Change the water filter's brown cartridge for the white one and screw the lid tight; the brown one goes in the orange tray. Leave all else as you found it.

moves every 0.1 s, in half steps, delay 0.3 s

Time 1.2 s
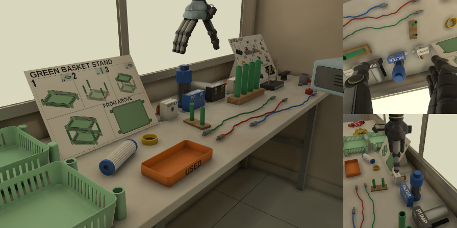C520 R522534554500600500412500452152t500408676i530590678m500590678r470590678e606404503

hold
R502500501500512500500t500503500i500497500m500497500r500497500
R501502503500532500500t500507500i500493500m500493500r500493500
R500502504500556500500t500510500i500490500m500490500r500490500
R497504505500578500500t500511500i500489500m500489500r500489500
R499504506500592500500t500509499i500489499m500489499r500489499
R501504507501596498500t500508499i500489499m500489499r500489499
R500504509501598498500t500506500i500490500m500490500r500490500
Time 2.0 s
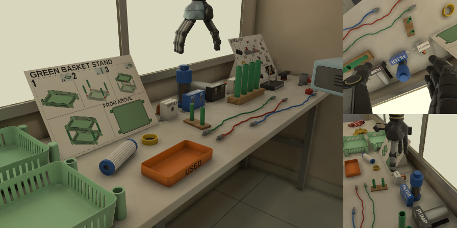C520 R522534555500600500403500477142t500416677i530581679m500581679r470581679e605404502

R499506511500598500500t500506500i500490500m500490500r500490500
R501510512500600500500t500507500i500489500m500489500r500489500
R502510513500600500500t500508500i500488500m500488500r500488500
R501512512501598498500t500509499i500495500m500495500r500495500
R499514515503598499500t500509499i500495500m500495500r500495500
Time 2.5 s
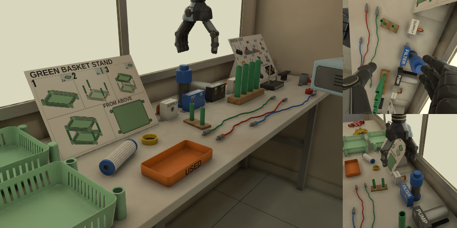C520 R522536557500600500419500558116t500426676i530565678m500565678r470565678e599405497

R500518518502598501500t500509500i500497500m500497500r500497500
R499520520502598501500t500499500i500499500m500499500r500499500
R500524522500596500500t500505501i500495500m500495500r500495500
R499528524500594500500t500501500i500499500m500499500r500499500
R501528525500582500500t500505500
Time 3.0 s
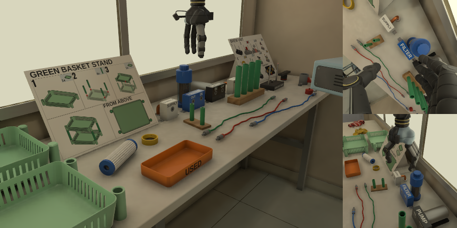C520 R522539560500600500484500599096t500437676i530556678m500556678r470556678e591408493

R501522521503562499500t500505500i500498500m500498500r500498500
R501514512503536499500t500513500i500494500m500494500r500494500
Rt500503500i500501500m500501500r500501500
R499500502500504500500i500502500m500502500r500502500
hold
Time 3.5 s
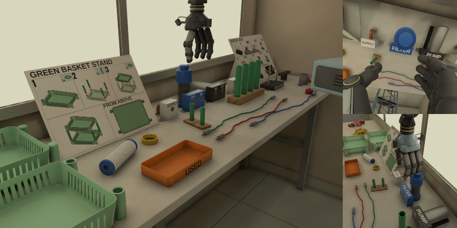C520 R522546566500600500558500582089t500441676i530553678m500553678r470553678e583414492

R500500500
R500502500500502500500
R494502508500516500500
R483502516500536500500
R471504526500558500500
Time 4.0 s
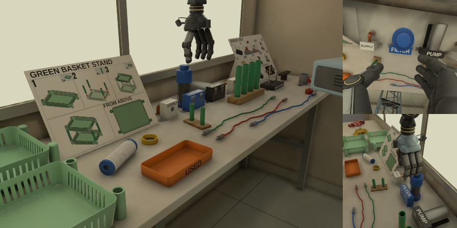C520 R521546567500600500561500579086t500444676i530554678m500554678r470554678e582414491

R462504534502574501500
R460506538502584501500
R461508536502586501500
R469510529500588500500e450550492
R477512522500588500500e454546489
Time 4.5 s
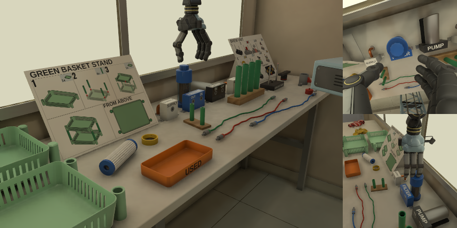C520 R515547572500600500589500546087t500444676i530554678m500554678r470554678e575420491

R483518516503586499500e462540487
R490526511503580499500e469534491
R495542504502562501500e471534494
R499552502500542500500t500502500i500498500m500498500r500498500
R500554500500520500500t500505500i500494500m500494500r500494500
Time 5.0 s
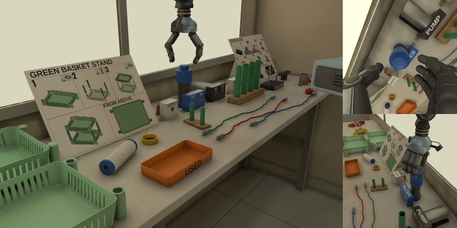C520 R509550578500600500598500479087t500444676i530554678m500554678r470554678e564432490

R501544503t500509500i500491500m500491500r500491500
R502534501t500511500i500489500m500489500r500489500
R503522499t500511500i500488500m500488500r500488500
R500512500t500512500i500489500m500501500r500489500
Rt500501499i500501500m500499500r500501500
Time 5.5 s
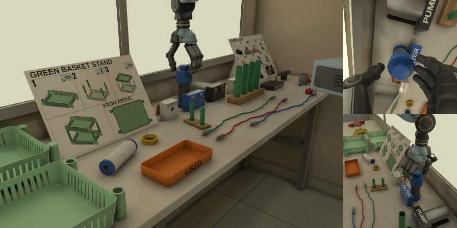C520 R508562579500600500585500448076t500449676i530548678m500548678r470548678e558439490

Rt500510498i500499499m500493499r500499499
Rt500518495i500495498m500485498r500495498
Rt500522495i500491498m500483498r500491498
Rt500525494i500488498m500479497r500488498
R501500498t500525494m500478497
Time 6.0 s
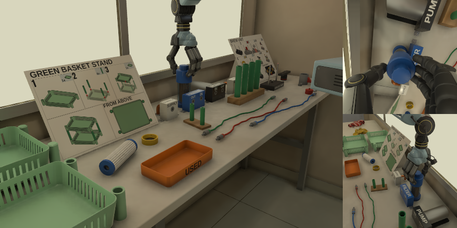C520 R508564579500600500585500448068t500456676i530540678m500548678r470540678e558441491

R501500498500476500500
R501500498500438500500
R503500499499410502500r500492499
R503500499499400502500
R503500499499398502500
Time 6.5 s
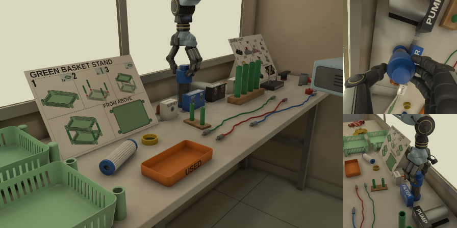C520 R508564579500600500588500452066t500458675i530536677m500547678r470536677e558440491

R503500499500398500500
R502500501500400500500
R504500502499398502500
R504500502499398502500
R504500502499396502500
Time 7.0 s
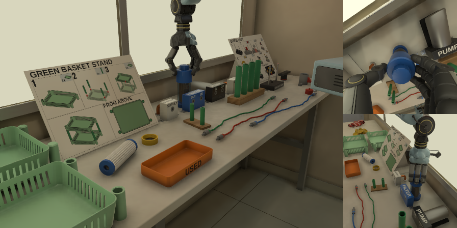C520 R508564578501600500591499541066t500458675i530536677m500547678r470536677e565436498

R504500502499396502500
R503500504497396501500
R503500504498396499500
R503500504498396499500
R503500504497396501500
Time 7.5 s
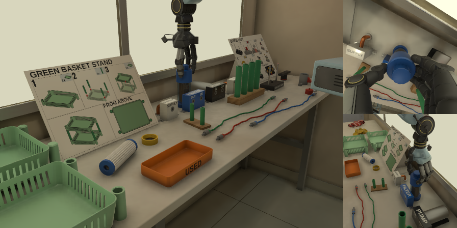C520 R509564578500600500525500597066t500457675i530536677m500547678r470535677e572432505

R502500505497396501500
R502500505497396501500
R502502505497396501500
R500502504497396501500e525504533
R500500504498396499500
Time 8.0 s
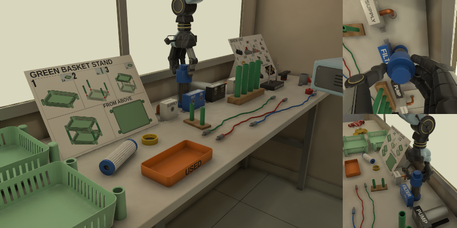C520 R509564578500600501439500579066t500457675i530536677m500547678r470535677e580430514

R500502504498396499500
R500502504498396499500
R498500504498396499500
R498502504498396499500
R498502504500396500500
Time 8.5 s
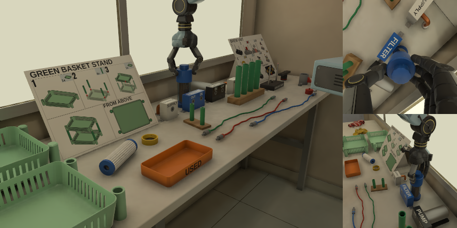C520 R509564579500600500400500501066t500457675i530536677m500547678r470535677e587431522

R498502504500396500500
R496502503500396500500
R496502503498398499500
R496500503500400500500t500525494i500492499m500481497
R497502501500400500500t500512498i500496499m500490499r500496499
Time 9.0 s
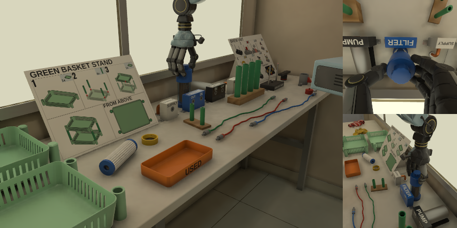C520 R509564579499600500438500421066t500457675i530536677m500547678r470535677e594433531

R497502501500400500500t500499500i500499500m500499500r500499500
R497502501500400500500i500501500m500501500r500501500
R498502499500400500500t500499500
R498502499500408500500t500499500i500501500r500501500
R500502500500440500500t500499500i500501500m500501500r500502500
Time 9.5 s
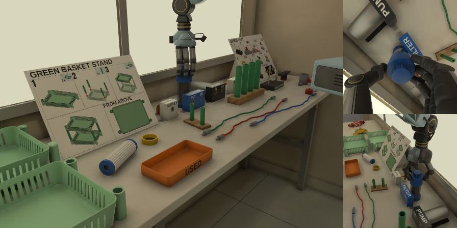C520 R509563579500600500513500401068t500456676i530536677m500547678r470536677e601438539

Rt500495500i500506500m500505500r500507500
R502500501500496500500t500491500i500514500m500509500r500515500
Rm500507500
Rt500495500i500508500m500503500r500508500
R500500500500504500500t500499500m500499500
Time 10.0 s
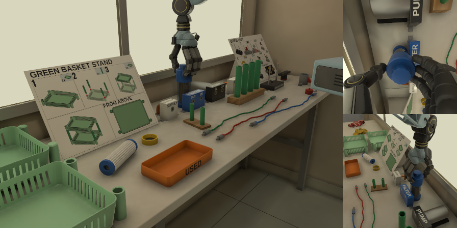C520 R508564579500600500568500426073t500454676i530539677m500550678r470538677e604441544

R500500500500534500500i500500501m500497500r500500501
R500500500500570500500m500497500
R502498501502594501500m500497500
R502500501502600501500m500497500
R502498501500602500500m500497500
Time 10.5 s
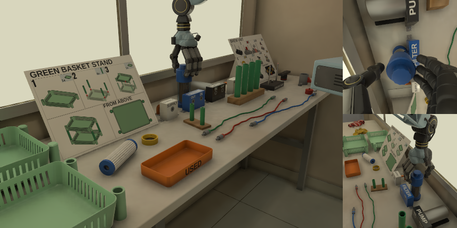C520 R508564579500600500562499422085t500447676i530551677m500555678r470551678e604441543

R503500499500602500500
R503500499501600498500
R503498499501600498500
R501498498500600500500
R501500498500602500500
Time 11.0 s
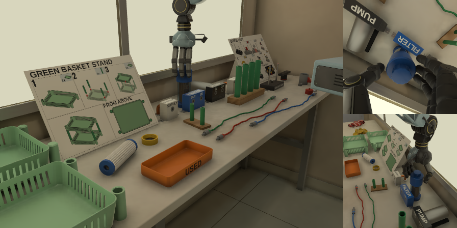C520 R509564580500600500472500404080t500447676i530550678m500551678r470551678e598436536

R503500499500600500500
R501500498501600498500
R501500498501600498500
R501500498500602500500
R501498498500602500500
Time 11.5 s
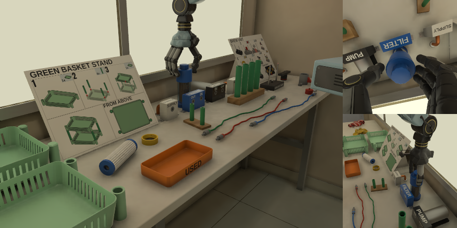C520 R509564579500600500412500452080t500447676i530550678m500551678r470551678e592432528

R503498499501600498500
R499500497501600498500
R499500497500600500500
R498500499502600501500
R500498500503600499500
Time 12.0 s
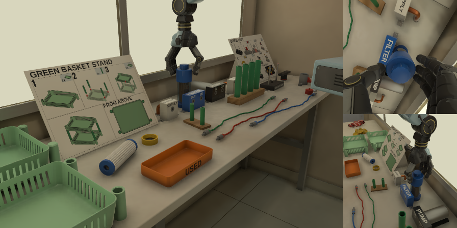C520 R509564579500600500411500546080t500447676i530550678m500551678r470551678e585431520

R499500497501602498500
R498500499500602500500
R500500500500600500500
R498500499501600498500
R498500499501600498500
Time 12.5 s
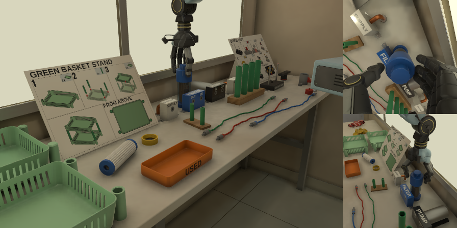C520 R509564579500600500471500596080t500447676i530550678m500551678r470551678e577431511

R497500501503602499500
R499500502502602501500
R500500500502600501500t500503500i500498500m500497500r500498500
R499500502500600500500t500506500i500494500m500494500r500494500
R499498502501596498500t500509500i500491500m500491500r500491500
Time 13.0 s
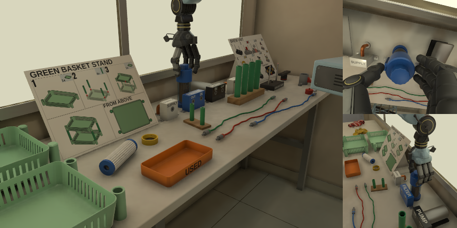C520 R508564579500600500563500578080t500447676i530550678m500551678r470551678e570433503

R499500502501566498500t500511500i500489500m500489500r500489500
Rt500501500i500499500m500499500r500500499
Rt500508499i500498499m500495499r500498499
Rt500517497i500495499m500489499r500495499
R501500498500500500500t500524495i500490498m500485498r500489499
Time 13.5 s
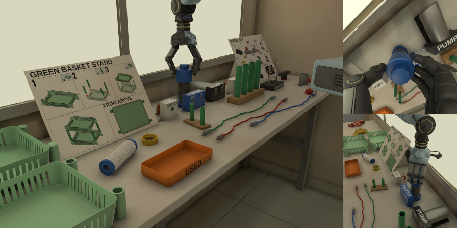C520 R508564579500600500599500515069t500454676i530541678m500546678r470541678e564436497

Rr500491499
Rt500526494i500489498m500477497r500489498
R503500499500482500500i500491499r500489498
R503500499500444500500
R504500497499414502500
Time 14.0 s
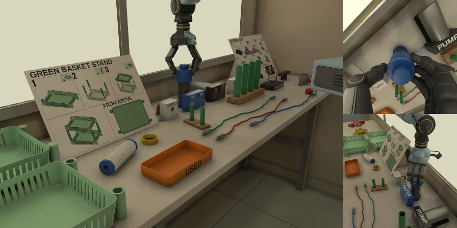C520 R508564579500600500599500515067t500457675i530536677m500547678r470538677e563436496

R505500498497400501500
R504500500497398501500
R504500500498396499500
R504500500499398502500
R504500500499398502500
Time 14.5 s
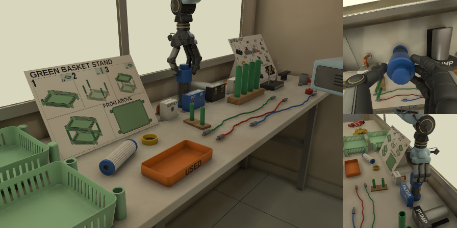C520 R508564579500600500574500568066t500457676i530535677m500547678r470536677e567434500

R505500503497398501500
R505500503498398499500
R504500505498398499500
R504500505497398501500
R504500505497398501500
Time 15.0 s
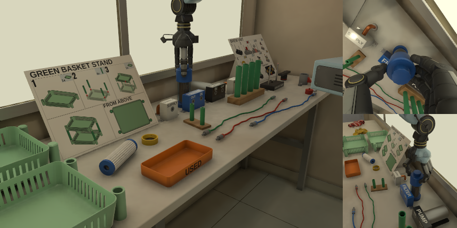C520 R508563578500600500494500600066t500457676i530534677m500546678r470536677e575431508

R503500506497400501500
R502500505498400499500
R502500505498398499500
R501500507498398499500
R501500507498398499500
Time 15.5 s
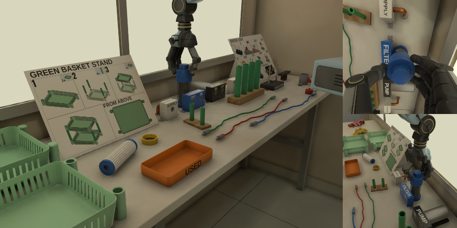C520 R509563578500600500424500565066t500457676i530534677m500546678r470536677e583430517

R501500507500398500500
R499500506500398500500
R499500506500398500500
R497500505498398499500
R497500505500400500500
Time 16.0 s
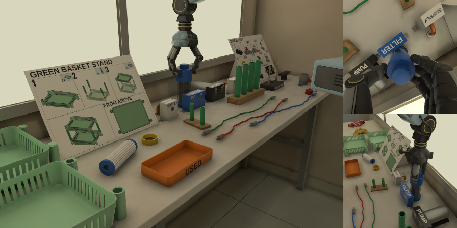C520 R509563579499600500404499474066t500457676i530534677m500546678r470536677e590431525

R495500504500400500500
R495500504500398500500
R495500504500398500500t500519496i500496499m500484498r500494499
R495500502500398500500t500506499i500499500m500495500r500498500
R496500500500398500500t500499500i500501500m500501500r500501500
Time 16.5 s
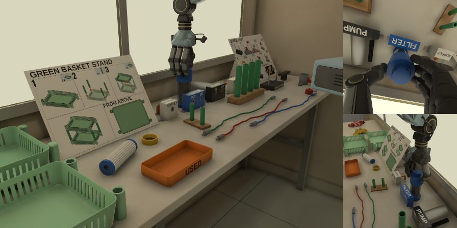C520 R509563579500600500459500409066t500457676i530535677m500547678r470536677e597434534

R496500500500400500500
R496500498499402502500t500499500
R498500499499420502500t500499500i500501500m500501500r500501500
R500502500500456500500t500497500i500503500m500503500r500504500
R500500500502486501500t500493500i500510500m500507500r500511500
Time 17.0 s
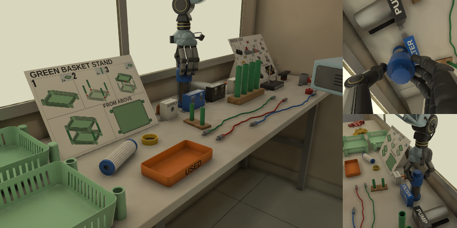C520 R509563579501600500544499410070t500455676i530537678m500549679r470538678e603439542

Rt500491500i500514500m500507500r500515500
Rt500494500i500511500m500504499r500510500
Rt500497500m500501499
Rm500498500
R500500500500518500500m500498500
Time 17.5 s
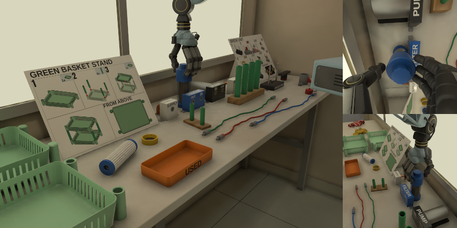C520 R508563579500600500568500427083t500449676i530547678m500555679r470549678e605441544

R502500501500552500500m500497500
R502500501500582500500m500497500
R502500501500598500500m500497500
R502500501500602500500
R502498501501602498500
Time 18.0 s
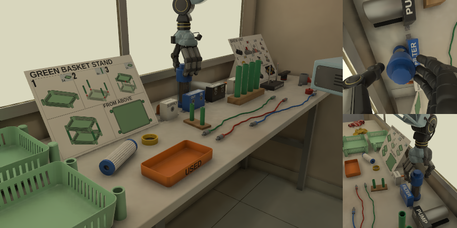C520 R508563580500600500550500413082t500447676i530550678m500553678r470551678e604440543

R503500499501600498500
R501498498500600500500
R503500499500600500500
R503500499500600500500
R501500498501600498500
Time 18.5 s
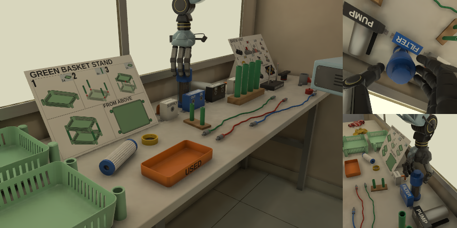C520 R509563580500600500473500404080t500447676i530550678m500551678r470551678e598436536

R501498498501602498500
R501498498500602500500
R503500499500602500500
R501500498500600500500
R501500498501600498500
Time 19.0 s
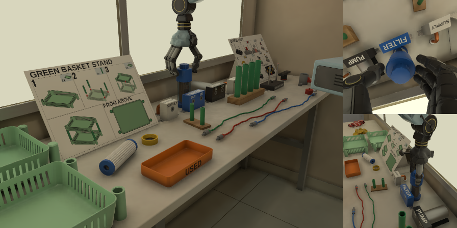C520 R509563579500600500408500460080t500447676i530550678m500551678r470551678e591432527

R501500498501600498500
R501498498501600498500
R499498497502600501500
R498500499502602501500
R498500499500602500500
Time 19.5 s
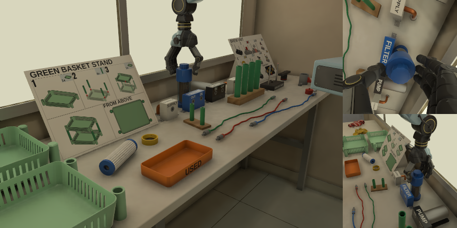C520 R509563579500600500416500554080t500447676i530550678m500551678r470551678e585430519

R498500499501600498500
R498500499501600498500
R499500497501600498500
R500500500500600500500
R499500502502600501500
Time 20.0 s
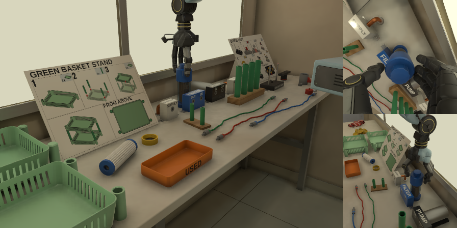C520 R509563579500600500488500599080t500447676i530550678m500551678r470551678e577430511

R499500502503602499500
R498500499501602498500t500501500i500499500r500499500
R497500501500600500500t500504500i500496500m500496500r500496500
R499498502500600500500t500508500i500492500m500492500r500492500e468518466
R501498503501582498500t500511500i500489500m500489500r500489500
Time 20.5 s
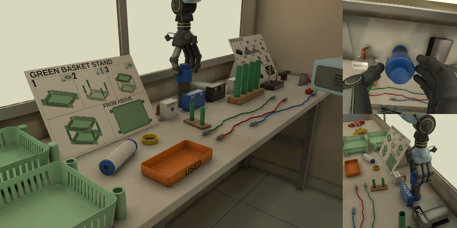C520 R509563579500600500570500572080t500447676i530550678m500551678r470551678e570432503

R500500500501546498500t500512500i500488500m500488500r500488500
Rt500502499i500500501m500498499r500500501
Rt500510498i500498500m500492499r500498500
Rt500520495i500495499m500487498r500495499
R500500500500496500500t500524495i500491498m500485498r500491498
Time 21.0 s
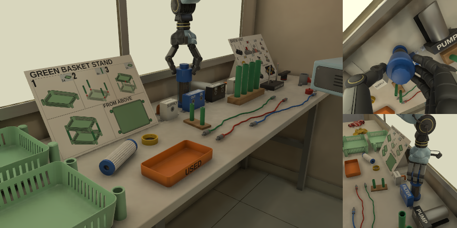C520 R508563579500600500599500515068t500455676i530539678m500547679r470539678e564436496

R503500499500464500500t500526494i500489498m500480497r500488498
R503500499500426500500t500526494i500490498m500477497r500489498
R505500498499404502500
R505500498499398502500i500492498
R504500500499396502500
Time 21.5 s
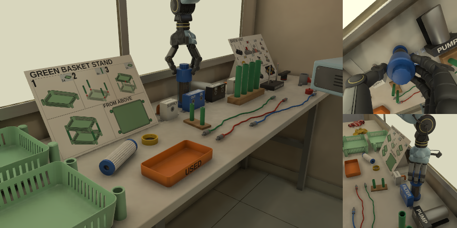C520 R508563579501600500595500530067t500457675i530536677m500547678r470537677e564436497

R504500500500396500500
R504500500497398501500
R505500503497398501500
R505500503497398501500
R505500503499398502500
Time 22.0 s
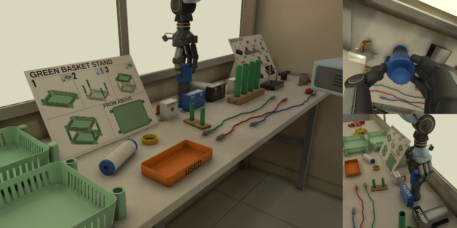C520 R508563578500600501537499593066t500457676i530535677m500547678r470536677e571432504

R505500503499398502500
R504500505498396499500
R504500505498396499500
R503500506498398499500
R503500506497398501500
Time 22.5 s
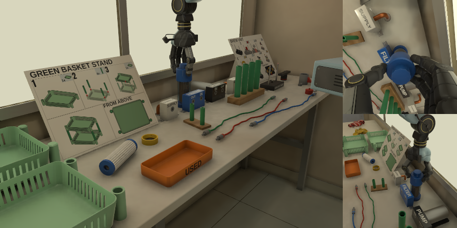C520 R509563578500600501452499588066t500457676i530535677m500546678r470536677e579430512

R502500505497398501500
R501500507498398499500
R501500507498398499500
R499500506498398499500
R499500506500398500500
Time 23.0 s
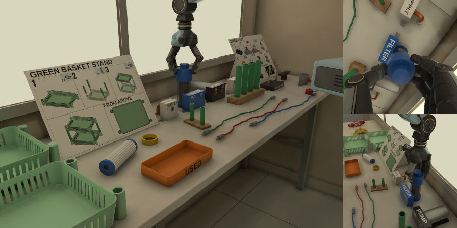C520 R509563578500600500404500527066t500457676i530535677m500546678r470536677e586430521

R499500506500398500500
R497500505500396500500
R497500505498396499500
R495498504500398500500
R495498504500398500500
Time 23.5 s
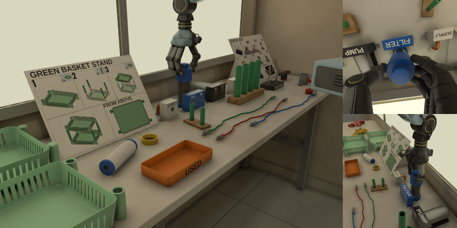C520 R509562579500600500424500436066t500457676i530535677m500546678r470536677e594432529

R496496503500398500500
R495496502500398500500
R496496500500398500500
R496494500499400502500
R498494499500406500500
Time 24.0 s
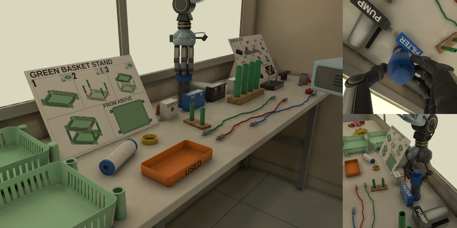C520 R509562579500600499502499400066t500457676i530535677m500547678r470536677e600436537

R500496500500436500500
hold
hold
hold
R500474500
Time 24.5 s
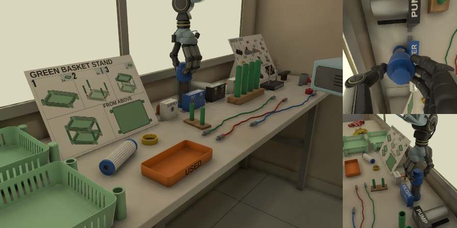C520 R508561579501600500566500425066t500457676i530535677m500547678r470536677e605441544

R500448500
R501428498
R505430494500504500500
R516444486500514500500
R530464473500526500500
R553492455500544500500
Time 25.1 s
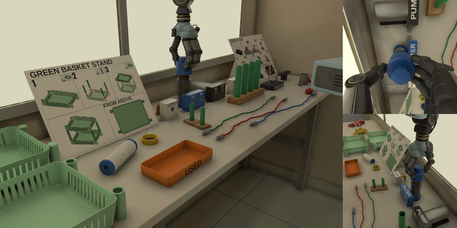C520 R508555579500600500568500426066t500457676i530535677m500547678r470536677e607437542

R570516444500560500500
R585542436500574500500
R586560434500582500500
R581580439498586499500
R571594446498590499500
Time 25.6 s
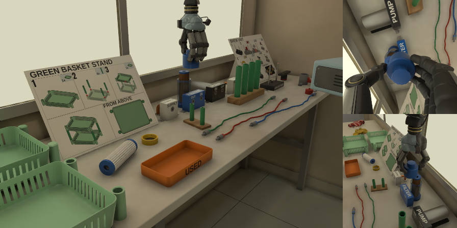C520 R518547571500600500544500410066t500457676i530535677m500547678r470536677e614424534

R559606456498590499500
R547612461498588499500
R534610470500574500500
R522600480501556498500
R510578489501532498500
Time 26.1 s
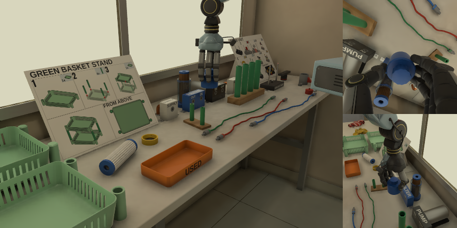C520 R536565558500600500477500403066t500457676i530535677m500547678r470536677e612416526

R505560496500514500500t500520496i500495500m500483498r500493499
R503540499t500507499i500498500m500494500r500498500
R501526498t500499500i500501500m500501500r500501500
R498512499
R500504500t500499500r500501500
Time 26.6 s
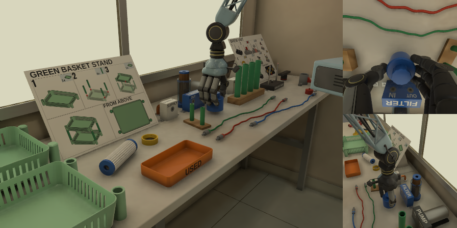C520 R542591553500600500433500426066t500457676i530535677m500547678r470536678e600425527

Ri500501500m500501500r500501500
Rt500497500i500503500m500503500r500503500
Rt500493500i500511500m500507500r500510500
R500496500t500489500i500518500m500509500r500516500
R500472500t500492500i500514501m500507500r500513500
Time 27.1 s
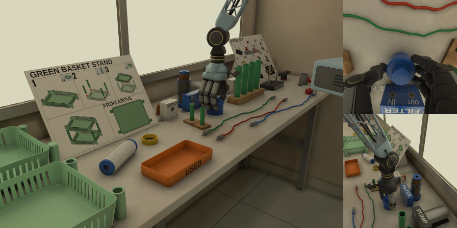C520 R542594553500600500433500426071t500455676i530536677m500549678r470538678e598427528

R500442500m500503500r500507500
R500406500i500502500m500499499r500501500
R500384500
R499392502m500497500
R500418500m500497500
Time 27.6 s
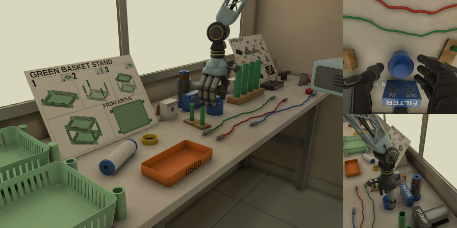C520 R542589553500600500433500426088t500446676i530553678m500557679r470553678e600424526

R499456502
Rm500498500
hold
hold
hold
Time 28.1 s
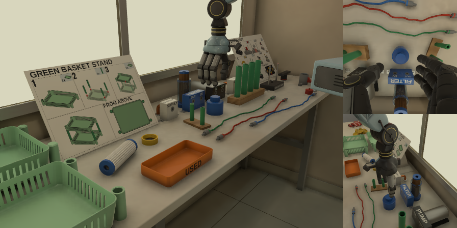C520 R542567553500600500433500426085t500445676i530553678m500554678r470553678e611411518

hold
Rt500495501i500509501m500504501r500509501
Rt500485504i500529500m500516503r500527500
Rt500470502i500554491m500523502r500551492
Rt500467499i500555485m500532499r500555484
Ri500539483m500524497r500541483
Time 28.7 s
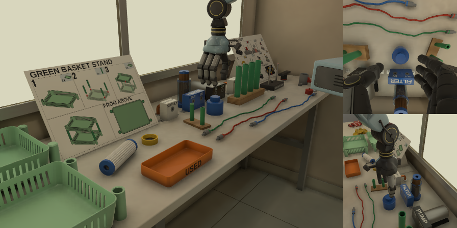C520 R542567553500600500433500426088t500443676i530557678m500555679r470557679e611411519

Rr500523487
Rt500494498i500507494r500510493
Rr500508494
R500498500t500500499i500510491m500498500
R495496506504498505500t500505500m500495500
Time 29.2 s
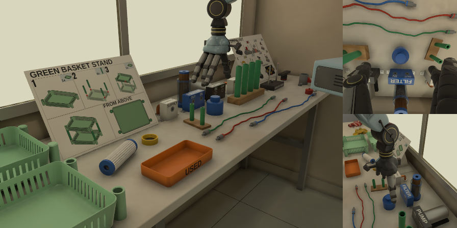C520 R542567553500600500433500426152t500409676i530614666m500589678r470619662e611411519

R488492514511496510500t500508500i500508493m500491500
R480488521516492517500t500510500m500490500
R474484529518488523500t500511500m500490500
R468482535522486527500t500510500m500490500
R463482541525484531500t500508500m500489500
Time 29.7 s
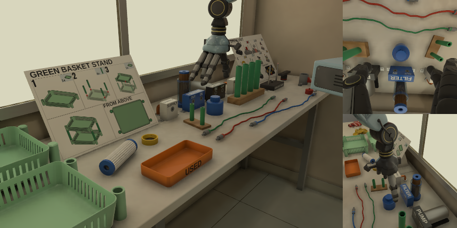C520 R541566555495600504434500424146t500414676i530620661m500583678r470625657e611411518

R458482541525484533500t500506500m500489500
R460482542525486535500t500506500m500489500
R465486538523486534500t500507500m500489500
R466490532521486533500t500507500m500488500
R470494527519488532500t500508500m500488500
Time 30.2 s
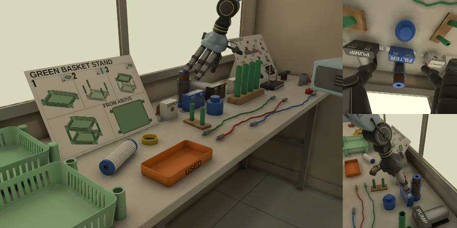C520 R532562563473594519444500417119t500426676i530622659m500568678r470625657e614407515

R472498524517488533500t500508500m500488500e486514513
R473500522517490533500t500509500m500489500e486520522
R474504520517490532500t500509499m500495500
R475510518517492529500t500510499m500495500
R472516515513492527500t500510500m500497500
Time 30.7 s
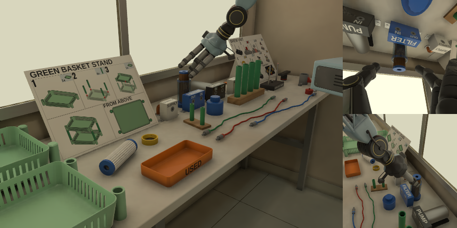C520 R523559571445579529453500412093t500435676i530622659m500551678r470625657e612408515

R475522514508494520500t500510500m500497500
R477526513505496512500t500510500
R479524510t500502500i500502498m500495499
R484522505t500508499i500499500m500483497r500497503
R487516504t500502500i500503497m500498500r500500499
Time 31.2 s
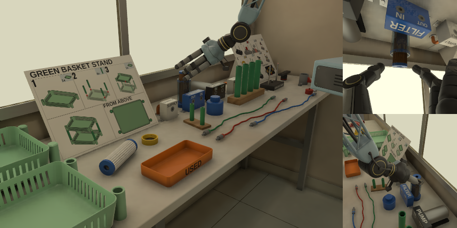C520 R516562576427561532459500409073t500447676i530622659m500544678r470625657e607416523

R491514504t500505500m500498501r500500499
R491512504t500506500i500506495m500500501r500502498
R494510503t500509500m500493500
Rt500512500m500490500
Rt500512500m500495500
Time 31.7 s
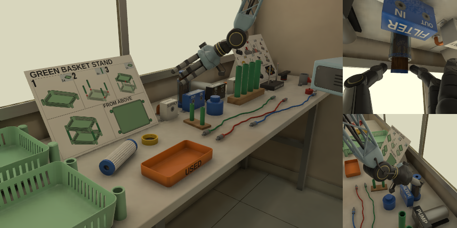C520 R511567578426559532460500408058t500455676i530621661m500537678r470623658e603422526

Rt500511500m500495500
Rt500504499m500491498r500499501
Rt500511496i500497503m500475492r500493506
Rt500519493i500493506m500462484
Rt500523492i500490508m500462483r500493506
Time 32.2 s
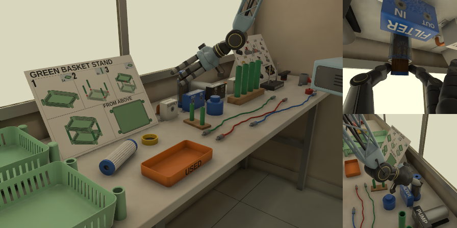C520 R510568578426559532460500408041t500467676i530624657m500532679r470625657e602423527

Rt500526491m500462483r500492506
Ri500492506r500492506
R500488500i500492505r500492506
R500462500i500492505r500492505
R500430500i500492505r500492505
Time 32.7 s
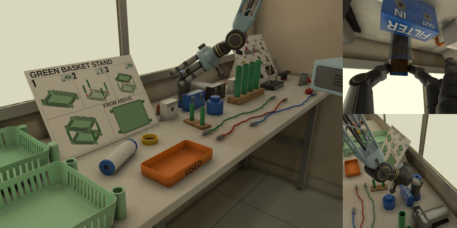C520 R510568578426559532460500408039t500466676i530616665m500528677r470617663e602423527

R502404501i500492505r500493504
R500394500i500492505r500492504
R500390500e562438458
R499398497i500497501r500494503e560446459
R498412490498502499500r500494503e546454459
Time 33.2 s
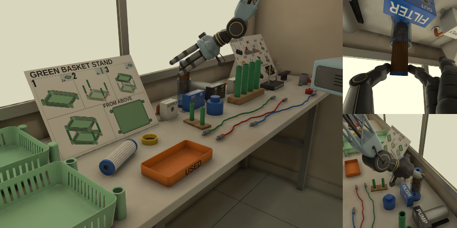C520 R511554578426559532460500408038t500466676i530603673m500528677r470604672e607415522

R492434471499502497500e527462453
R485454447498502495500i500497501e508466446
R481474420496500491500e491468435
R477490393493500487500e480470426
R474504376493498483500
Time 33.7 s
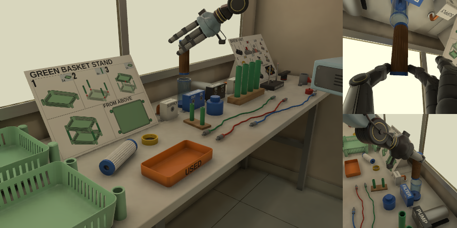C520 R510532574427560533459500409038t500466676i530599675m500528677r470595676e620402510

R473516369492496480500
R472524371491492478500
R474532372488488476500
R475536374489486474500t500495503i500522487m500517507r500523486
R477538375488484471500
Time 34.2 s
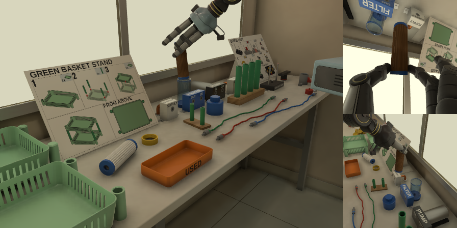C520 R504532546435570528461500408034t500468675i530596676m500525677r470595677e615395492

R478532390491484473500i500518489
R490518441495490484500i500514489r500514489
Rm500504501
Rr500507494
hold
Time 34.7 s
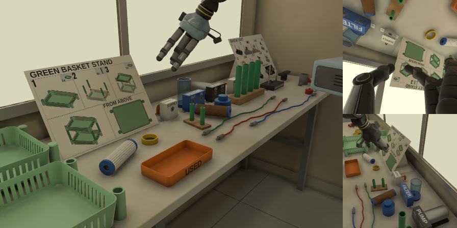C520 R499540518449584516471500404024t500475675i530616664m500522677r470615664e608395485

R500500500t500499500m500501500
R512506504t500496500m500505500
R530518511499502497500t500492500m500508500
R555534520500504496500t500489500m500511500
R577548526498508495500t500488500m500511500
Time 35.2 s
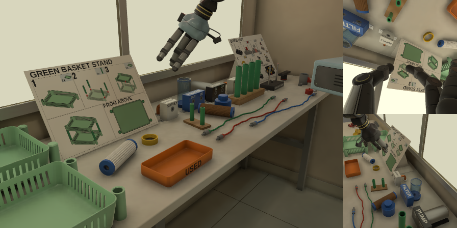C520 R499541516450586514473500404031t500472676i530625657m500526678r470624657e608396486

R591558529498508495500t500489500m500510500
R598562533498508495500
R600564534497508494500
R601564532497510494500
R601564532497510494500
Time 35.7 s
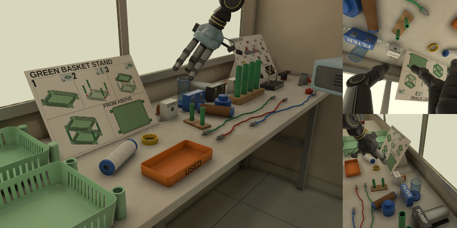C520 R516552522454587516468500405058t500458676i530625657m500540678r470625657e609396488

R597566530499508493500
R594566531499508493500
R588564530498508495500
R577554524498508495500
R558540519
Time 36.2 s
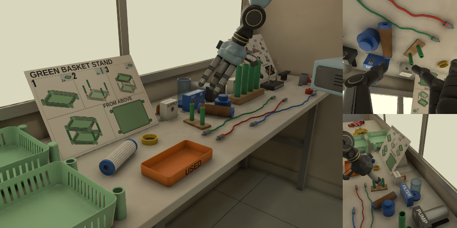C520 R541568530460590517461500408063t500456676i530625657m500542678r470625657e607399494

R534522509499502497500
R513510505
hold
hold
hold
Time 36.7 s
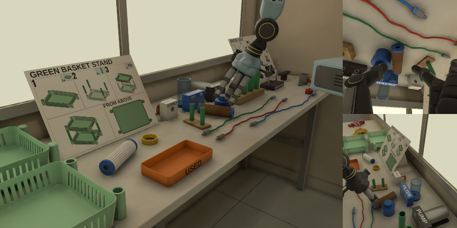C520 R555579535463591517457500410063t500456676i530625657m500542678r470625657e604405502

R503522504t500502500m500498500
R505548507500498500500t500504500i500499501m500494500r500499501e466538534
R504574509t500501500i500500499m500499500r500501500
R504578509500498500500t500504500i500500499m500497500
R504566502500498500500t500506500i500501499m500495500
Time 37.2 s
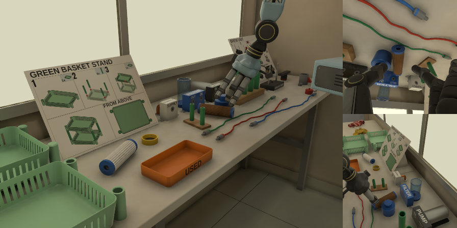C520 R556580535463591517457500410063t500456676i530625657m500542678r470625657e603406503

R501546498t500510500m500491500
R500522500t500512500m500489500
Rt500505499i500498502m500493499r500498501
R500500500t500513496i500493506m500480494r500494505
Rt500521493i500493506m500467487r500493506
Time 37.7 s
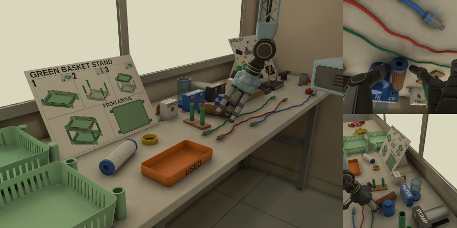C520 R556598536463591516459500409046t500463676i530625656m500533678r470625656e591419512

Rt500524492i500493506m500464485r500492506
R500486500t500525492i500492506m500463485r500492506
R500460500i500492506r500492506
R497430496i500492506r500492505
R495404493501498498500i500492505r500492505
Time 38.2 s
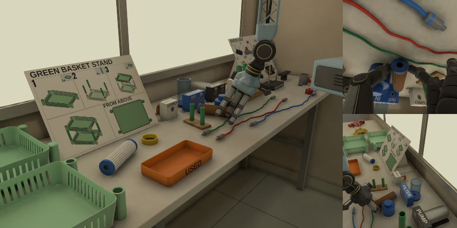C520 R556598536463591517459500409039t500467675i530618663m500530677r470617663e589420512

R487392482499494497500i500492505r500492505
R473390466497490494500i500492505r500492505
R461400448496486491500i500492504r500492505
R447418432497480489500r500491504
R438438416495472488500
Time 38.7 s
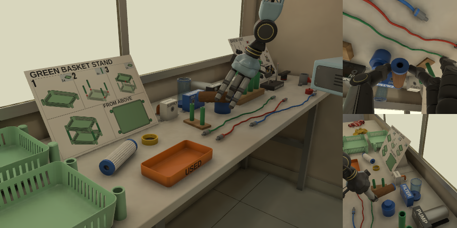C520 R555580535464592516460500408038t500468675i530607670m500530677r470607670e604406504

R430458405495466488500i500496502r500495502
R427474397496462491500
R427492388497456494500
R431504385498452495500
R437516386498446499500
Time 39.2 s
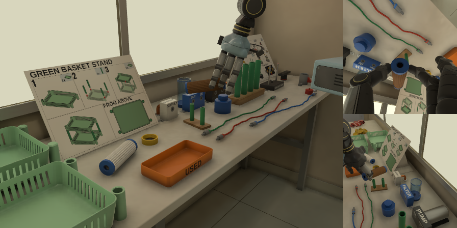C520 R541561514471596506482501402038t500468675i530598675m500530677r470595676e620396498

R441526384496442503500
R447534385496438507500
R452540387494436512500
R456544385492436516500
R457542388489440517500
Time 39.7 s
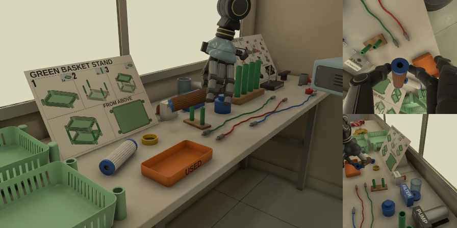C520 R525564485474596493527500404038t500468675i530596676m500530677r470595676e610402502

R455538391489450512500e435570538
R455532400491462509500e436564523
R463524420495474506500e445548505
R474514446495484504500e462530500
R489506474e481514497
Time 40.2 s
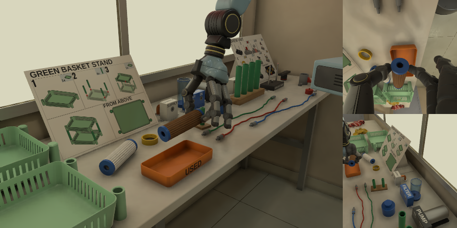C520 R515573459472593475567500426038t500468675i530596676m500530677r470595676e594417512

Re496504500
hold
hold
R502522505
R501550507
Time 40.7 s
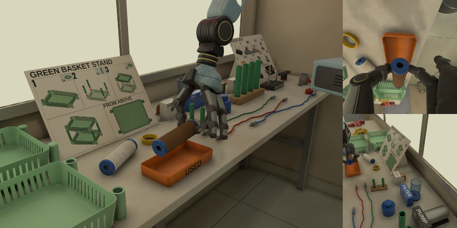C520 R509577447474591469576500435038t500468675i530596676m500530677r470595676e585424512

R503574508
R501578507t500518494i500499500m500472490
R502564505t500506499m500490498
R501544503t500499500i500501500m500500501
R502522501i500501500m500501500
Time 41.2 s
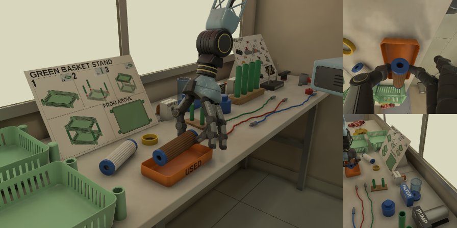C520 R510587448474591469576500435038t500468675i530596676m500530677r470595676e580428511

hold
Rt500499500m500500499
Rt500497500m500502499
Rt500494500i500509495m500505500r500510495
Rt500494500i500516491m500505500r500517491
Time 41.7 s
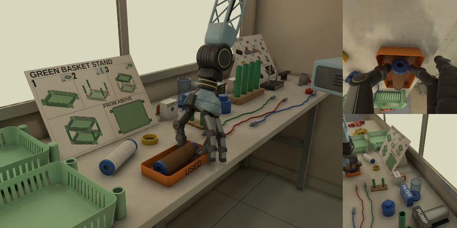C520 R510596448474591469576500435043t500466676i530596676m500532678r470595676e572432506

R500500500t500496500i500517490r500517491
R500486500t500499500i500516489r500516490
R500462500i500513490r500514489
R497438501501500498500i500511491r500511491
R490424502499498493500r500508494e557494563
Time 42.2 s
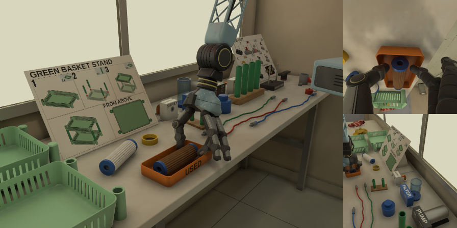C520 R510595448474591469576500435053t500460676i530611668m500537678r470611668e572432506

R473426504498496490500t500496500m500504500e550516578
R455436508498494487500t500493500i500502498m500507500e529538574
R429452511498492486500
R401468512499488484500
R383486518499482484500e441592519
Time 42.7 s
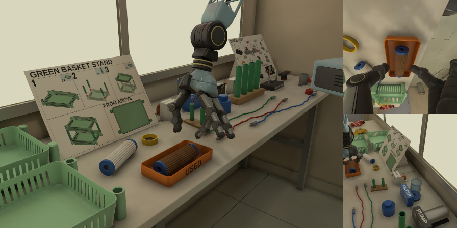C520 R506580449478592469577497436056t500459676i530623658m500539678r470624657e583430516

R374502520498476487500e426604504
R379514521495474493500
R391520520488474496500
R404522520485476499500
R421522518483480498500
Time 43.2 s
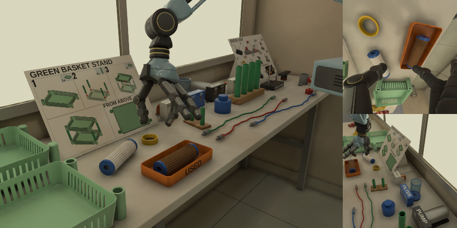C520 R481574452495594466585485449067t500454676i530624657m500544678r470624657e574449525

R438518511485486499500
R465512507491494500500
R487504502
hold
hold
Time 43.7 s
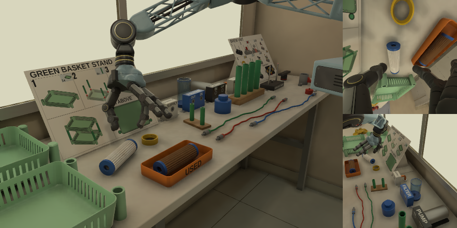C520 R460579456506588454592477468067t500454676i530624657m500544678r470624657e560477524

R499500502500500500500
R500500500
hold
R503510504t500501500m500499500
R505534512t500504500i500498502m500494500r500499501
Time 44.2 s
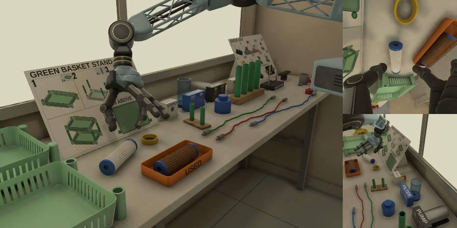C520 R459579456505588453592477468067t500454676i530624657m500544678r470624657e559479523

R505558516t500501500i500501500m500499500r500500499
R503572511t500504500m500497500
R501570503t500506500m500495500r500501499
R501558498t500510500m500491500
R502540501t500512500m500489500
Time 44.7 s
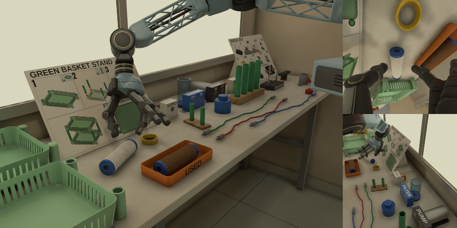C520 R460587458506588453592477468062t500456676i530624657m500541678r470623658e559483524

R502520501t500512500m500488500
Rt500505499i500498502m500492498r500498502
Rt500513496i500494505m500479493r500493506
Rt500521492i500493506m500466486r500493506
R500496500t500524492i500493506m500464486r500492506
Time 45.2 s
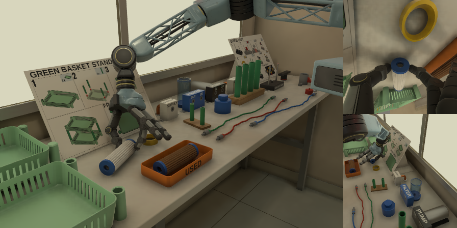C520 R460598458506588453592477468042t500467676i530625656m500532678r470625657e557490524

R500478500499498502500t500524492i500492506m500463486r500492506
R502456501501500503500i500492506r500492506
R508440506508508502500i500492506m500464485r500492505
R515436515513518500500i500492505r500492505e525420508
R526436525518530496500i500492505r500492505e531412509
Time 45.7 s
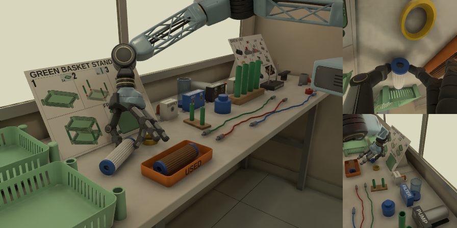C520 R460596458505588453592478468039t500468675i530615665m500530677r470614665e557490524

R534438534522540491500r500492505e537394499
R539438538526546489500i500494504r500492505e534382482
R542434540527552487500e532374465
R546436546526556484500e530378455
R548434554525560482500i500499500r500498501
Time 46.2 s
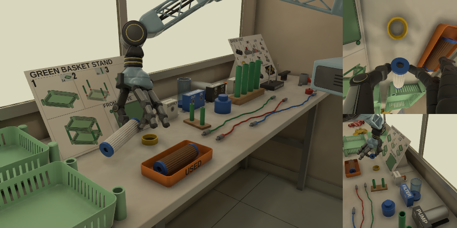C520 R465581464498594466581482444039t500468675i530605672m500530677r470603673e564470525

R556430565526568475500
R561426574525578473500
R563426582523584469500i500498501r500499500
R562428589517586466500
R559434594511586465500i500496502r500499500
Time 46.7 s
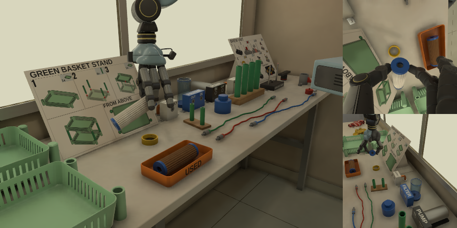C520 R478564478501599489538489408039t500468675i530601674m500530677r470598675e572440515

R558440597506586467500r500498501
R557444604501586467500
R554450609494586468500
R548456615488586471500
R547460619482588475500
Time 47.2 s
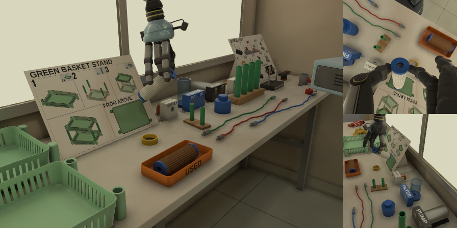C520 R492549499520598493470499404039t500468675i530598675m500530677r470596676e579426508

R545464622476588476500
R541470625469586482500
R535478628464584488500
R531484631463584494500
R527488631459584501500
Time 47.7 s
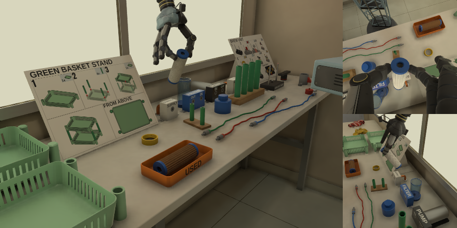C520 R504537526526589463413505451039t500468675i530597676m500530677r470595677e587430521

R523494629455584508500
R517500628453580516500
R512506621458574521500
R504510601465562525500
R500514574475548523500
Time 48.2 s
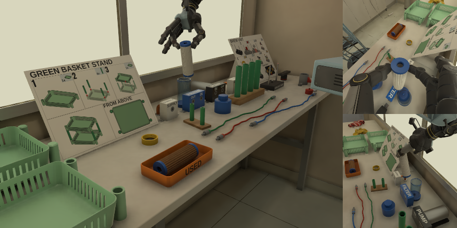C520 R510532561483566427404505526039t500468675i530597676m500530677r470595677e604441544

R498520542485528517500
R497520519494514511500
R496514503499504506500
hold
hold
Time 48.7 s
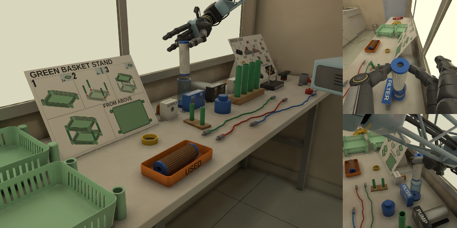C520 R510535580445543429421502562039t500468675i530597676m500530677r470595677e623453558

hold
R500506500
R502514501
R502518501
R500516500
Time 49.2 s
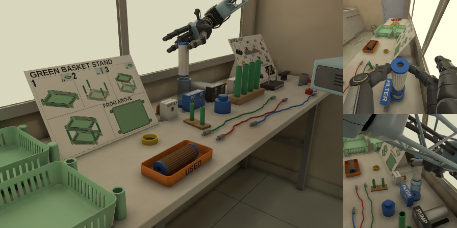C520 R510536581443542429422500563039t500468675i530597676m500530677r470595677e624454559

R501516498
R501522498
R500530500
R500540500
R500556500
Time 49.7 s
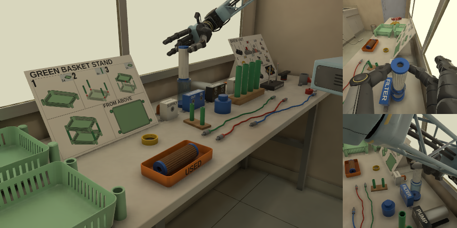C520 R510540581443542429422500563039t500468675i530597676m500530677r470595677e624456560

R501568498
R500570500
R500566500
R502556501
R502546501
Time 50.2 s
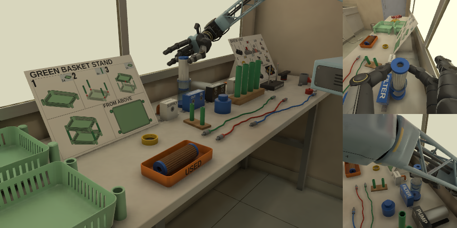C520 R510551581443542429422500563039t500468675i530597676m500530677r470595677e622463563

R501534498
R501526498
R500518500
R500514500
R500510500
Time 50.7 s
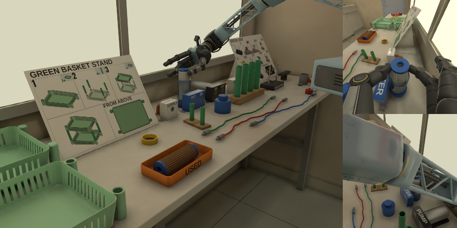C520 R510566581443542429422500563039t500468675i530597676m500530677r470595677e621472565

hold
R500506500
hold
hold
Rt500514496i500498500m500468488r500499500
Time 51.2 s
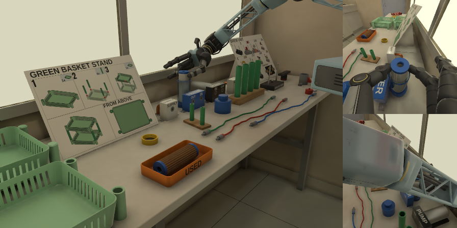C520 R510568581443542429422500563038t500468675i530597676m500530677r470595677e620474566

Rt500501504i500497501m500494501r500498500
Rt500472508i500496502m500517506r500497501
Rt500451504i500496502m500549505r500497501
Rt500446498i500496502m500549502
Rt500460494m500537497
Rt500480494m500523494
Rt500490496
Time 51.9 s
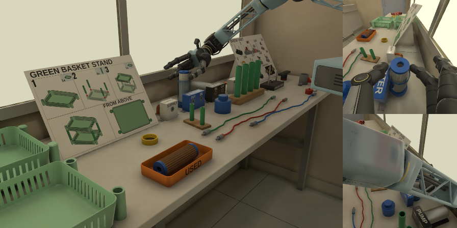C520 R510569581443542429422500563074t500448683i530594677m500545684r470592677e620475566

Rt500494497m500509497
Rt500497499
hold
hold
hold
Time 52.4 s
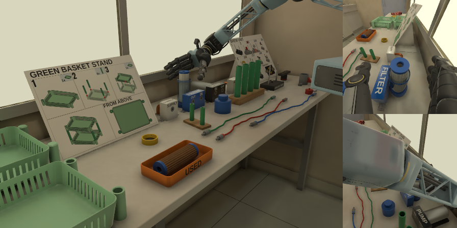C520 R510569581443542429422500563152t500409677i530591678m500589679r470591678e620475566

hold
hold
hold
hold
hold
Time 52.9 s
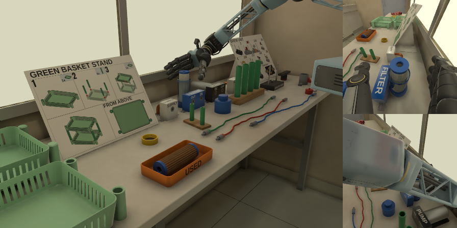C520 R510569581443542429422500563152t500407676i530591678m500590678r470591678e620475566

R507476508t500503500i500496500m500497500r500495501
R517454515504498497500t500507500i500492500m500493500r500492501
R531438518518492487500t500510499i500490499m500491499r500489500e510430480
R539442507533486475500t500510499i500490500m500490500r500489500e496400464
R549448492549476467500t500509499i500490499m500490499r500490499e497378449
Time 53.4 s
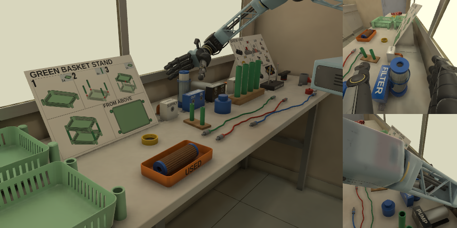C520 R510568581443542429422500563152t500408677i530590678m500589678r470590678e621474566

R561458478558468462500t500508500i500490500m500489500r500490500e504372441
R573472468561462464500t500507500i500489500m500489500r500490500e513378439
R577486456559456472500t500506500i500489500m500489500r500489500e508384432
R577500447557452478500t500507499i500488500m500488500r500489500e497386419
R578520437556440484500t500507499i500488500m500488500r500489500e488394415
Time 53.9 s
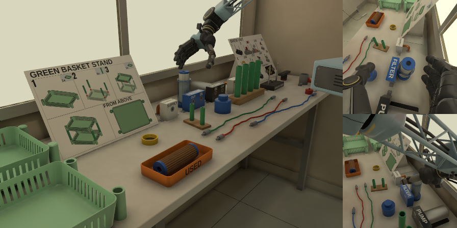C520 R521555582464572440414499551128t500422676i530574678m500573678r470573678e622450557

R580544424556428488500t500508499i500490500m500495500r500490500
R573570421549418496500t500509500i500495500m500495500r500495500
R558582427542414502500t500509500i500496500m500496500r500496500
R539578442529424504500t500510500i500498500
R524562458521442504500t500502500i500496500r500496500
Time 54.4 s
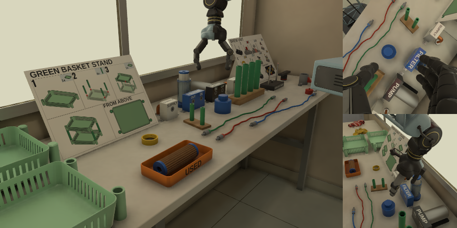C520 R542559569497597475400498507102t500432676i530557678m500558678r470558678e623423538

R514536478512466504500t500499500i500499500r500500499
R506516489t500501500r500499500
Rt500501500
Rt500511500i500496500m500495500r500495500
Rt500503500i500501500m500499500r500501500
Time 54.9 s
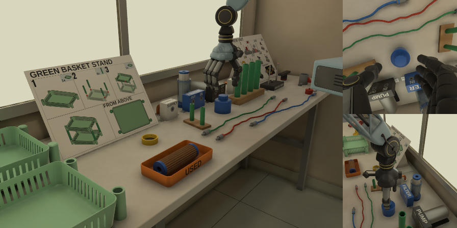C520 R551575558500600499411500454090t500440676i530553678m500554678r470553678e620417530

R500506500t500503500i500499500m500499500r500499500
R500528500i500502500m500502500r500502500
R501554498t500502500i500497500m500497500r500497500
R501574498t500506500i500494500m500493500r500493500
R501576498t500509500i500490500m500490500r500490500
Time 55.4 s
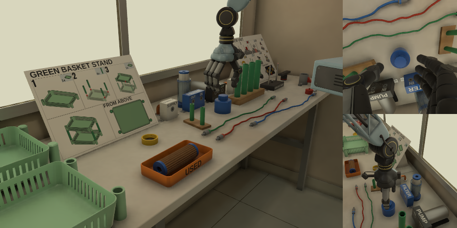C520 R551576557500600500413500451084t500445676i530552678m500552678r470552678e619417530

R500562500t500512500i500488500m500489500r500488500
R500542500t500512500i500488500m500489500r500489500
R500520500t500499500i500495500m500501500r500495500
Ri500495500m500502500r500496500
Rt500507499i500498500m500496500
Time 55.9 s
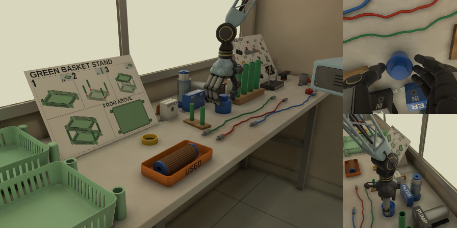C520 R552591557500600499413500451072t500450676i530545678m500546678r470545678e612426536

Rt500519497i500493499m500489499r500493499
Rt500528494i500490498m500484498r500489498
Ri500490497m500483497r500489497
Rt500526494i500489498m500479497r500486497
R500480500
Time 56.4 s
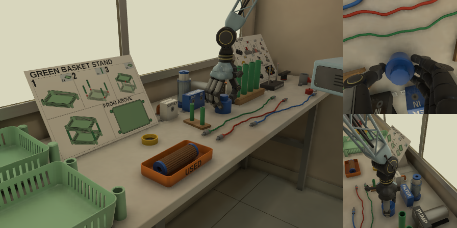C520 R552594557500600500413500452068t500454676i530535678m500546678r470537678e610428536

R500452500500496500500i500490498
R492418507500472500500
R479396514500442500500
R465388525500420500500
R454392528500412500500
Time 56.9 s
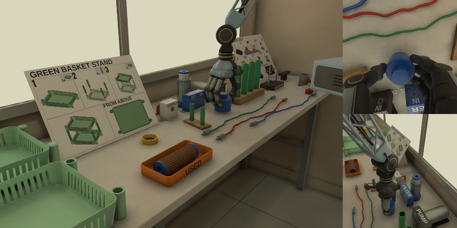C520 R551590557500600500413500451067t500456676i530533678m500546678r470536678e612425535

R441400535500410500500e545508526
R430408540498410499500e528524533
R421418544498410499500
R413430547497410501500
R408442547499410502500
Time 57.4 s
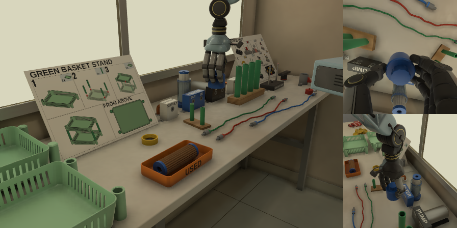C520 R542564562500600501460501409067t500456676i530533678m500546678r470536678e626420536

R410462548500410500500
R412478544502412501500
R424500537502422501500
R442516529501434503500
R467534517501456503500
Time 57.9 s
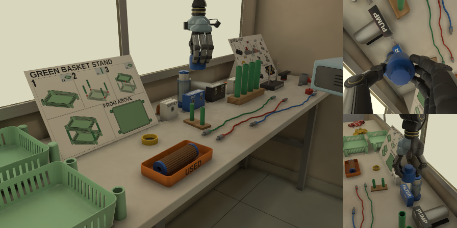C520 R522548573500600499536499407067t500456676i530533678m500546678r470536678e623432545

R483546507502478501500
R496552500e493530514
R500548500
R502538501
R502528501
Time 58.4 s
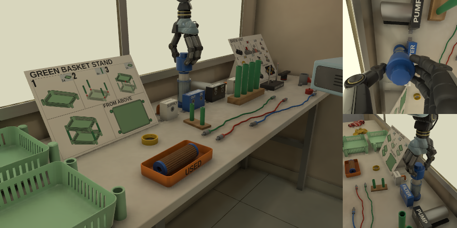C520 R509552579500600500576500435067t500456676i530533678m500546678r470536678e615446551

R501522498
R500518500
R500510500
hold
hold
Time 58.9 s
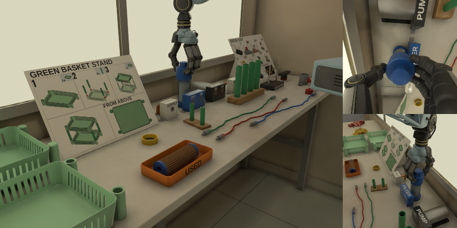C520 R509562579500600500576500435067t500456676i530533678m500546678r470536678e613451554

R497502501500536500500
R497502501500574500500
R496502500502596501500
R497502501502596501500
R497502501502596501500e483478480
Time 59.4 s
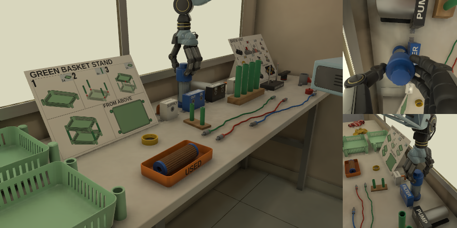C520 R509563579500600500575500434067t500456676i530533678m500546678r470536678e612451553

R497502501502596501500
R497502501502598501500
R497502501502598501500
R497502501502600501500
R497502501502602501500
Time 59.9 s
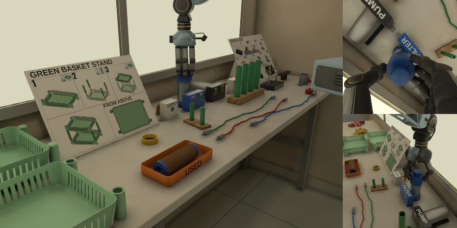C520 R509563579500600500496500400067t500456675i530533678m500546678r470536678e608445548

R497502501501602498500
R499502502501600498500
R499502502503600499500
R499502502503600499500e474484471
R499502502501602498500
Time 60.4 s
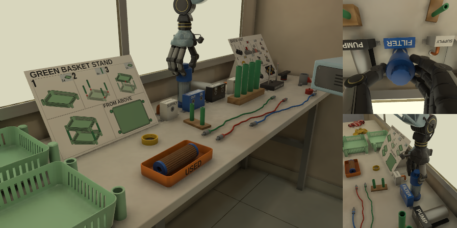C520 R509563579500600499422499438067t500456676i530533678m500546678r470536678e603438541

R499502502501602498500
R499502502501602498500
R499502502501604498500
R499502502501606498500
R500502500501606498500
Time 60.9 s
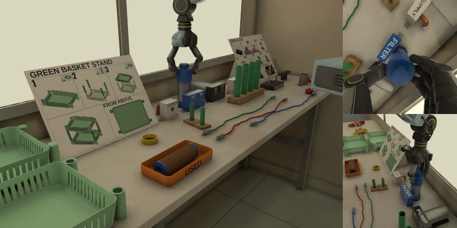C520 R509563578499600499401499511067t500456676i530533678m500545678r470536678e597434533

R500502500501604498500
R500502500499604497500
R500502500499604497500
R500502500500604500500e472500472
R500502500500604500500
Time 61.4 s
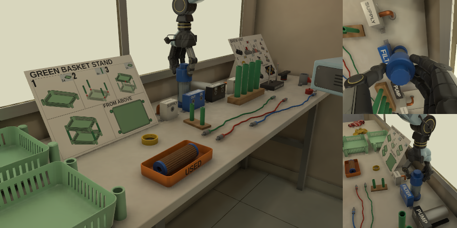C520 R509563578499600500447499585067t500456676i530533678m500545678r470535678e589431524

R500502500498604499500
R500502500499604497500
R500502500500604500500
R498502499500604500500
R498502499500604500500t500515497i500495499m500488498r500493498
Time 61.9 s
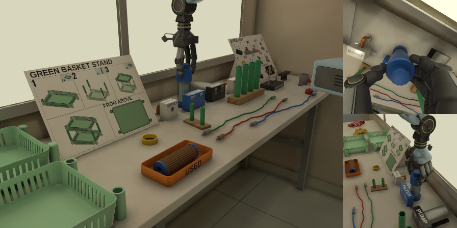C520 R508563579499600500543500590067t500455676i530533677m500545678r470535678e582430516

R498502499500604500500t500501500i500499500m500499500r500499500
R498502499500604500500t500499500i500501500m500501500r500501500
R498502499500604500500e473510475
R498502499500598500500t500499500i500501500m500501500r500501500
R498502499500564500500t500499500i500501500
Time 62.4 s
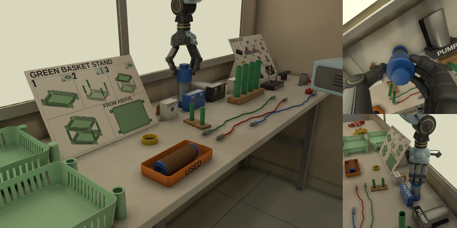C520 R508563579500600500598500522068t500455676i530533678m500546678r470536678e574432507

Rt500495500i500504500m500504500r500504500
Rt500491500i500513500m500508500r500512500
Rt500492500i500519500m500508500r500512500
Rt500496500i500516500m500504500
R502498501500496500500t500499500i500506500m500500499
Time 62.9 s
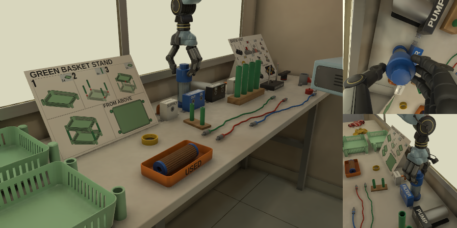C520 R508564579500600500591500458072t500453676i530536678m500548678r470538678e569434502

R502498501500464500500t500501500m500497500
R500500500500428500500i500497500m500497500
R500500500500404500500i500498500m500497500
R501500498499398502500m500497500
R502500496497398501500
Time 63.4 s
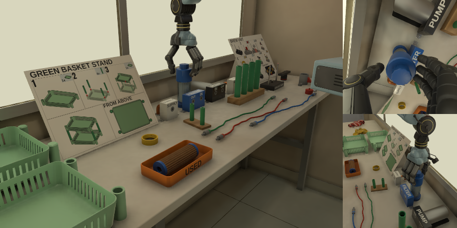C520 R508564579500600500594500466085t500446676i530553678m500554678r470550678e569433503

R504500497498400499500
R501500498500400500500
R501498498499398502500
R503498499499398502500
R504500502499400502500
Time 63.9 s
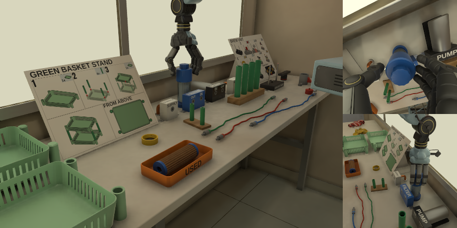C520 R508564579500600500591500542081t500447676i530551678m500551678r470550678e576431510

R503500499500400500500
R503500499498400499500
R503500499498398499500e533506540
R502500501497400501500
R501500503499400502500
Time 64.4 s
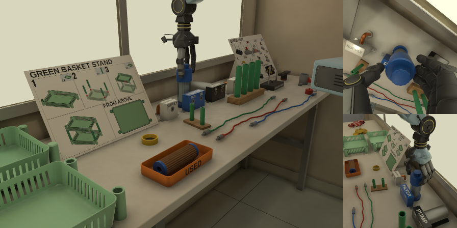C520 R509564578500600500516500599081t500447676i530551678m500551678r470550678e583430518

R502500501499400502500
R500500500500398500500
R504500502500398500500
R501500503500400500500
R501500503498400499500
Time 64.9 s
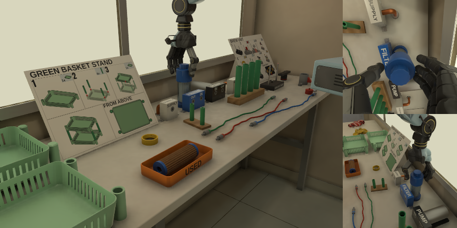C520 R509564578500600500434500575081t500447676i530551678m500551678r470550678e591432527

R499500502498400499500
R502500501500400500500
R499500502499400502500e531520536
R499500502499400502500
R499500502500402500500
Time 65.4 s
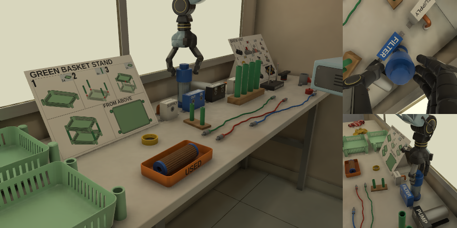C520 R509564579500600500400500496081t500447676i530551678m500551678r470550678e597435535

R500500500500402500500
R498498499500404500500
R499502502498404499500t500502500i500498500m500498500r500498500
R499502502500404500500t500506500i500494500m500494500r500494500e523530530
R497500501500404500500t500509500i500491500m500491500r500491500
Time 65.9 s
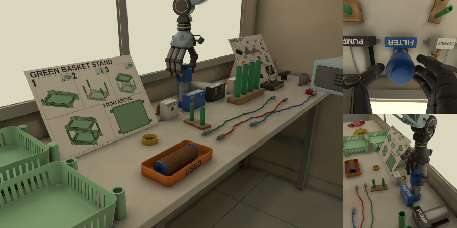C520 R509564579500600500439500421081t500447676i530551678m500551678r470550678e604440543

R500500500499430502500t500511500i500489500m500489500r500489500
R499498502500466500500t500512500i500489500m500501500r500490500
Rt500502500i500501500m500497500r500500499
R500500500t500511498i500498499m500491498r500498499
Rt500520495i500494498m500483497r500494498
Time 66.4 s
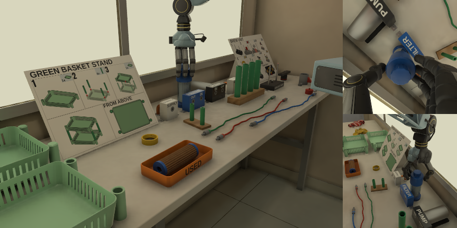C520 R508564579500600500513500401070t500453676i530543678m500547679r470543678e609446549

R501500498500512500500t500522494i500491498r500492498
R503500499500546500500t500526493i500488498m500478497r500489498
R503498499500578500500
R504498497500596500500t500525494m500477497r500491499
R504498497500600500500
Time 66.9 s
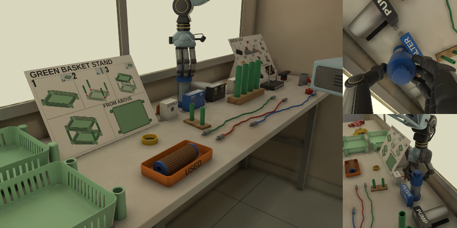C520 R508564580500600500514500401068t500457675i530539677m500548678r470536677e609446549

R502498496500600500500m500478497
R502498496500598500500e480478474
R500498496501598498500
R500498496501600498500
R500498496501602498500
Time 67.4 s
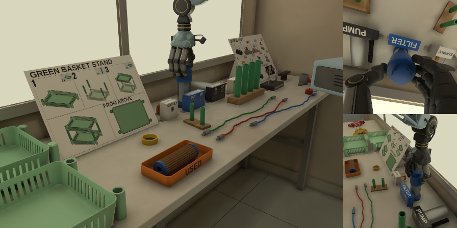C520 R509564580500600500442500419067t500457675i530538677m500547678r470535677e604441543

R500500496502602501500
R497500496500602500500
R497498496500604500500e473486470
R497500496501604498500
R495500497501602498500
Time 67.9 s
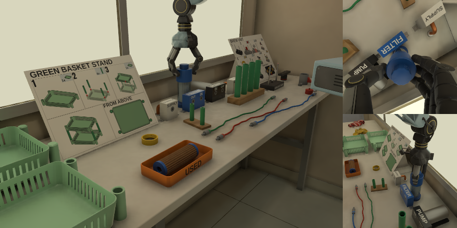C520 R509564579500600500400500492067t500457676i530537677m500547678r470535677e598436536

R495500497501602498500
R495500497500604500500
R495500497500604500500
R496500500500602500500
R496500500501602498500e471498469
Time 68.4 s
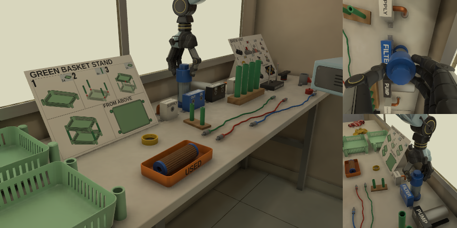C520 R509564579500600500430500572067t500456676i530537677m500547678r470534677e591432527

R495500502501602498500
R495500502500604500500
R495500502502606501500
R496500503502606501500
R495498504500606500500
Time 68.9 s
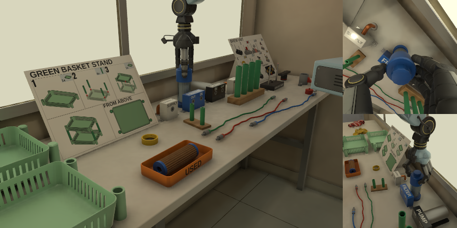C520 R509564578500600500512500599067t500456676i530537677m500547678r470534677e584431519

R495498504500604500500t500524494i500492499m500481497r500494499
R497500505501604498500t500511498i500496499m500491499r500497499
R498498504503602499500t500499500i500501500m500500501r500500499
R500498504501602498500m500501500r500501500
R500500504500602500500t500499500
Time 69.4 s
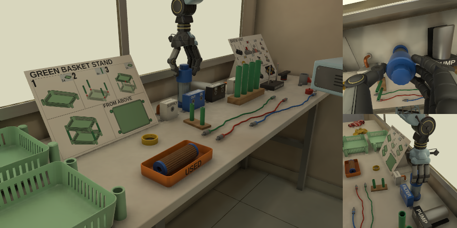C520 R508564578500600499585501552067t500456676i530537677m500547678r470535677e576431511

R500500504500594500500i500501500m500500499r500501500e476510476
R499498502502560501500t500499500i500502500m500502500r500502500
Rt500495500i500507500m500506500r500507500
Rt500491500i500512501m500509500r500514501
R502500501t500493500m500506500r500512501
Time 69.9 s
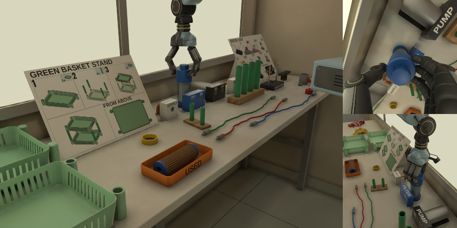C520 R508565579500600499595500468071t500454676i530538677m500549678r470537677e569434503

Rt500496500m500502500
Rm500498500
R500500500500492500500m500497500
R500500500500458500500m500497500
R501500498500422500500m500497500
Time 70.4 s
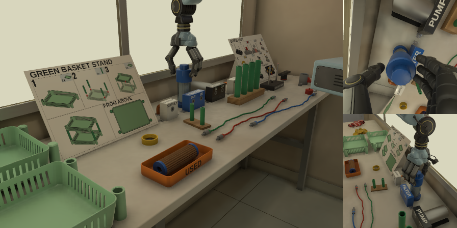C520 R508564579500600500591500458085t500448676i530549678m500556678r470549678e569434502

R501498498500400500500m500497500
R501500498498398499500
R501500498498398499500
R501500498500400500500
R503498499499398502500
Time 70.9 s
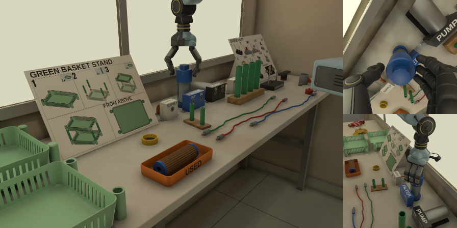C520 R508564579500600500600500493082t500447676i530550678m500553678r470550678e572432506

R501500498499396502500
R503500499497396501500e536498539
R503500499500398500500
R503498499500398500500
R503500499500398500500
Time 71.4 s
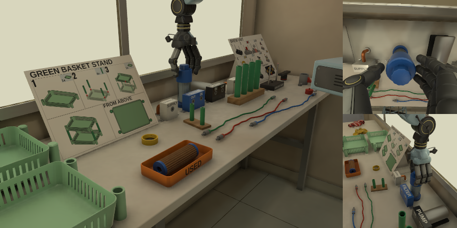C520 R508564578500600500568500574081t500447676i530550678m500551678r470550678e579431514

R502500501498400499500
R504500502497400501500
R502500501497400501500
R502500501499400502500e534508538
R500500500500400500500
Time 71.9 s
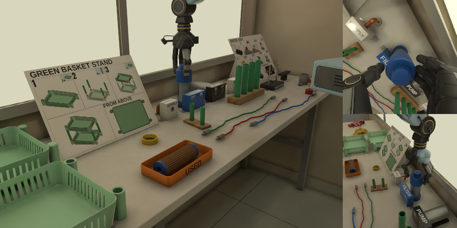C520 R509564578500600501476500597081t500447676i530550678m500551678r470550678e586431522

R502500501500398500500
R502500501498398499500
R501500503498400499500
R500500504499400502500
R499502502499400502500
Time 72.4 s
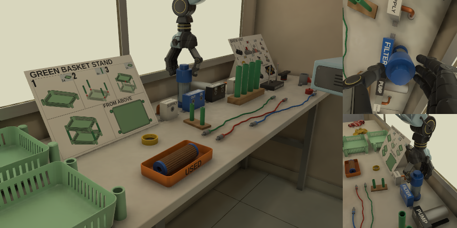C520 R509564579500600500410500543081t500447676i530550678m500551678r470550678e594433531

R501500503500400500500e531522536
R499500502500400500500
R499500502500402500500
R497500501499404502500
R498498499500404500500
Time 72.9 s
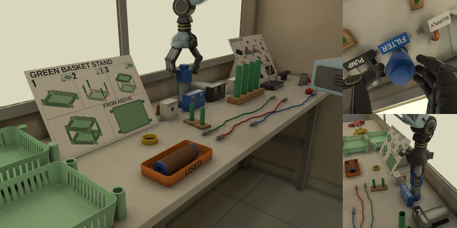C520 R509564579500600500410500457081t500447676i530550678m500551678r470550678e601438539

R500500500498404499500t500503500i500497500m500497500r500497500
R498500499500404500500t500507500i500493500m500494500r500493500
R498500499500410500500t500510500i500490500m500490500r500490500
R498500499500440500500t500512500i500489500m500489500r500489500
Rt500501500i500500499m500499500r500500499
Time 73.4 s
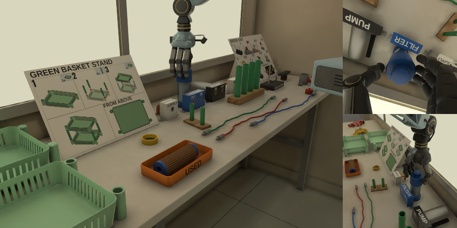C520 R509564579500600500465500406080t500447676i530550678m500551678r470550678e606443546

Rt500509498i500498499m500495499r500498499
R502500501t500518496i500495499m500489498r500495499
Rt500524494i500490498m500485497r500490498
Rt500522495r500492499
R501498498500506500500t500525494i500488498m500478497r500490499
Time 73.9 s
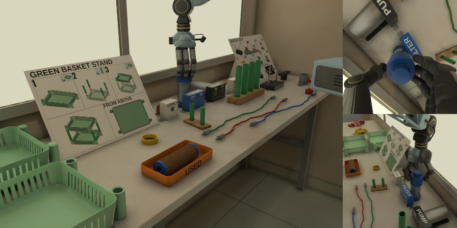C520 R508564579500600500516500401070t500454676i530541678m500547679r470541678e609446549

R503498499500538500500e498492495
R504500497500572500500t500525494
R504500497500594500500m500478497
R504500497500598500500
R502500496500598500500
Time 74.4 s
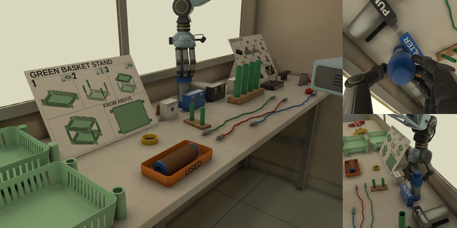C520 R508565580500600500507500400066t500458675i530537677m500547678r470535677e608446549

R502500496501598498500
R502500496501600498500
R500500496501602498500e477480470
R500500496500602500500
R500500496500602500500
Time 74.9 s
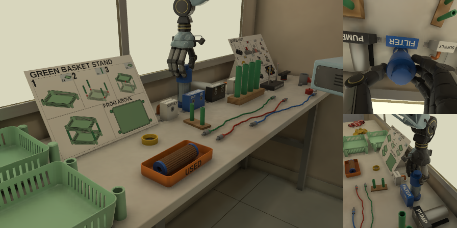C520 R509565580500600500437499422066t500457675i530537677m500547678r470535677e603440542

R500500496501602498500
R497500496501602498500
R497500496501602498500
R497500496500602500500
R496500498500602500500
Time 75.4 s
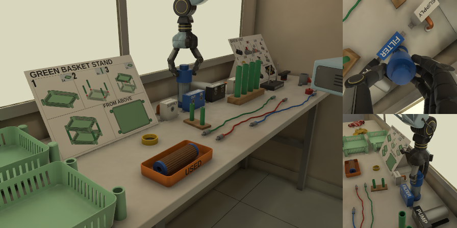C520 R509565579499600500400499499066t500457675i530537677m500547678r470535677e597435535

R496500498501602498500
R496500498501602498500e469494468
R496500500501602498500
R496500500500602500500
R496500500500602500500
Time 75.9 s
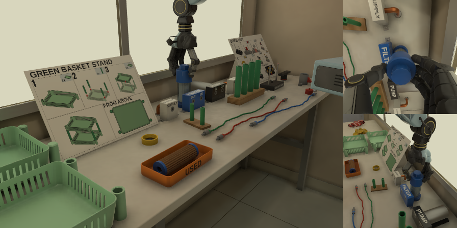C520 R509565578499600500437500577066t500457675i530537677m500547678r470534677e590432526

R496500500500602500500
R496500503500602500500
R496500503501602498500
R496500503501594498500
R498500504500582500500
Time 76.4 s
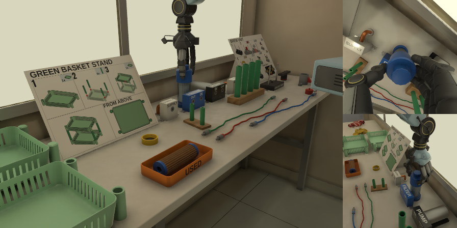C520 R509565578500600500529500596066t500457675i530537677m500547678r470534677e582431518

R498500504500566500500
R498500504500552500500
R501500503500540500500
R501500503502532501500
R501500503503528499500e496502495
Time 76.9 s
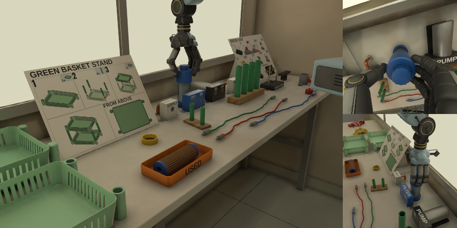C520 R508565578500600500585500553066t500457675i530537677m500547678r470535678e576432510

R501500503500526500500
R501500503500526500500
R501500503500526500500
R501500503500526500500
R501498503500526500500
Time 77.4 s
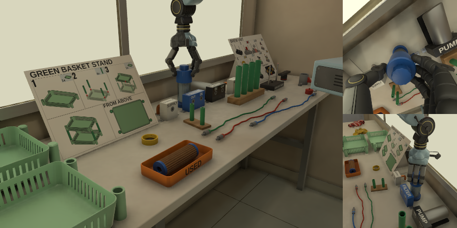C520 R508565578500600500598500522066t500457675i530537677m500547678r470535678e574432508

R501498503500528500500
R501500503500528500500
R501498503500528500500
R502498501500528500500
R500500500500498500500i500493499r500491498
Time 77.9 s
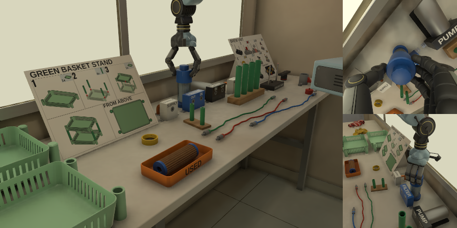C520 R508565578500600500600500500066t500457675i530537677m500547678r470535678e572433506

hold
hold
hold
hold
R501500498500498500500t500522495i500495499m500482497r500492498
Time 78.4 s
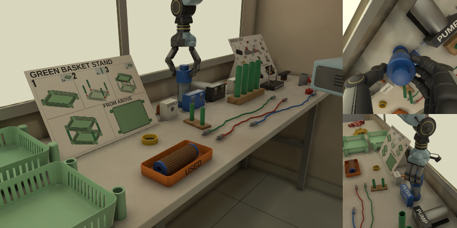C520 R508565579500600500600500494066t500457675i530535677m500547678r470536678e572433506

Rt500509498i500498499m500492499r500496499
R501498498500498500500t500499500i500501500m500500501r500501500
R501492498m500501500
R501470498500500500500i500501500r500501500
R500442500t500499500i500501500m500501500r500501500
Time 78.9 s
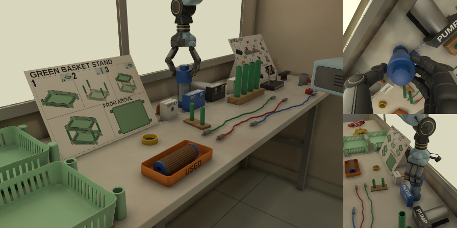C520 R508565579500600500600500495066t500457675i530535677m500547678r470536678e572433506

R500412500500496500500t500499500i500502500m500502500r500503500
R501394498500488500500t500495500i500507500m500506500r500508500
R505382494500476500500t500491500i500514500m500509499r500513500
R516378486500464500500t500490500i500515500m500509499r500513500
R538394466500460500500m500505499
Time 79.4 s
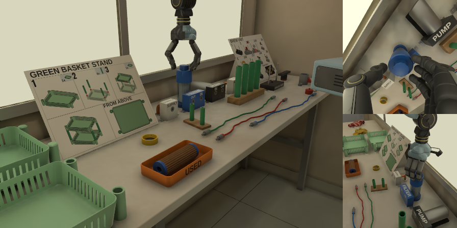C520 R508555579500600500600500495071t500455676i530537678m500549679r470538678e574428504

R558420449498462499500r500505500
R557450446498470499500m500499500
R544472458498478499500m500498500
R525492477m500497500
Rm500497500
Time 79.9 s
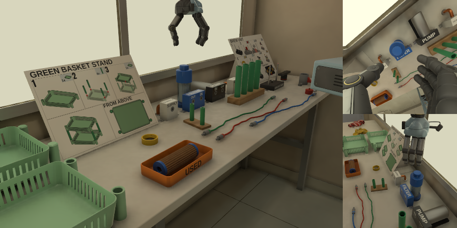C520 R515529573499600500597501523090t500445676i530553678m500558678r470552678e588412496

Rm500497500
hold
R500500500
hold
hold
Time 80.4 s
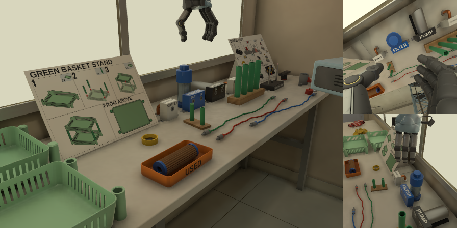C520 R521525567499600500595501533087t500445676i530553678m500555678r470553678e594406492

hold
hold
hold
hold
hold
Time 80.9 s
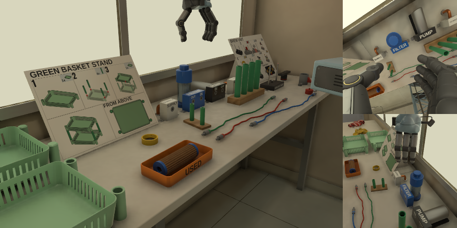C520 R521525567500600500595500532086t500444676i530553678m500554678r470553678e593406492

hold
hold
hold
hold
hold
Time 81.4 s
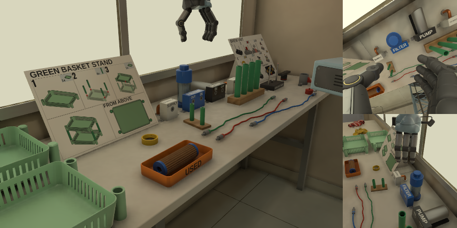C520 R521525567500600500595500532086t500444676i530553678m500554678r470553678e593406492

done
